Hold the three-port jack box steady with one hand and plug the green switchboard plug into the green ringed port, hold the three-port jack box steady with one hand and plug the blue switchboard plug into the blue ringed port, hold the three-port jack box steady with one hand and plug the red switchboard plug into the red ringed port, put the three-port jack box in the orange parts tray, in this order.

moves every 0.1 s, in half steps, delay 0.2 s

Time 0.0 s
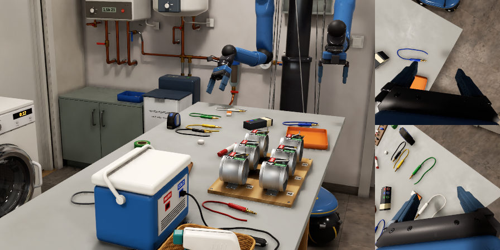C517 R533630830467576444443532576094e607598919 L658605765500600500599500485094e684572836

hold
B502496499
B506486497
B512473494
B518462490
B522453488
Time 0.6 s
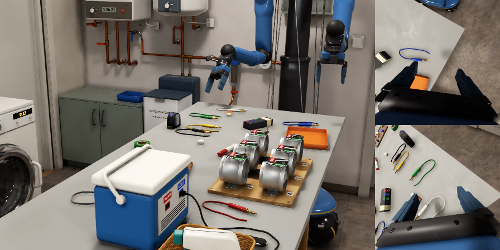C517 R528629830466576444444531577094e601598918 L652605763499600500599501484094e677572834

B523448487
B523447487
B522451488
B519459490
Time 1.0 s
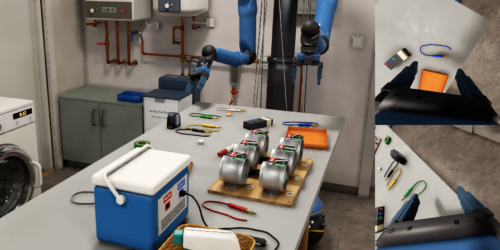C517 R498631827465576446447532579094e577598914 L619606756500600500598500480094e650572827

B515468492
B509480495
hold
hold
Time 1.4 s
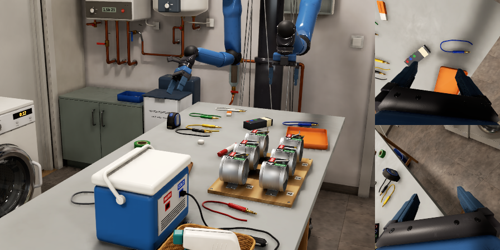C517 R480631827463576447449532580094e561598912 L599605753501600500597499478094e632572822

hold
hold
hold
hold
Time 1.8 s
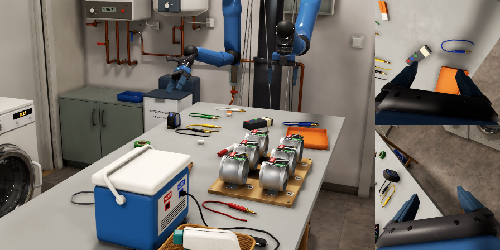C517 R482630828463576446449532580094e561598912 L601605754500600500597500478094e632572822

R497502495496506493500 L493502499498496501500
R505498493492514484460 L497502499496490505472
R513496486485526472460 L500502500492482511500
R518494479479536459460 L498504501490474515500
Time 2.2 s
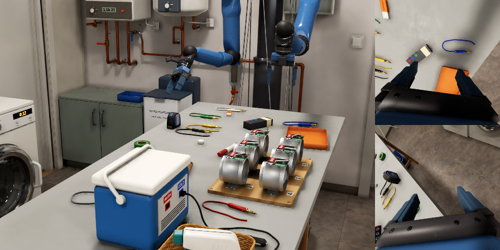C517 R481630826465577446455537582094e561598911 L599606753499600498598501481094e632573823

R519494476478542453500 L496506500490470515500
R516496476478544450460 L491506500492468515500
R516498474479544448460 L491508500492468515500
R516498474481544447500 L491508500493468517500
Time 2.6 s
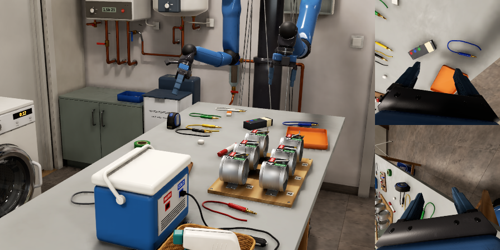C517 R485629822474578443498559581055e558599908 L599607753489599490599512503068e635577828

R516496474484544448500 L494506501496468518500
R518494475488544447500 L494506501496468518500
R519494476490544447500 L494506501499468519500
R519496476490544447500 L492506502500468518500
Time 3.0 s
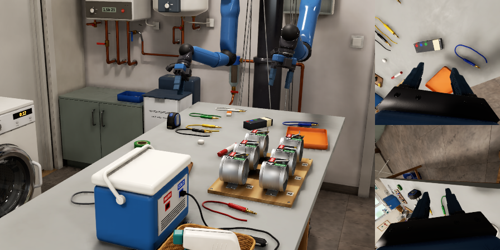C517 R488629816485579441542560568033e555599906 L597608753481597483594523523066e637581831

R516496476493544447500 L492506502501468520500
R516496476496544446500 L492506502501468520500
R516496476498542445500 L494506501501468520500
R519496476501542445500 L494506501504468520500
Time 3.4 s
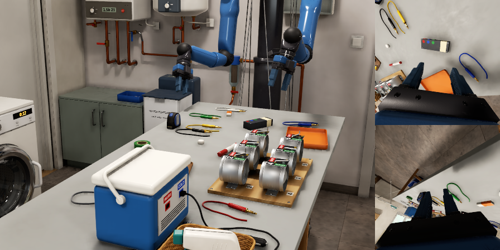C517 R493628810498579439586533540030e549599901 L595610754471593476579537548066e641585837

R517494477503542446500 L494506501506470520500
R517494477505540445500 L494506501506470520500
R516494476508540446500 L495506503507470521500
R517496477512540446500 L493506504507470521500
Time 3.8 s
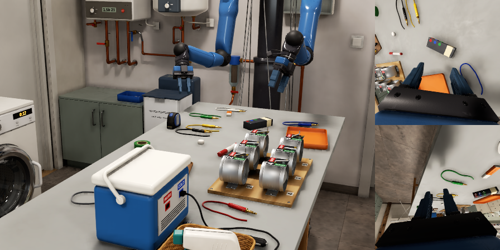C517 R497627805512578439599492510030e545598896 L594611754463589471559546567066e643587840

R518496479515538447500 L492504502508470520500
R517494477515538447500 L494506501508472520500
R517494477518538448500 L494506501508472520500
R517494480520536449500 L495506503511472521500
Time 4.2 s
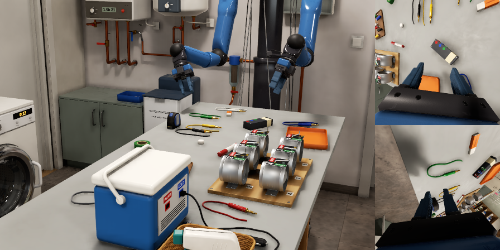C517 R501626800526577442586454478030e540596890 L592613754456584467534549580066e645590844

R517494480523534449500 L495504503511472521500
R517496480525534453500 L495504503511472521500
R517494480528534454500 L495506503512472523500
R518494482529532453500 L495506503514474522500
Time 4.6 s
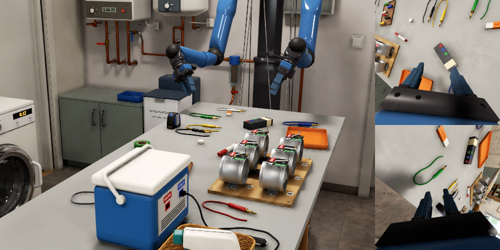C517 R504625795540575447554434448030e535594884 L591614755451579464508545589066e646591847

R516494483532530454500 L494504501514474522500
R516494483533530455500 L494506501514474522500
R516494483536528456500 L495506503514474522500
R514494484538526457500 L495504503516474521500
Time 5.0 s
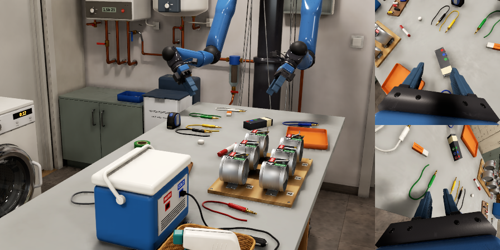C517 R508624791554570453515438423030e529591878 L589615755445574462482534592066e648593850

R514494484540526461500 L495504503516474521500
R514494484539524463500 L495506503516476521500
R513494486539522463500 L495506503516476521500
R511494487540520465500 L496504502516478521500
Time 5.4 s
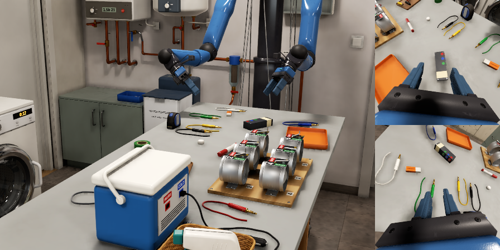C517 R511623787566565462482465408030e524586870 L588617756441569459459518589066e649594853

R511494490535514472500 L496504502512482519500
R509494491526510480500 L496502502509486513500
R505498497516506487500 L498500501506490508500
R502498499508504494500 L498500501503496505500
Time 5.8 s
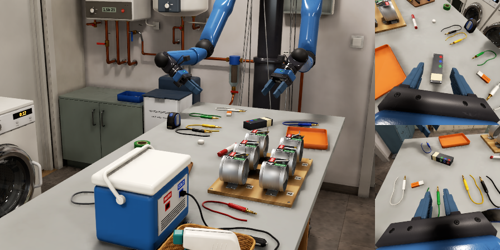C517 R513622785575559470468493406030e520582865 L587618756438566457446504584066e650594855

R500498500504502498500 L499500503501498502500
L501498502
R500500500500500500500 L500498500
hold
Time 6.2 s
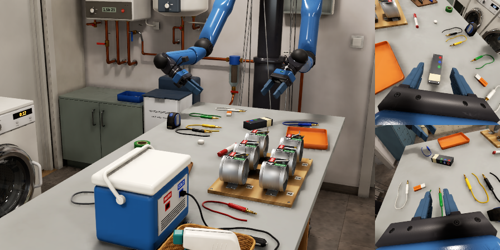C517 R514622785577557471465500406030e519580863 L587618756438565456443500582066e650595856

hold
hold
R501498502
R503498501 L503498501
hold
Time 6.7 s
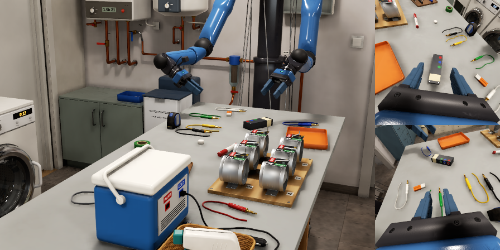C517 R514622784577557471465500406030e519581863 L587618756438565456443501582066e650595856

hold
hold
R500504500 L500504500
R500516500e500516500 L500516500e500516500
R500532500e500534500 L500532500e500534500
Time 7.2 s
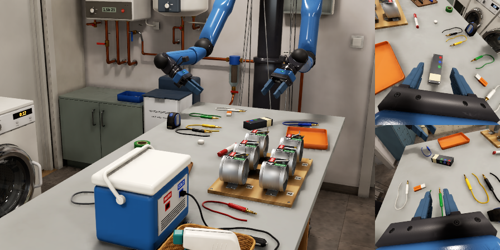C517 R514622784577557471465500406030e519581863 L587618756438565456443501582066e650595856

R501546502e500542500 L500546500e501542502
R500548500e500540500 L500548500e501540502
R500544500e499538498 L500544500e501540502
R498538501e500540500 L501540502e500540500
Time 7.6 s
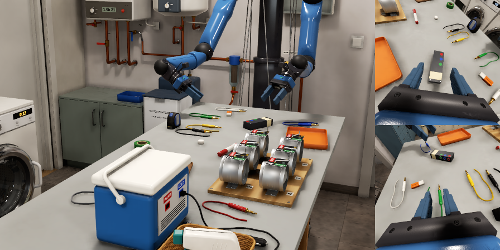C517 R514631784577557471465500406030e519589863 L587627756438565456443501582066e650603856

R498534501e500542500 L501534502e500540500
R500524500e501540502 L501524502e499538498
hold
hold
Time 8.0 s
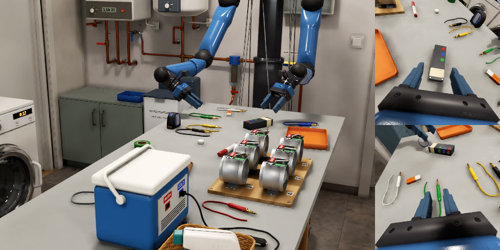C517 R514639785577557471465500406030e519595863 L587634756438565456443500582066e650610856

hold
hold
hold
R512506496 L489506497501500502500
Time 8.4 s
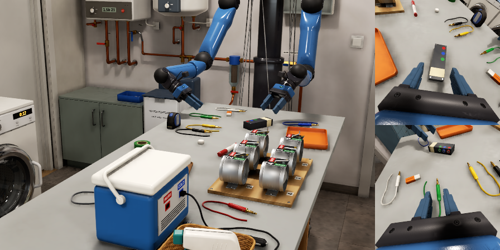C517 R514639784577557471465500406030e519598863 L587635756438565456443501582066e650612856

R523516492 L479514491
R533526489500502500500 L473522487
R538534487 L472532485500502500500
R532534488 L479536491
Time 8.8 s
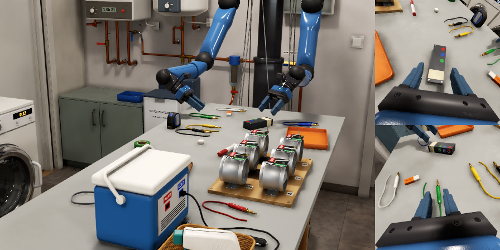C517 R517641783577557471465500406030e520598863 L584637755437564457443500582066e649612854

R520528492 L487534493
R512520496 L494526497
R506512499 L497516499
hold
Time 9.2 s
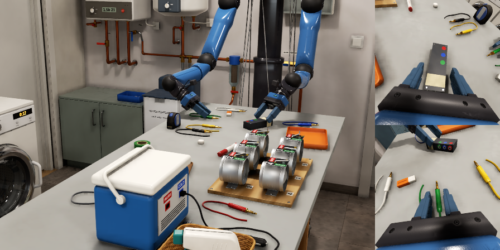C517 R524649781577557471464500407030e524600862 L580645752437564457444500583066e647610851

L500502500
R503502501500500500470 L500500500500500500460
L500500500500500500460
L500500500500500500460
hold
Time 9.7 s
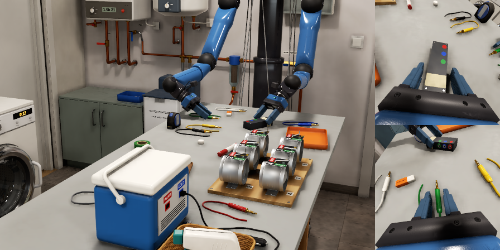C517 R524649781577557470464500407030e524600862 L580646752437564457444500583066e647610851

hold
L501500497500500500460
R499502498 L502500499500500500490
L500500500500500500490
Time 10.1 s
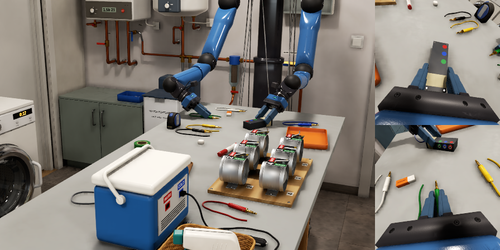C517 R524649781577557470464500407011e524600862 L580646752437564457444500583045e647610851

L500500500500500500490
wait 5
R502488499 L499498494
R506470495500504500500 L501496484500502500500
R518446486500510500500 L502492474500504500500
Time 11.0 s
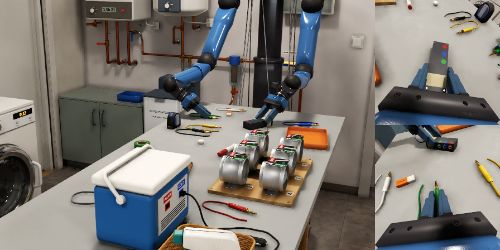C517 R524649781577557471464500407011e524600863 L580646752437564457444500583045e647610851

R529432478500514500500 L505492466499506503500
R544434468500522500500 L505494461499508503500
R558448460499528498500 L504494457500508500500
R564468455499532498500 L504496457500508500500
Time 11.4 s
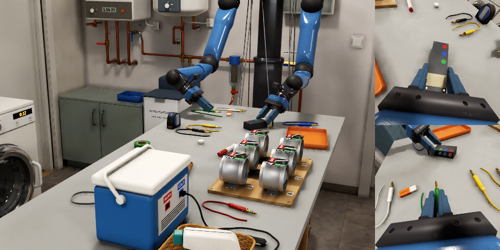C517 R528639778574557466458500409011e528603865 L580645747435564459446500584045e646608846

R565484452499534498500 L506500456500506500500
R565496452499536498500 L505502459500506500500
R567508451500536500500 L504502464500506500500
R567520451498536501500 L504504473500504500500
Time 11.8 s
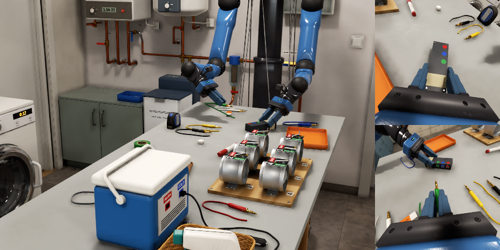C517 R543631767563557447435500424011e540608871 L581645736432564464452499588045e644601832

R567530451498534501500 L503504485
R563542456499532498500 L502500495
R556552457500528500500
R543552462498520501500 L500500500500502500500
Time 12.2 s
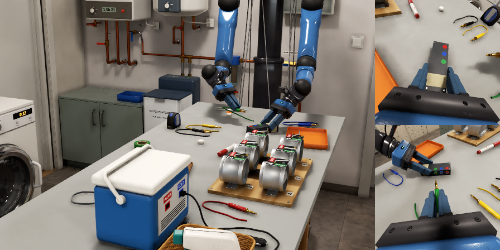C517 R558636756547557433418500443011e548610874 L582646731432564466454499589045e644597827

R529542469498512501500
R516524478
R510510484 L500500500
R505504488
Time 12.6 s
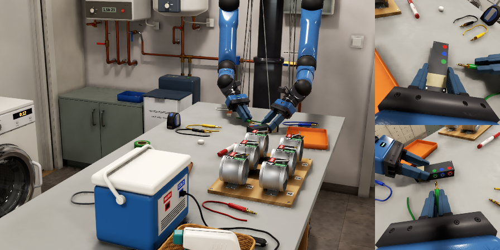C517 R566645749538556427411500454011e551610872 L582646731431564466455499589045e644597827

R505500493
R503498496
hold
hold
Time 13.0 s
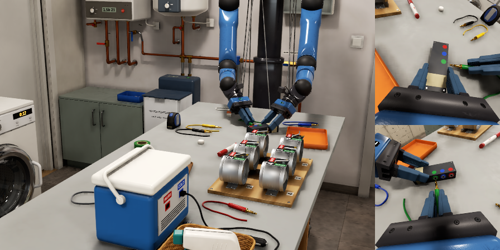C517 R568647746538556427411500454011e551609869 L582646731431564466455499589045e644597827

hold
R504502498502502499500 L500502500
R506502495502504499500
R507500492 L500504500
R507500487
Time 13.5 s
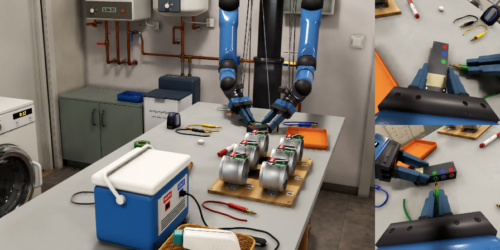C517 R569647746537557427410501456011e552608868 L582646731432564466455499589045e644596827

R506500486 L501506502
R507498487 L499508503502500499500
R505500488 L498510505504502498500
R505500488497500499500 L498512510504504500500
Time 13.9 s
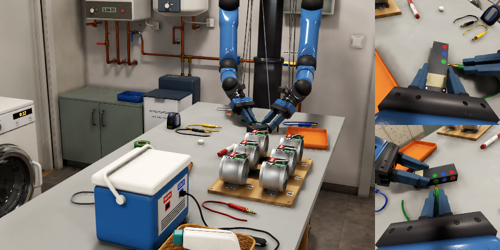C517 R570647743537557426410501456011e552607866 L582646731432564466455500589045e644597827

R505498488 L496512514506506499500
R507496487497500499500 L495514516507508501500
R508496485 L495514516507508501500
R509494479495500498500 L494514519510508502500
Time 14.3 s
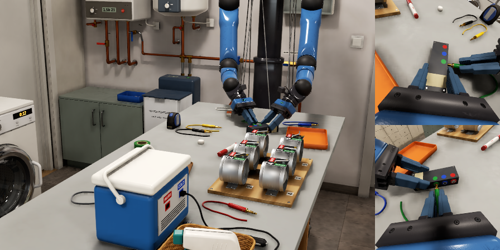C517 R571647741537556426410500456011e552606864 L582646731431564467457499590045e644596826

R511494474 L492514520510510502500
R512494471
R511494474 L492514520
R509494479
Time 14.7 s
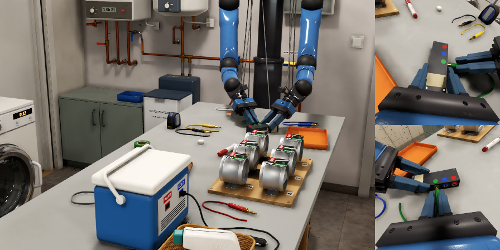C517 R572647739536556426410500456011e553605862 L582646731430564468458499591045e644596826

R508494480
hold
hold
R504496486497500499500 L495512512506504499500
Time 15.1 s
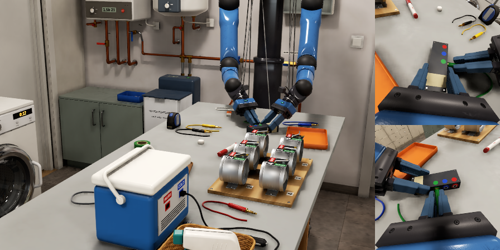C517 R573647738537556426410500456011e553605861 L582646731431564467457499590045e644596826

R503500492500500500500 L497510504502500499500
R500500496501502502500 L499506498499496498500
R499502498503502501500 L500504496499496498500
L502504495499496498500
hold
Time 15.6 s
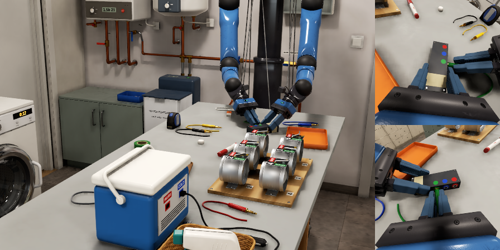C517 R573646738536557426410500456011e553605860 L582646731431564466455499589045e644597827

hold
R500502500 L500502500
R502502499500500500510 L498502501500500500500
R502502499500500500505
hold
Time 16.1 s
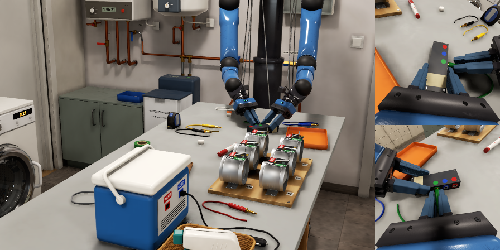C517 R573646738537557427410500456011e553604860 L582646731432564465454499589045e644597827

hold
hold
hold
R497498499
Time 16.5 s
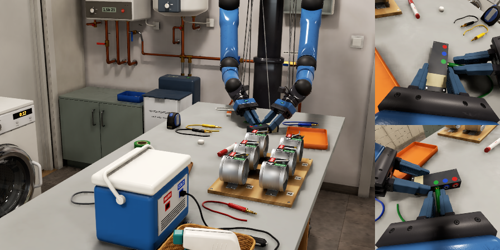C517 R573647738537557427410501455016e553604860 L582646731432564466455499589045e644597827

R496492502
R494482510 L498502501500500500513
R488472524
R480464540501500502500
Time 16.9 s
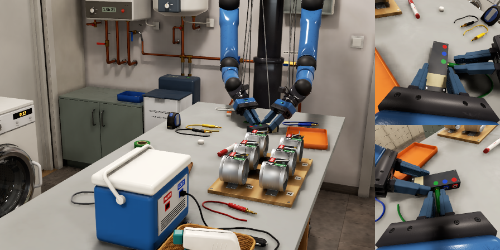C517 R572645739537557427410501456016e553605861 L582646731432564466455499589045e644597827

R473464557504498503500
R467472571505496502500
R461480581505494502500
R462486586505494502540
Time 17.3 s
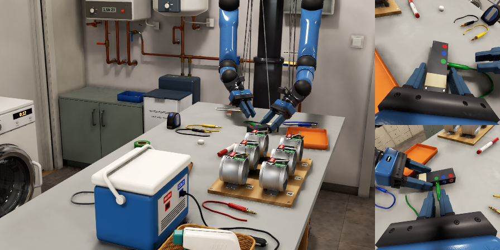C517 R566638751537559428411500455016e551610872 L582647731432564466455499589058e644597827

R462488586506494503540 L504488503
R460492587506492503540 L509476504
R460496587506492503540 L520458508500502500500
R460498587506494503540 L532444513500506500500
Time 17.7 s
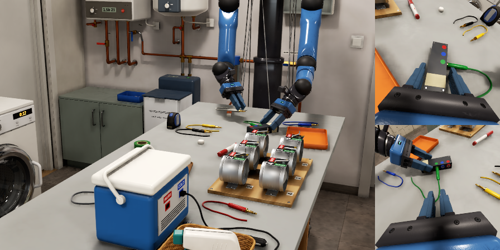C517 R558635767538563432413500451016e550613883 L583645731432564466455499589058e644597827

R462500583506494503530 L554448521500512500500
R464502578506494503500 L575460531500518500472
R474502559504494503500 L591478536500524500500
R486502537503496501500 L600492540502528499500
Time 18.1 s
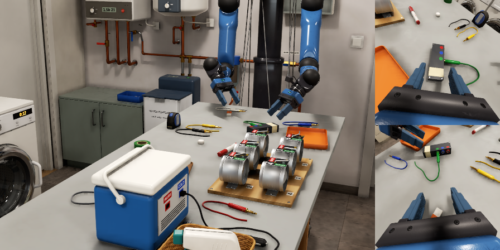C517 R548635788539567437415500447066e551616897 L594633736429564471462500593058e650601831

R492504515 L603502541502530499500
R497502504 L603510541502532499500
L599516538500532500500
L596518536500530500500
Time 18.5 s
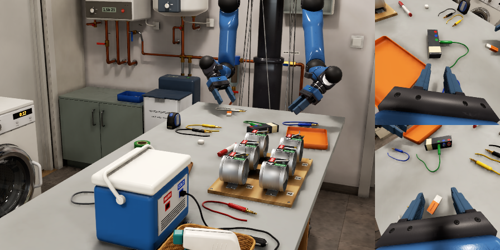C517 R546635793540568438416500446066e552616900 L617633745425565487483500599030e660602832

L582518531502524499500
L563518526501520497500
L538514516499514498500
L517510507500506500500
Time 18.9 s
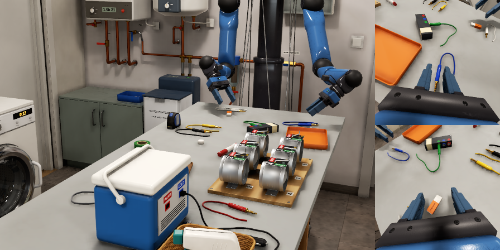C517 R546635793540568439416500446066e552616900 L633636751424565500500500600030e666601831

L505506502
hold
hold
L489508501
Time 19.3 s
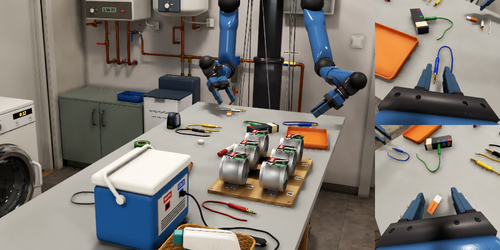C517 R546635793540568439416500446066e552616900 L637638753424565503504500600030e668600830

L477518503500502500500
L466528504
L461536503501502497500
L467536502
L479530502
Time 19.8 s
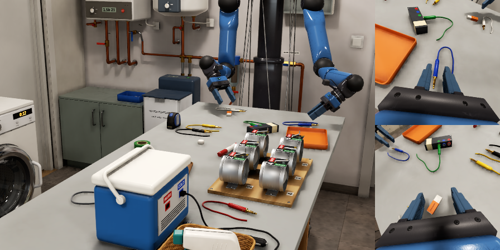C517 R546635793540568439416500446066e552616900 L631643753425566504505500600030e665600830

L489522501
L494514501
L498506501
hold
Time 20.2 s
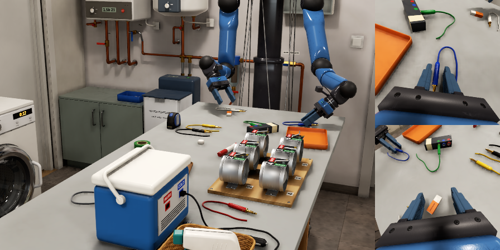C517 R546635793540568439416500446066e552616900 L627649753425566505506499600029e664600829

hold
L498504501500500500470
hold
hold
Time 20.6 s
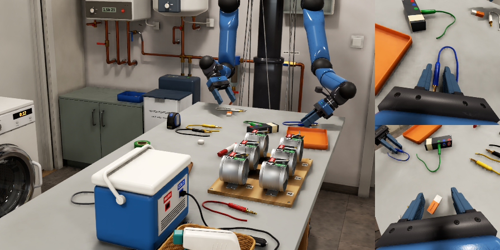C517 R546635793540568439416500446066e552616900 L627649753425566504506500600030e664600830

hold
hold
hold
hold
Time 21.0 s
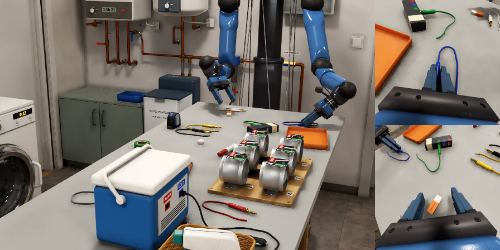C517 R546635793540568439416500446066e552616900 L627649753425566504506500600011e664600830

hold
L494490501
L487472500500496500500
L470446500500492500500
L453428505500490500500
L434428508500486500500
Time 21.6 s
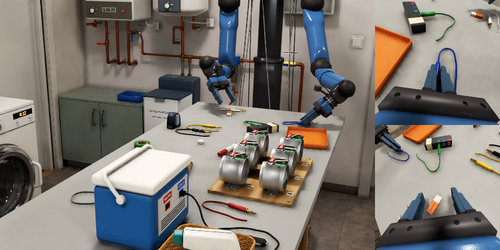C517 R546635793540568439416500446066e552616900 L624645753425566503503500600012e662602832

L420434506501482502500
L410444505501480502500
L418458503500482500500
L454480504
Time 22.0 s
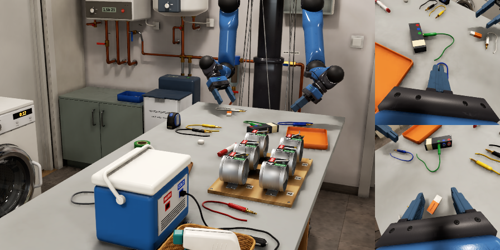C517 R546635793540568439416500446066e552616900 L611632754425567495493500600000e658604836

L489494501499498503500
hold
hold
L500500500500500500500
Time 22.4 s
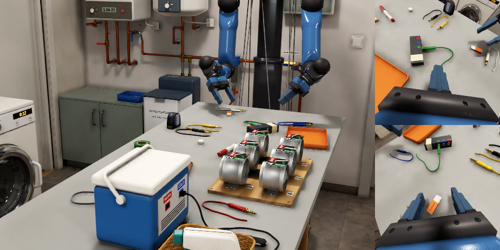C517 R546635793540568439416500446066e552616900 L600626755426566489485500599000e654605838

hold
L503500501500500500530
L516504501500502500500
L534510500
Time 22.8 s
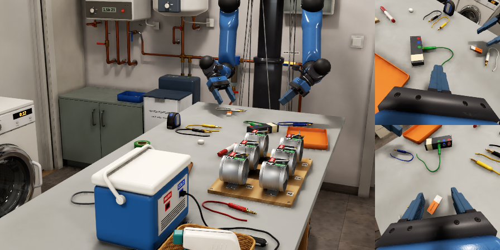C517 R546635793540568439416500446066e552616900 L600626755426566489485500599000e654605838

L560516498500504500500
L582524497500508500500
L594530498500508500500
L594532498500506500500
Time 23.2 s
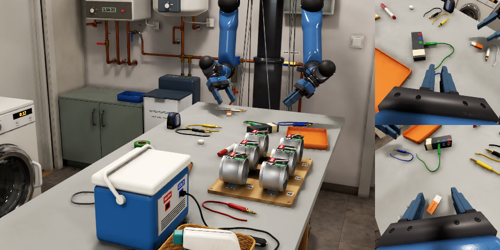C517 R546635793540568439416500446066e552616900 L610629754425566491488500599030e658605838

L578530497500506500500
L558524499500506500500
L534518500
L516510501
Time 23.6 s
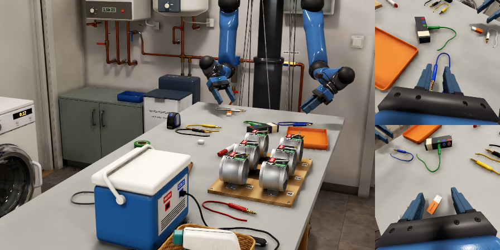C517 R546635793540568439416500446066e552616900 L629636754425566495493500600030e665604836

L506504499
hold
hold
hold
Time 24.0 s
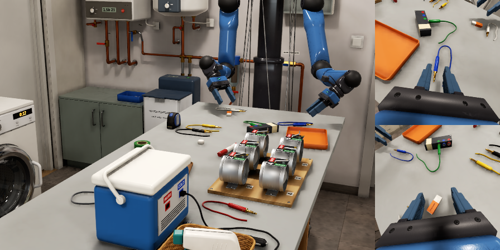C517 R546635793540568439416500446066e552616900 L633638754425566495494500600030e666604836

hold
hold
L498500501
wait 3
L487506500500502500500
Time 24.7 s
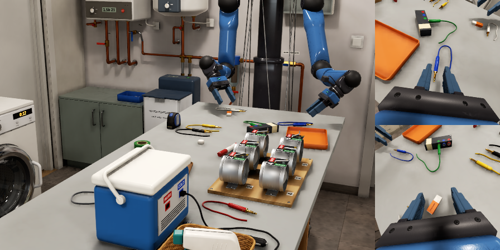C517 R546635793540568439416500446066e552616900 L632638754425566495494500600030e665604836

L473516501
L461528498500502500500
L453536497
L461538498
L475534500500500500500
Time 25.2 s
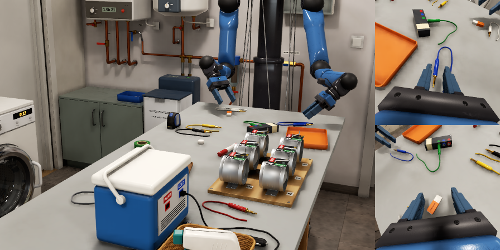C517 R546635793540568439416500446066e552616900 L627642754425566497495500600030e664604835

L487522500
L493512499
L497506499
hold
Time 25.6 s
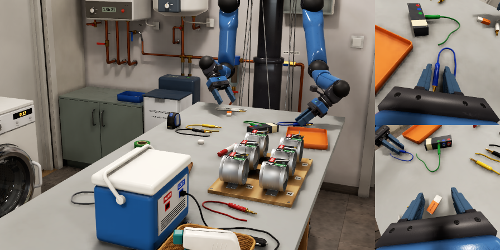C517 R546635793540568439416500446066e552616900 L621649753425566497496500600030e661603835

hold
L500502500500500500470
hold
hold
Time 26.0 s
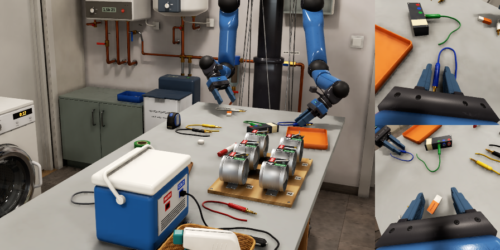C517 R546635793540568439416500446066e552616900 L620649753425566497496500600030e661603835

hold
L498502501
hold
hold
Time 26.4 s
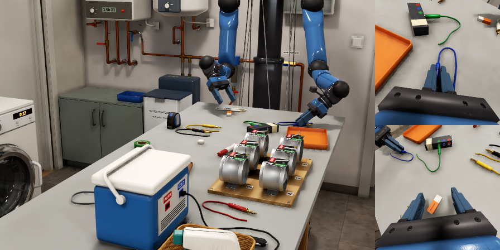C517 R546635793540568439416500446066e552616900 L621649753425566497496500600011e661603835

hold
L496488500
L489470501
L473446501500496500500
L458432502500490500500
L442430506500488500500
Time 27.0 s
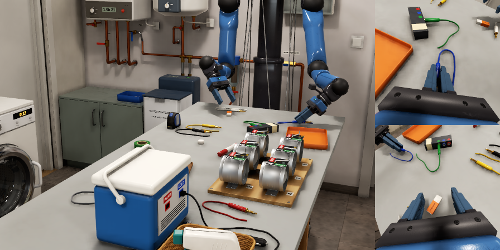C517 R546635793540568439416500446066e552616900 L618643753425566496494500600011e660604836

L427436507500486500500
L417444505500484500500
L412452505501482502500
L411460506501480502500
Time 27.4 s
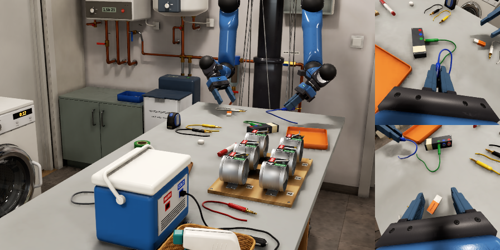C517 R546635793540568439416500446066e552616900 L602629754426566487483500599011e654606839

L408464505500480500500
L406466506498480501500
L406470506498480501500
L404476507500480500500
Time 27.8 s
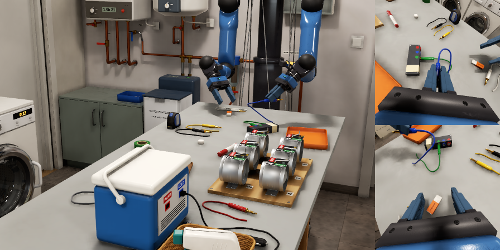C517 R546635793540568439416500446066e552616900 L584622755429567478470500595011e649606841

L404478507500480500500
L406482506498480501500
L411486506498480501500
L424492506500484500500
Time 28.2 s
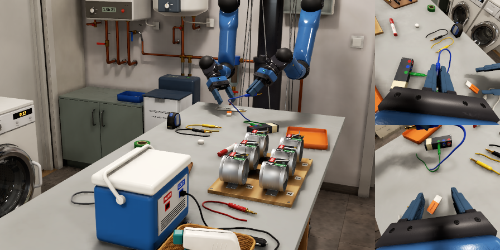C517 R546635793540568439416500446066e552616900 L563616756433566467456500590011e639605842

L442496506500488500500
L466502504500492500500
L483502502
hold
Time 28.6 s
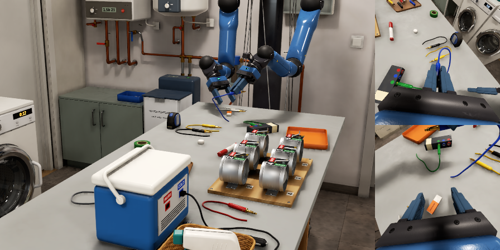C517 R546635793540568439416500446066e552616900 L547615758437566459445500584011e630602842

L500500500
hold
hold
hold
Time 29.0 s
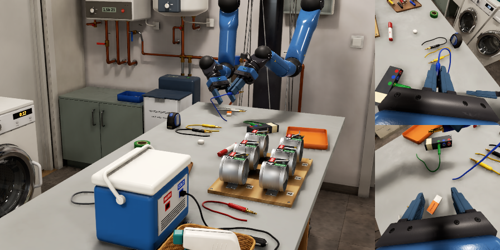C517 R546635793540568439416500446066e552616900 L546616757437566459445500584011e629602842

B500502499
B499505496
B498509493
B497512491
B497515488
B496519485
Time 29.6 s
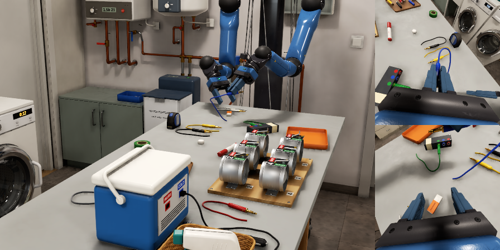C517 R547635794539568438415501447066e555616901 L546616758437566460447500585011e631602842

B496523483
B495525480
B495528477
B494532475
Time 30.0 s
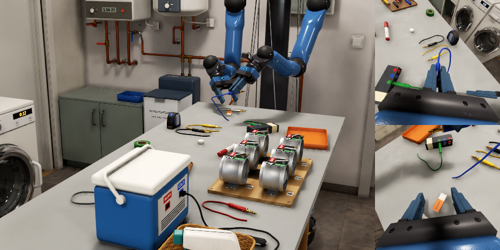C517 R550635797536568436413500451066e565616904 L548616761435566463451500587011e637602840

B493535473
B493537471
B493540468
B492544466
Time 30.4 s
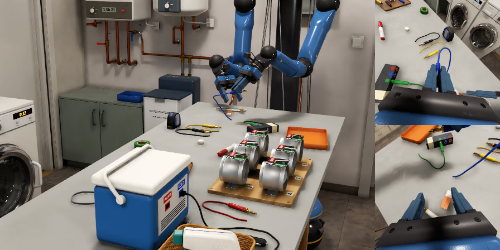C517 R555635801532568434410501457066e575616906 L551616765433566468457500590011e644602838

B492546465
B492548463
B491550461
B491552459
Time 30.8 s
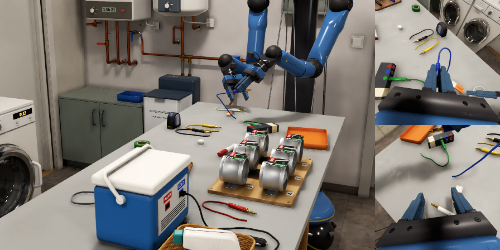C517 R564635806524568431405500468066e599616909 L556616772429566476468500595011e659602832

B491554457
B490555456
B490557455
B490558455
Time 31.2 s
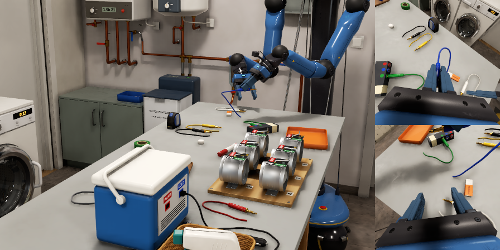C517 R575635811515568428402500480066e623616909 L562616778427566485480500598011e672602825

B490560454
B490561452
B490561452
B490562452
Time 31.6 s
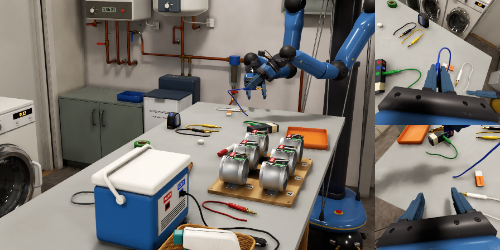C517 R587635815504568427400500495066e649616904 L570615785425566496494500600011e685602815

B490562452
B490562451
B490562451
B490562452
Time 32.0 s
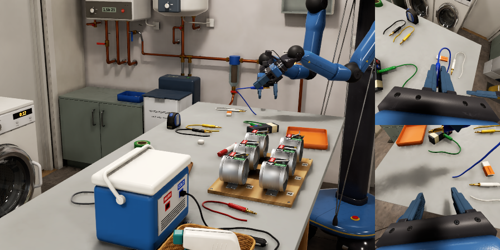C517 R601635817493568427400500510066e675616896 L579615789425566507509500600011e698602802

B489561452
B489560453
B490560453
B490559454
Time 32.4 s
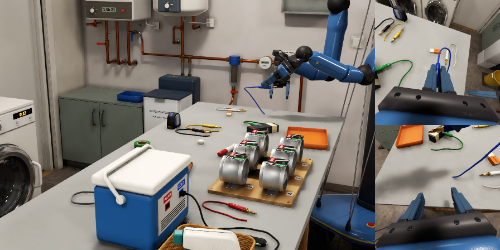C517 R615635817482568429403500524066e700616885 L589616793427566518524500597011e708602788

B490558455
B491556456
B491554457
B491552459
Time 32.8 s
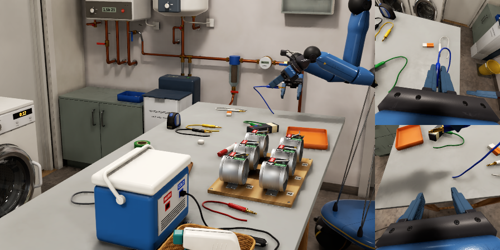C517 R626635816474568431407500536066e716616874 L597615795430566527536500593011e714602777

B491551461
B491549462
B492546464
B492543466
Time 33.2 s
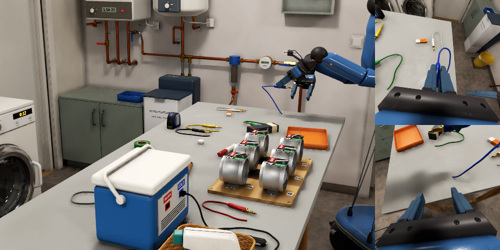C517 R638635812464568436413500549066e738616855 L607616796435566537549500587011e721602760

B492541468
B493539470
B494536472
B494532474
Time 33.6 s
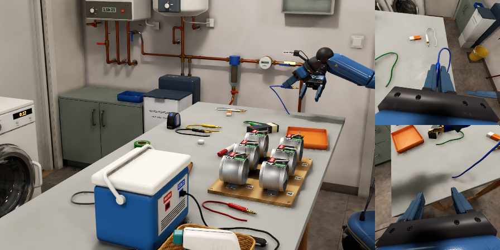C517 R647635809458568440419500558066e750616841 L614616795439566543558500582011e723602748

B494529477
B495526480
B496523482
B496520484
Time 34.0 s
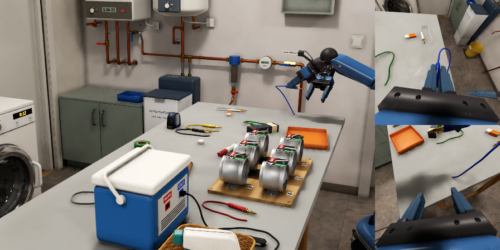C517 R653635805453568444423500564066e758616831 L619616795442566548564500577011e725602740

B496516487
B497513490
B498510493
B499506495
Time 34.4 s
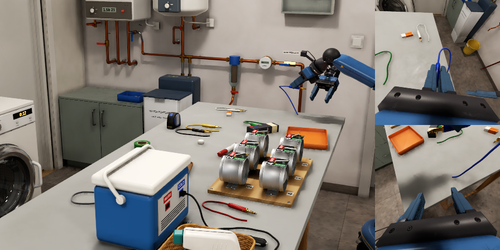C517 R657635803451568446426500568066e762616824 L623616794445566551567500574011e725602735

hold
B502503498
B505509497
B509515494
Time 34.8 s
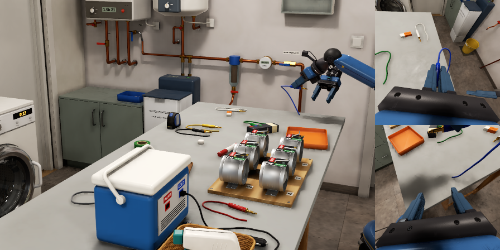C517 R658635803450568446427500568066e763616823 L623615794445566551568500573011e725602734

B513522492
B516528489
B520534487
B523539485
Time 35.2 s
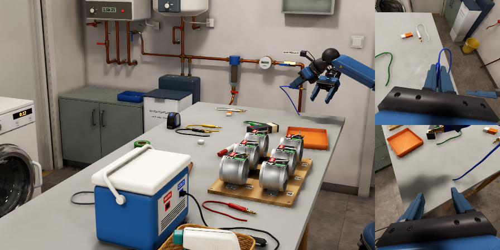C517 R655635800449568447428500570066e760616817 L621615792446566552570500572011e721602729

B526543483
B529547481
B531551479
B533554478
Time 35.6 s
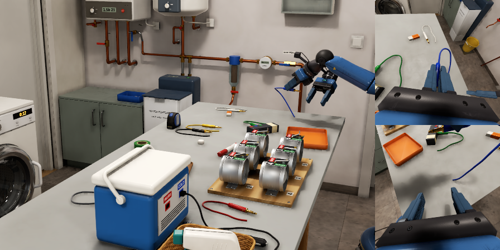C517 R645635787446568450432500573066e750616797 L610615781449566555573500568011e705602711

B535557477
B536559477
B536560476
B536559476
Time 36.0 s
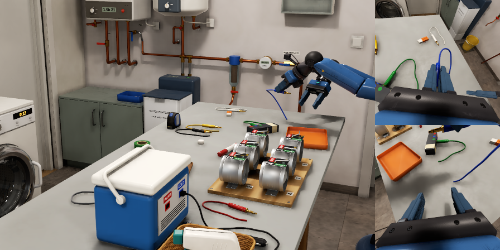C517 R632635772443568454437500578066e737616774 L597615768453566558578500563011e686602692

B536560476
B535558477
B534556477
B533554478
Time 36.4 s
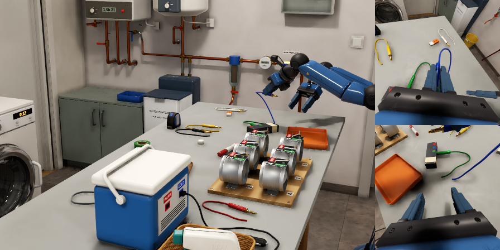C517 R616635757440568458443500582066e722616751 L581616756457566562582500557011e665602673

B531551480
B529547481
B526543483
B522538485
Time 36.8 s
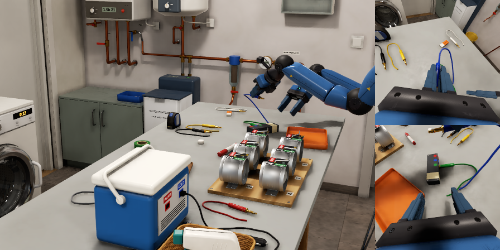C517 R603635746437568462448500586066e710616737 L568616747461566564585500552011e650602662

B519532487
B516527489
B512521492
B508514494
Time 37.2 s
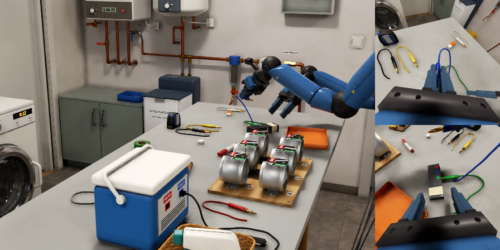C517 R592635737436568465452500588066e699616724 L557616740464566566588500548011e635602651

B505508497
hold
hold
hold
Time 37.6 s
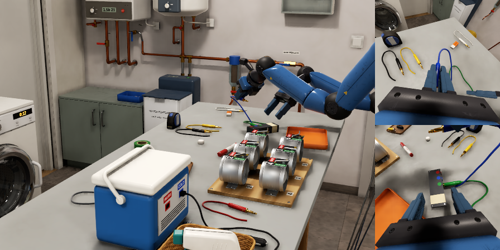C517 R587635734435568466454500589066e694616718 L552616737466566566589500546011e628602647

hold
hold
hold
R495506494 L500508504
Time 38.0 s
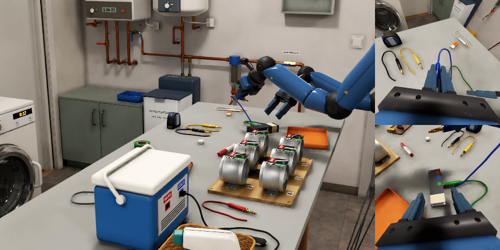C517 R588635735435568466454500589066e694616718 L553615738465566566589500546011e629602647

R490514489 L505518513
R488526486 L508534523
R486534487502500499500 L507548530
R488536490 L509556534
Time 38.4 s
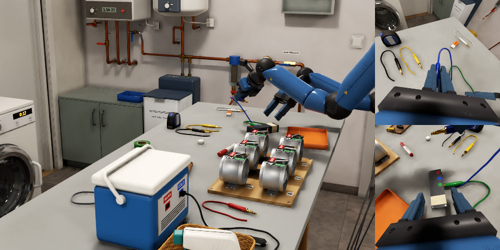C517 R587637733435568466454500589066e694616718 L553618739466566566589500546011e629602647

R490532494 L511558533
R495524498 L512560532503500501500
R497514499500500500460 L513560529
R499506498500500500460 L516558521
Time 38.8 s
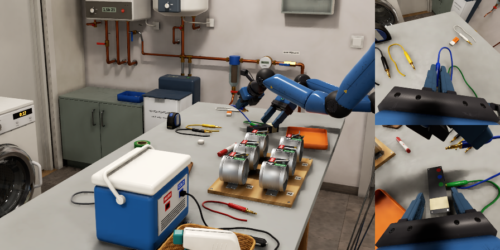C517 R584644731436569466454500589066e694616718 L555630746466566566589500546011e630601650

R502500499501500502460 L515554512
R502500499500500500460 L516542501
R500500500500502500460 L513526491
R500500500500500500490 L511512487
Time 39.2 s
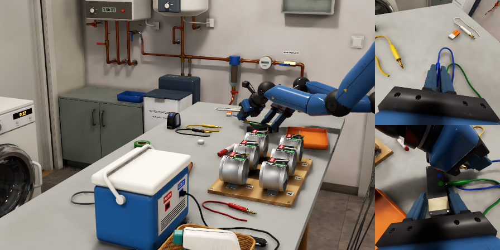C517 R584646731435568466454500589045e694616718 L558644751465566567589500546011e631601652

R500500500500500500490 L507504487
R500500500500500500490 L505500488
L504498491
hold
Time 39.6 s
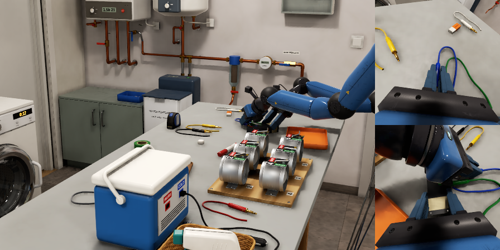C517 R584646731435568467454500589045e694616718 L560647749465566567589500546011e633603649

L503500496
hold
hold
hold
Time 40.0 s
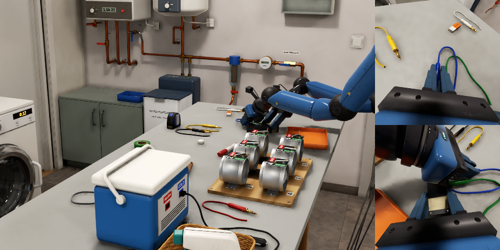C517 R584646731435568467454500589045e694616718 L561647748465566567589500546011e634603648

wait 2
R500502500 L501500497500502500500
R502504499 L501500493
L503500489
R502506499501500497500 L505500488
R503510501 L505500488
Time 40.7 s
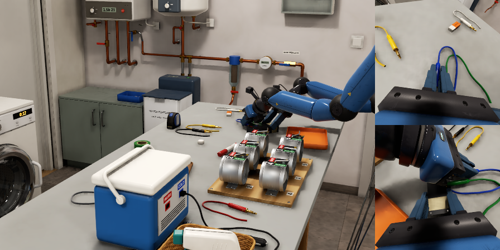C517 R584646731435568467454500589045e694616718 L561647747466566567589500545011e634604647

R503514501503502496500 L507500487498500501500
R503520505504504495500 L505502488
R500524509504508495500 L503504489497500499500
R499526514506510495500 L504506486496500497500
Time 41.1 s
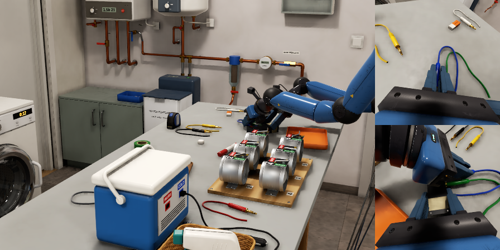C517 R584646731435568467454499589045e694616718 L563647744465566567589501545011e636606645

R498526517506512495500 L504506486496500497500
R496526518507512496500 L504506486494500497500
R495526521507514496500 L506508481
R496526522 L508508477494500497500
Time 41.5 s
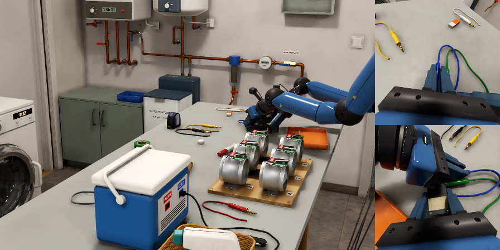C517 R584646731434569468456499590045e694616718 L563647742466566567589500545011e637606644

R494526523510514497500 L508508477
L505508479
R493524522 L507508478
hold
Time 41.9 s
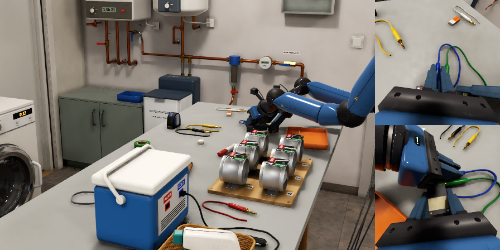C517 R584647731434569471457498590045e695616718 L565647740466566567589500545011e639608642

L508508480
hold
hold
R496518514501508497500 L505506488496502497500
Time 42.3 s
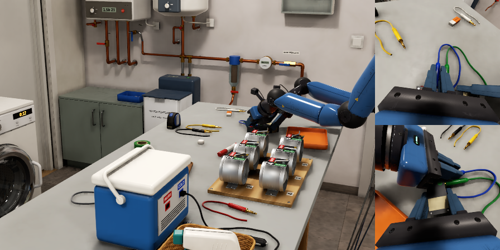C517 R584647731434569470456497590045e695616718 L565646739465566567589501546011e639608642

R498514505496500497500 L501504493499502498500
R500508500496496497500 L499502498500500500500
R500504496495496498500 L498500501501500502500
R500504496496496500500
hold
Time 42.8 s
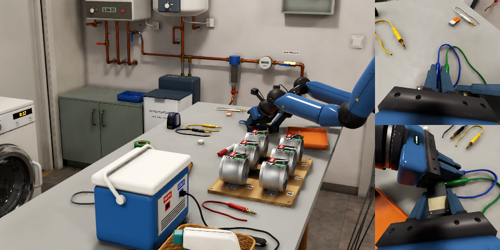C517 R584647731436569467454499589045e694616718 L565647739465566567589501546011e639608641

hold
R498502496497500499500 L500500500
R496500497497502499500 L499502498500502500510
R497500499 L501502497500502500505
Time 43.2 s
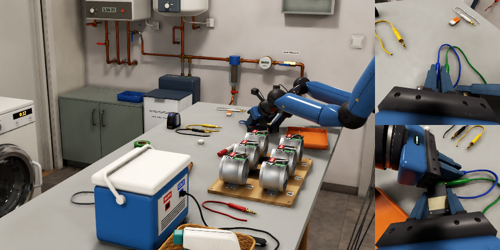C517 R584646731436569467453499588045e694616718 L565646739465566567589501546011e639608641

L502502499502500499500
hold
L502498499500500500500
L504492495
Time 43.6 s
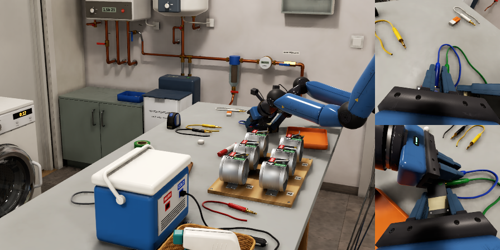C517 R584646731436569467454500589045e694616718 L565647739466566567589500545016e639608641

L506480490
L505458479
L503436467500498500500
L497422456500496500500
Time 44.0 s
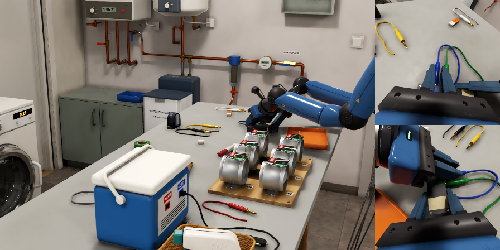C517 R584646731436569467454500589045e693616718 L566642736466566567589500545016e641609639

L493416445502494499514
L491416435502494499500
L490420429500494500500
L489426422500494500500
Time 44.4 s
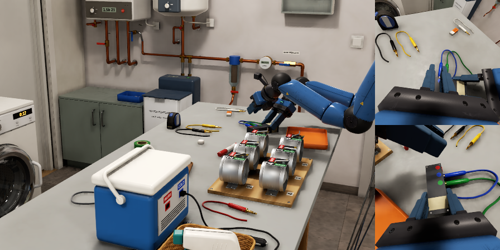C517 R584646731436569467454500589045e693616718 L565624725463565566587500549016e642611634

L488436416500494500500
L486446408500494500500
L485452404500494500500
L485460399500494500500
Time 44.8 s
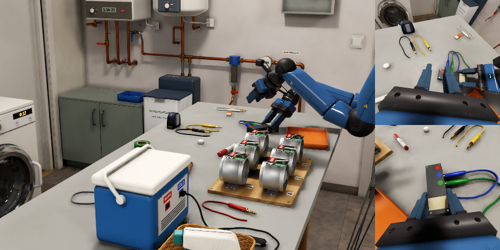C517 R584646731436569467454500589045e694616718 L563609706460565565585500553030e643612629

L484470397501494502500
L484480396501494502500
L484486393500494500500
L483490391500494500500
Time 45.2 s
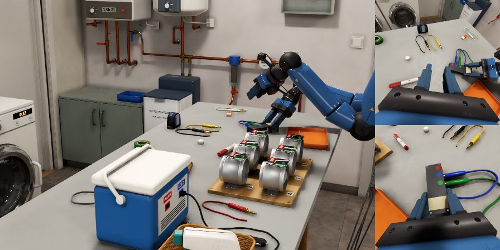C517 R584646731436569467454500589045e694616718 L560603686457564564583500556030e643613624

L483494391500494500500
L483498391500494500500
L482498389500492500500
L482496389500492500500
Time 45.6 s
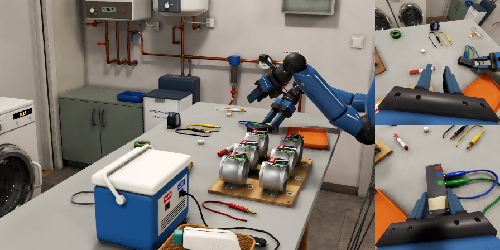C517 R584646731436569467454500589045e694616718 L557601663454564562580500559030e645614617

L483496391500494500500
L483498391500494500500
L482498389500494500500
L482498389498494501500
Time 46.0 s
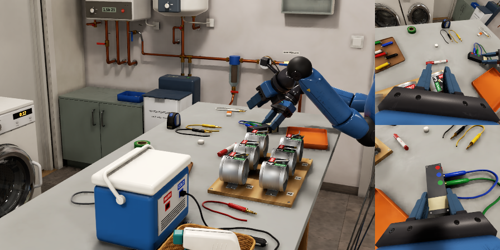C517 R584646731436569467454500589045e694616718 L553600636451563560577500564030e643614610

L482498392498494501500
L482498392500492500500
L483498391500492500500
L483498391500494500500
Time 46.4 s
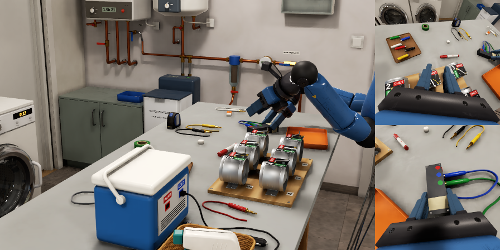C517 R584646731436569467454500589045e694616718 L550600615448563558575500567030e640612605

L484500393500494500500
L484502393500494500500
L484504393500494500500
L484508393500492500500
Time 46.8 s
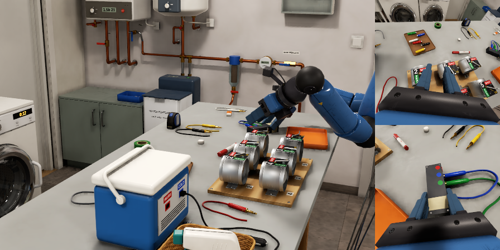C517 R584646731436569467454500589045e694616718 L547600588445562556571500570030e633608592

L484516396498492501500
L485528399498494501500
L485540404500494500500
L488556413500492500500
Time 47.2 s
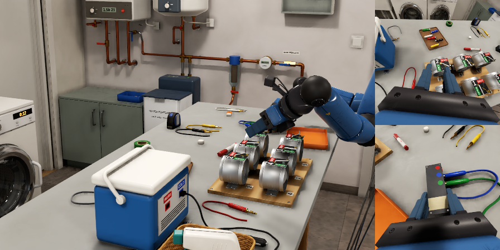C517 R584646731436569467454500589045e694616718 L543603564443562553568500573030e630603581

L489570424498492501500
L493584443498494501500
R499500498500500500500 L495590460500494500500
L497584477500494500500
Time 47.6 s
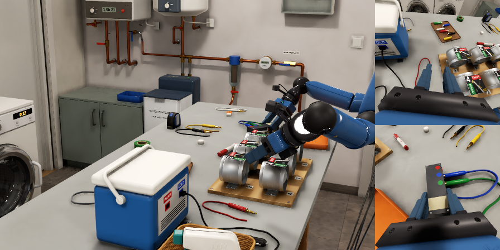C517 R584646731436569467454500589045e694616718 L541616549440562551565500576030e629600576

R500500500 L498570488498494501500
L500548496
L502526499
L501510502
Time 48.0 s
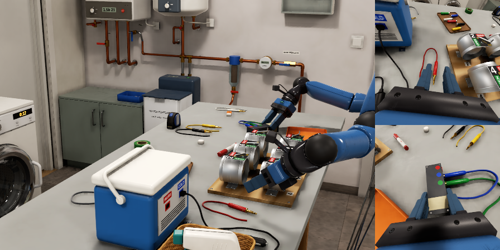C517 R584646731436569467454500589045e694616718 L541633544438561549562500579030e630600575

hold
hold
hold
L500500500
hold
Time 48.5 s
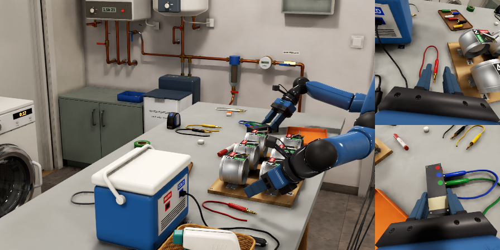C517 R584646731436569467454500589045e694616718 L541635544438561549562500579030e630600575

R501500502
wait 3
L492510506
L482522516
L470538525
L465550528
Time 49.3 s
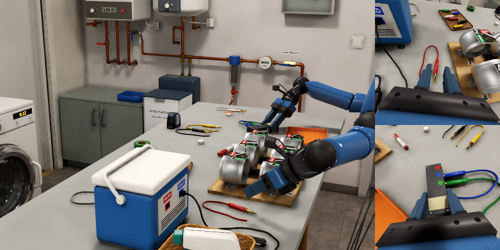C517 R584646731436569467454500589045e694616718 L540636544438561549562500579030e630600575

L470548525
L480538517
L489524510
L496514505
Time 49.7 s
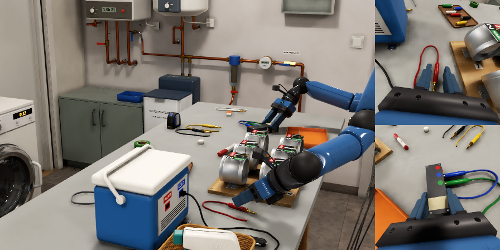C517 R584646731436569467454500589045e694616718 L533645550438561549562500579030e626599576

L496506502
hold
hold
L501502502499500498470
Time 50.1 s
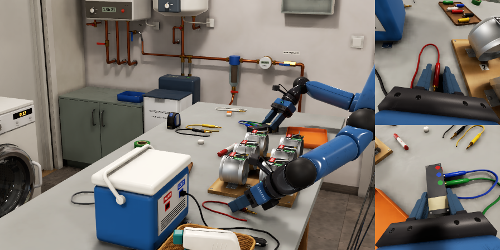C517 R584646731436569467454500589045e694616718 L532649551438561549562500579030e625598576

hold
hold
hold
L498502501
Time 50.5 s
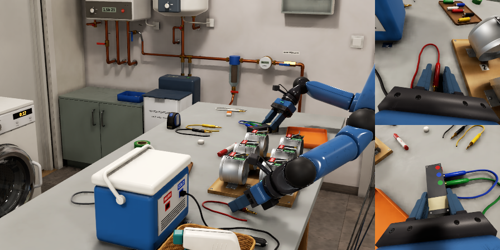C517 R584646731436569467454500589045e694616718 L532649551438562548562500579030e625598576

hold
R498500501
hold
hold
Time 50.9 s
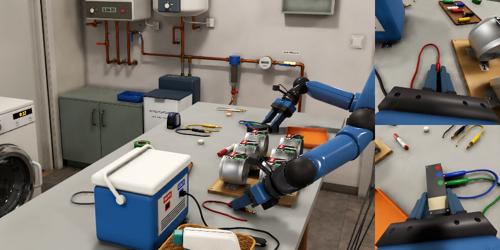C517 R584646731436569467454500589045e694616718 L532649551438562548562500579011e625598576

hold
L498486501
L495466503500502500500
L492438506
L489414510501504502500
L484402517503506501500
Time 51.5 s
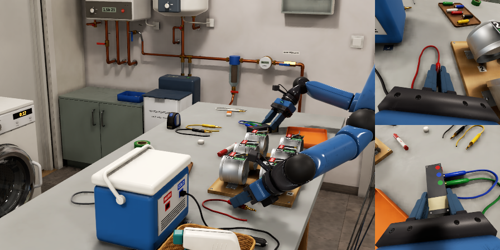C517 R584646731436569467454500589045e693616718 L531646551439562549562500578011e625599577

L475400522502506499500
L466404529500506500500
L458412536500506500500
L449422545500506500500
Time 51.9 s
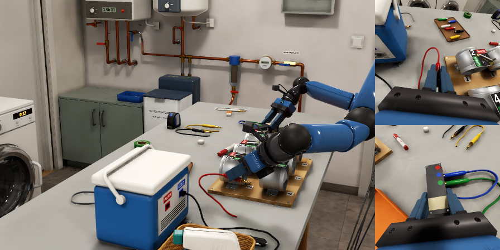C517 R584646731436569467454500589045e693616718 L526623556441562551565500576011e621596577

L442432553500506500500
L440446563501506502500
L444458575501506502500
L457468586500506500500
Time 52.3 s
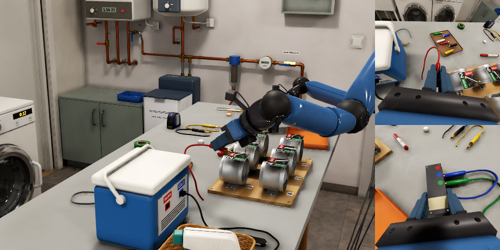C517 R584646731436569467454500589045e693616718 L515606566443562554569500573011e611590578

L475474594500506500500
L494482600
L508488605500504500500
L519492605500506500500
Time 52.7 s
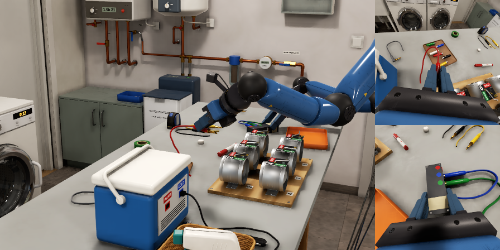C517 R584646731436569467454500589045e693616718 L507600583445562556571500570011e607589584

L527496603500508500500
L535500601502506499500
L539500599503506501500
L539500599501506502500
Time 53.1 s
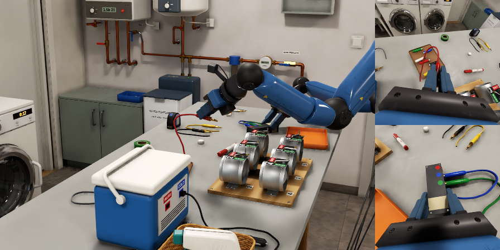C517 R584646731436569467454500589045e693616718 L510599606447562558574500567011e610595595

L539502599500506500500
L541502598500506500500
L541502598500508500500
L539502599
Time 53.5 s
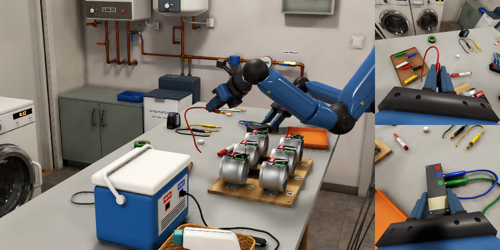C517 R584646731436569467454500589045e693616718 L520599631450562560577500564011e618603607

L537502600502506499500
L537502600502506499500
L537502600500506500500
L537500600500506500500
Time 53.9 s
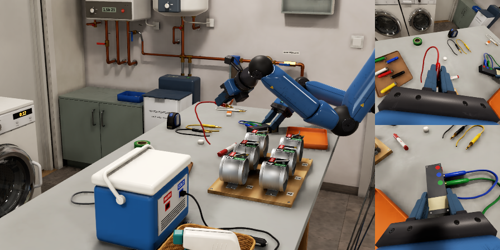C517 R584646731436569467454500589045e693616718 L528600653453562563580500560011e624606616

L537500600500506500500
L537502600500506500500
L537504600500506500500
L535504601502506499500
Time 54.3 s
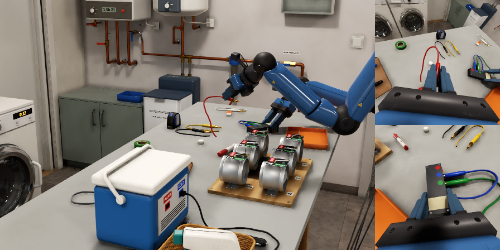C517 R584646731436569467454500589045e693616718 L536600676455562564582500557011e627608624

L533506602502506499500
L533508600500506500500
L532512599500506500500
L532516599501506502500
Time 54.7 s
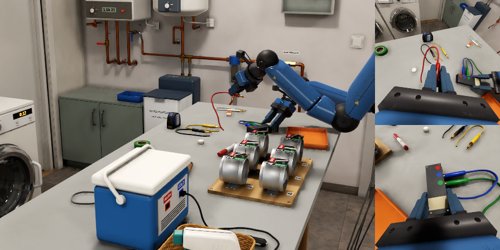C517 R584646731436569467454500589045e693616718 L543602699459562566585499553011e629607632

L530518600501506502500
L527520599500506500500
L527522594
L522520581500504500500
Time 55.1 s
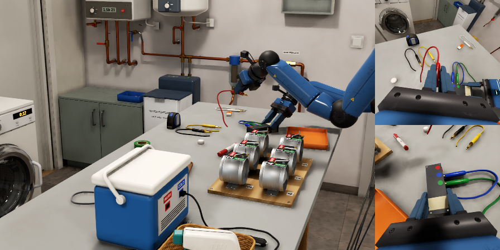C517 R584646731436569467454500589045e693616718 L550605721461562568587500549011e630605640

L516518564
L511512542502502499500
L506506520
L501500506501502502500
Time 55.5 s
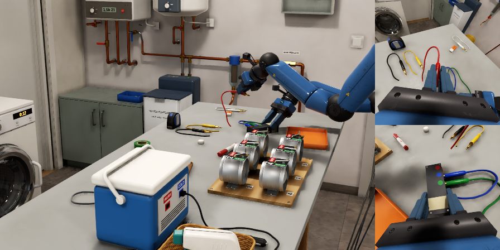C517 R584646731436569467454500589045e693616718 L554610737463563569588500547011e630603646

hold
L500500500500500500500
hold
hold
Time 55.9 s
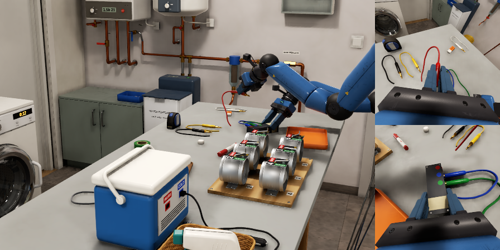C517 R584646731436569467454500589045e693616718 L554610739464562570589500546011e630602647

hold
hold
hold
hold
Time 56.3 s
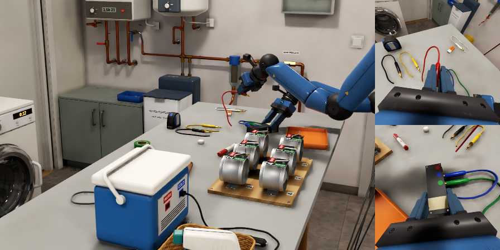C517 R584646731436569467454500589045e693616718 L555611740464562569589500546011e630602647

hold
hold
hold
hold
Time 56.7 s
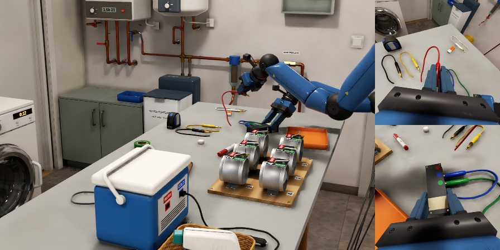C517 R584646731436569467454500589045e693616718 L555611740464562569589500546011e630602647

L498512505
L497528511
L494550519
L492570527
L492582531
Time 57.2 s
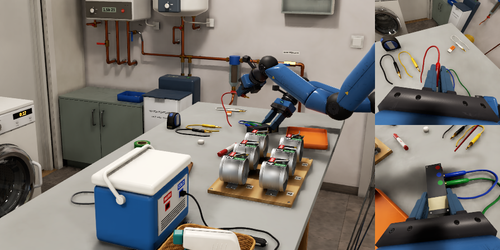C517 R584646731436569467454500589045e693616718 L554615741464562570589500546011e630602648

L494586528
L500588521
L502582512
L504564500
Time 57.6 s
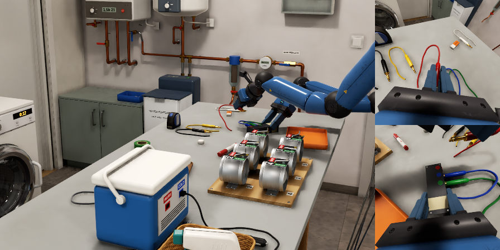C517 R584646731436569467454500589045e693616718 L552631747464562569589499546011e629601649

L508542489
L510522484
L510506484
L507500487
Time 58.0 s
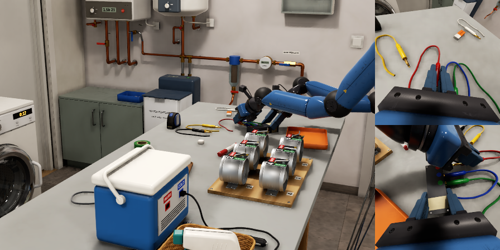C517 R584646731436569467454500589045e693616718 L553646747464562569589500546011e630602649

L503500492
L503500496
L502500499
hold
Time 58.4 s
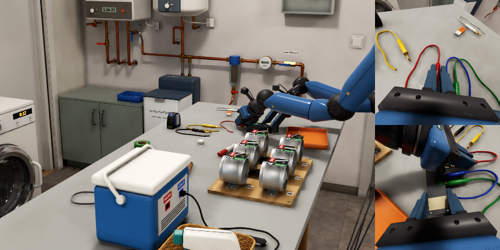C517 R584646731436569467454500589045e693616718 L554646745464562570589500546011e632603647

hold
R502504499 L504500495
R503506501 L508502494
R503510501501500497500 L509502491
R503512501 L508500489
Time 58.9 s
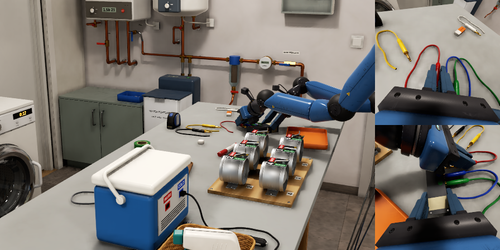C517 R584646731436569467454499589045e694616718 L555646744464562569589500547011e633604646

R504518503500502496500 L505502488
R505524504501502493500 L505502488
R504530507503506492500 L504502491
R504536512504510491500 L503504492497502499500
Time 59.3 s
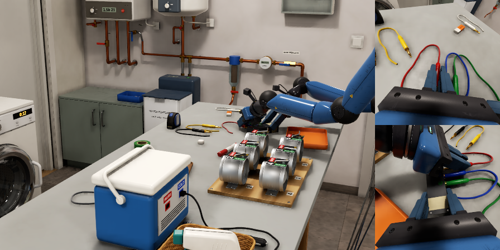C517 R584647731436569467454499589045e693616718 L557646741464562570589500547011e635605644

R501540515504514491500 L503504489495500498500
R500542518505516493500 L503506489494500497500
R500542521505516493500 L505506488
R499542523505520493500 L507508483494500497500
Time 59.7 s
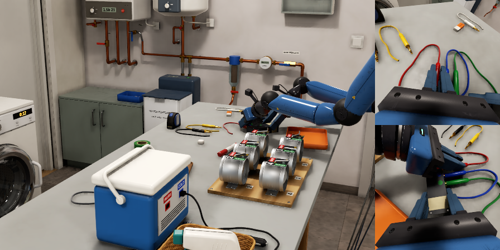C517 R584647731436570469455499589045e693616718 L558646739464562569589500546011e635606643

R497542524505520493500 L508508480
R497542524 L506508481
L506508481
L508508477
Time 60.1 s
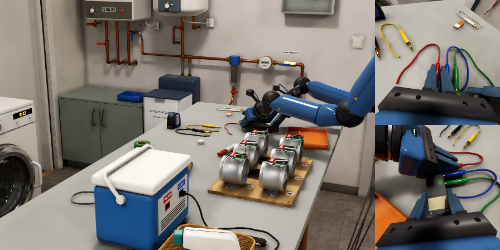C517 R584647732435571471457498590045e694616718 L559646737464563569589500546011e637607641

R496502505499502498500 L496504505500500500500
R496502505
hold
L500502500
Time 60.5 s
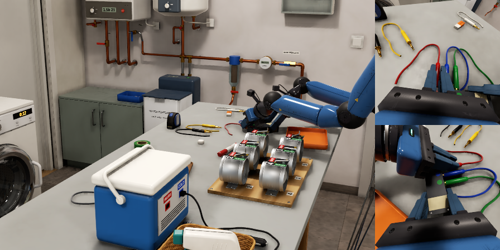C517 R584647732436571469457500590045e693616718 L559647737464563569589500546011e637608641

hold
R499506503
R498518505503506501500 L503506494497500499500
R500528509504510500500 L508508489496500497500
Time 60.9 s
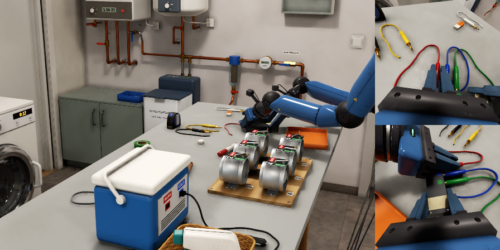C517 R584647732436571470457500590045e693616718 L559647738464562569589500546011e637608641

R498530517506516499500 L510510485495498496500
R496530522506522499500 L511512483492498493500
R493530526506526499500 L512514480
R492530527508526498500 L513514477490500494500
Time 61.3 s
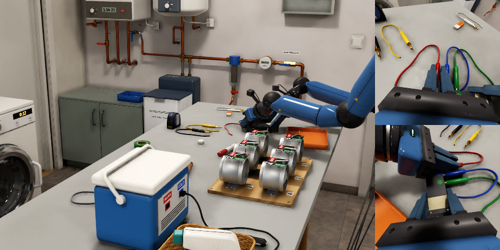C517 R584647732436570469456499590045e693616718 L559646737463562570589501546011e637608641

R492530527505524497490 L513512477
R489528526501522497490 L512512480
R489528526501520497490
R489528526501522497490
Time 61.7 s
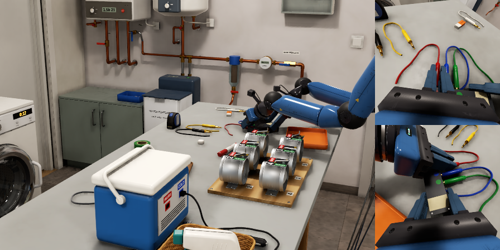C517 R584647732434570473459496591049e695616717 L560647736463563568588501547011e638608640

hold
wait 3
R492522515498508496500 L508510494495504496500
R496516505496496497500 L504506500501504497500
R498510496495492498500 L502504504502502499500
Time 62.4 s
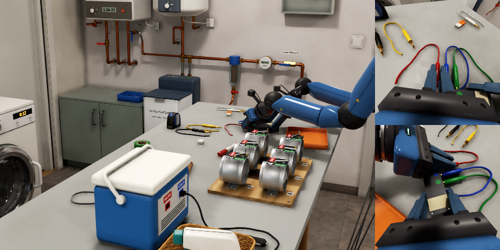C517 R584647732435570473459497591049e695616717 L560647735463563568588501547011e638608640

R498506492493494499490 L500504504503502501500
R498506492494496501490 L502502504
R498506492496498500490
R496506493497500499490
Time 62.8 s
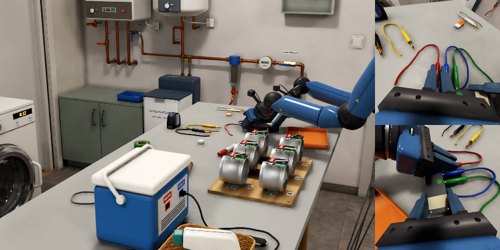C517 R584647732436570468454499589046e694616718 L560647736463562569589501546011e638608639

L502504504
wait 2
R494506497498500501500 L503504501
R492504497498502501500 L503506501501500497510
L503506501501500497505
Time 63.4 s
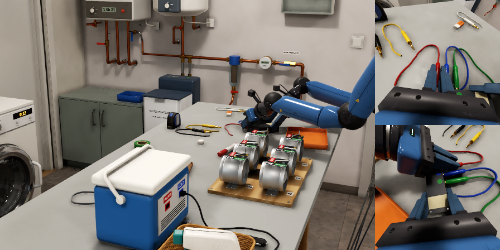C517 R585647731437570467454500589045e694616718 L560647736463562569589501546011e638608639

R492504497499502503500
L504506500499500498500
L504504500
L507498496
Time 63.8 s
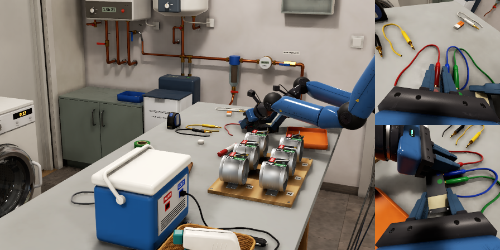C517 R584647731436570468454500589045e694616718 L559647736463562570589501546020e638608639

L507486492
L509470479
R493502499500502500500 L509454466501500497535
R494492501 L503446449502500499500
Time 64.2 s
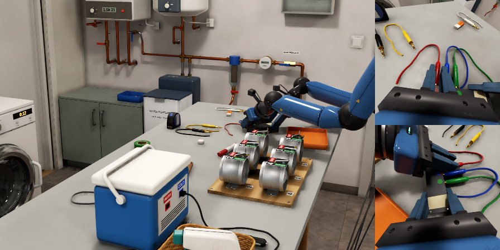C517 R584647731436570467454500589045e694616718 L561644734463562569589501546016e640609638

R495474503501502502500 L496446437
R492446506501504502500 L491450428503500501500
R489426508501506502500 L490450426
R487416509501510502500 L491450423503500501500
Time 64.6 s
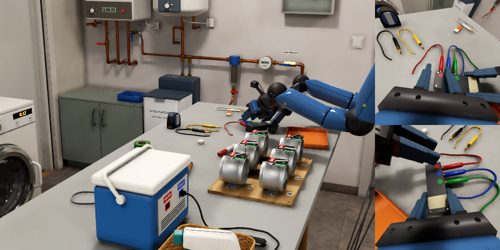C517 R583641732436570469456500590045e692616719 L560632720463561570589500546046e643612630

R486412512498514501500 L490452421503500501500
R485414515498520501500 L489456422504500503500
R485418515501522502500 L489460427
R487430509501518502500 L490466438503500501500
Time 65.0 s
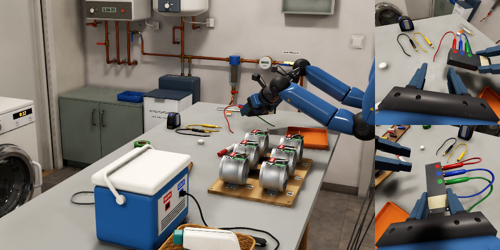C517 R580625734433570474464500593045e688615720 L559623705463560571589500546050e645613626

R492446506501514502500 L492472450
R496466505 L495482469
R498482501498502501500 L497490486
R500492500 L500496496
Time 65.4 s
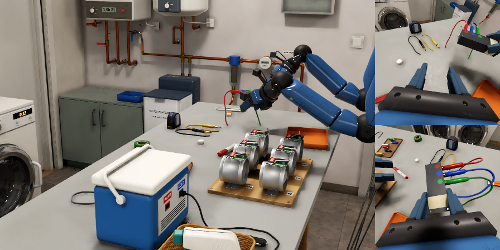C517 R578611736430570484477499597045e681614722 L557616693462558572589500546050e647614622

R501496502501500502500
hold
hold
hold
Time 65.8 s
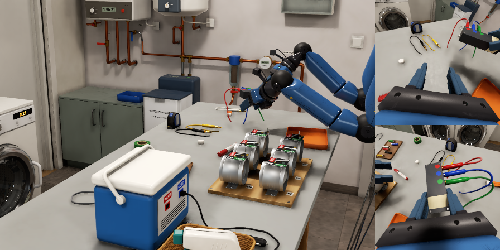C517 R577610737430570484477500597045e680614723 L557615692462558572589500546050e646614621

hold
R501498497
hold
hold
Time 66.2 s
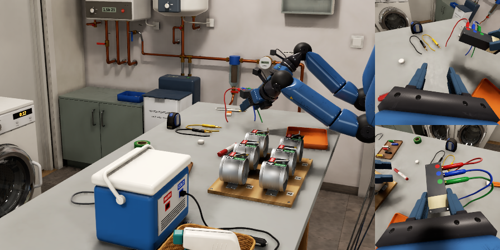C517 R577610736430570484477500597045e680614723 L557615692462558572589500546050e646614621

hold
hold
hold
hold
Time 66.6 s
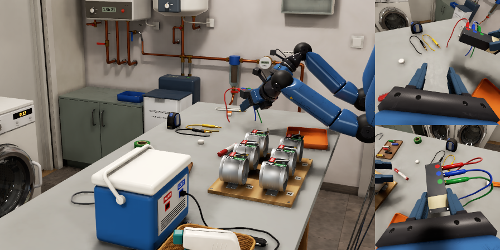C517 R577610736430570484477500597045e680614723 L557615692462558572589500546050e646614621

B498504495
B494510487
B489517479
L503496494503500501500 B485523472
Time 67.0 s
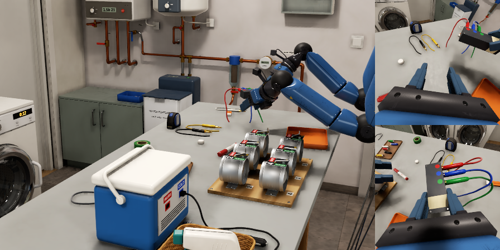C517 R578610737430570485478500598045e681614722 L557615692463558572589500545050e646614621

B482530464
B479535458
B477539453
B475541449
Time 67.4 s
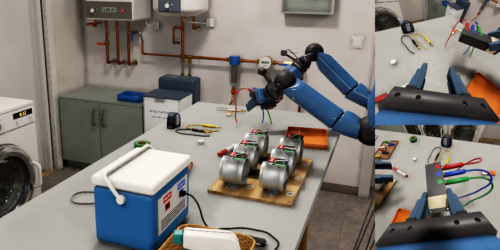C517 R590610735429570491488500599045e689614712 L564615693470558576593500537050e646614614

L499500498 B475543447
B474544447
B475543448
B476541450
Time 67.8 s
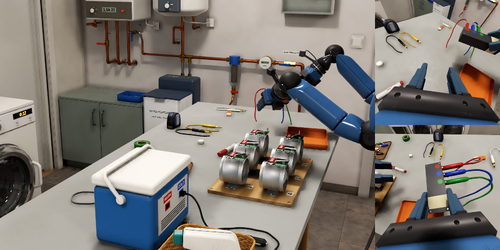C517 R609610729428570504506500600045e704614687 L577615692484558580598500520050e643614599

B477539453
B479534458
B483528464
B486523472
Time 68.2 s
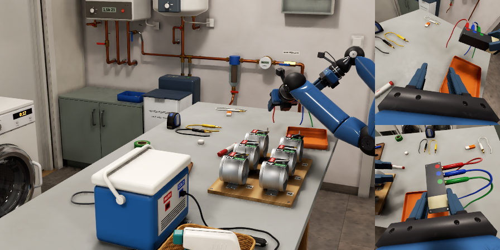C517 R624610722430570515520499598045e712614667 L586615690496557582600500505050e639614589

B490516480
B494509489
hold
hold
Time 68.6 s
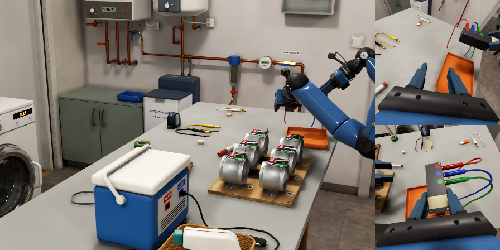C517 R630610718431570519526499597045e714614658 L591615688501557582600500499050e636614585

hold
hold
hold
hold
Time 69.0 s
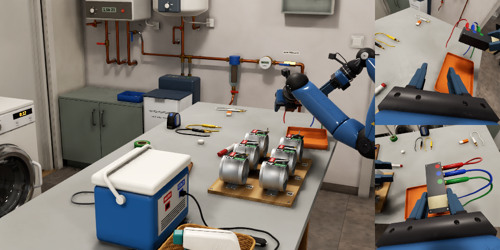C517 R630610719431570519526500596045e714614658 L591615689501558582600500499050e636614584

hold
hold
hold
hold
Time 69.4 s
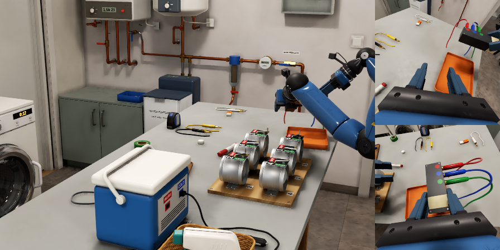C517 R630610718431570519526499596045e714614657 L591615689501557582600500499050e636614584

hold
hold
hold
hold
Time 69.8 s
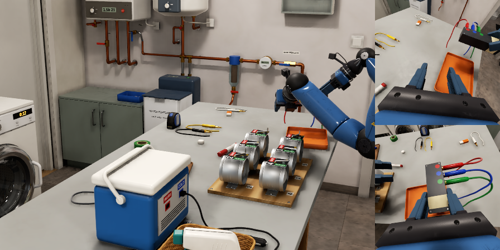C517 R630610718431570519526500596045e714614657 L591615689501558582600500499050e636614584

hold
hold
R499512498
R495530496
R489550483500498500500
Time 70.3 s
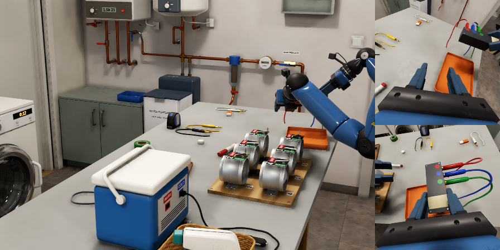C517 R630611718431570519526500596045e714614657 L591615689501558582600500499050e636614584

R486564469
R485568454
R484568439
R482566432
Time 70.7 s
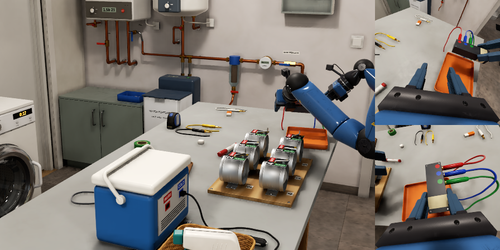C517 R627623714431570518526500597045e718615652 L591615689501558582600500499050e636614584

R484560436
R488554447
R492546463
R495536478
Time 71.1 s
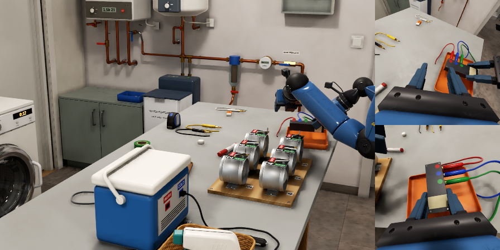C517 R623638699431570519526499597045e727616643 L591615689501557582600500499050e636614584

R498526488
R501518493
R500510496
R501506497
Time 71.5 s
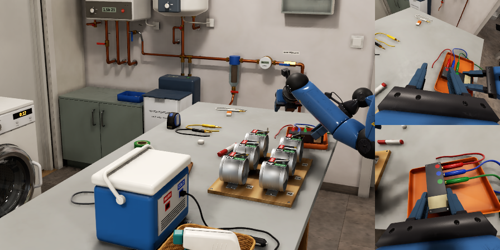C517 R623645695431570519525499597045e729616641 L591615689501558582600500499050e636614584

hold
hold
hold
R500502500500500500513
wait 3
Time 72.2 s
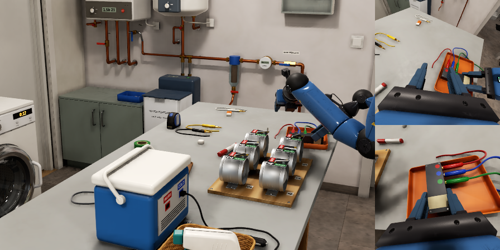C517 R623646695431570518526500597045e729616641 L591615689501557582600500499050e636614584

hold
hold
R502494499
R504486498
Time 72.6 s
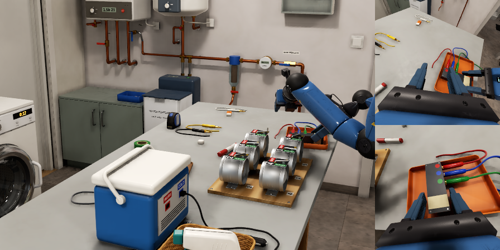C517 R622646695431570518526500597058e729616641 L591615689501557582600500499050e636614584

R506472499
R510458497
R516444496500500500522
R522434495
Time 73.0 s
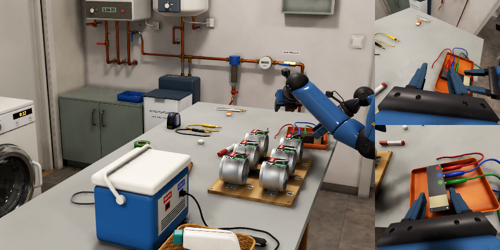C517 R624640695431570519526500597058e730616641 L591615689501557582600500499050e636614584

R528428492
R531424490
R529434491
R520454494
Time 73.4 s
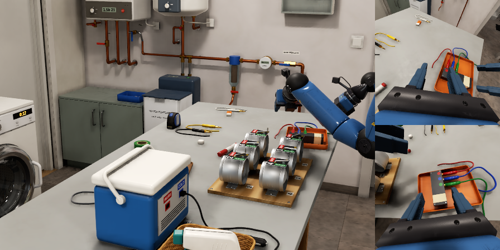C517 R629627693431570519526500597075e730616640 L591615689501557582600500499050e636614584

R510474497
hold
R500498500
hold
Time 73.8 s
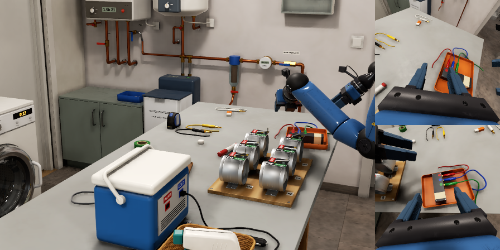C517 R633618692431570519526500597080e730616640 L591615689501557582600500499050e636614584

hold
hold
hold
hold
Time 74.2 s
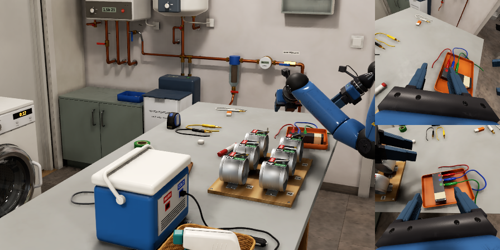C517 R633618692431570519526500597080e730616641 L591615689501557582600500499050e636614584

hold
hold
hold
hold
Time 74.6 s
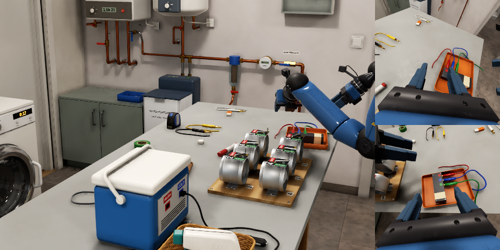C517 R633618692431570519526500597080e730616641 L591615689501557582600500499050e636614584

done
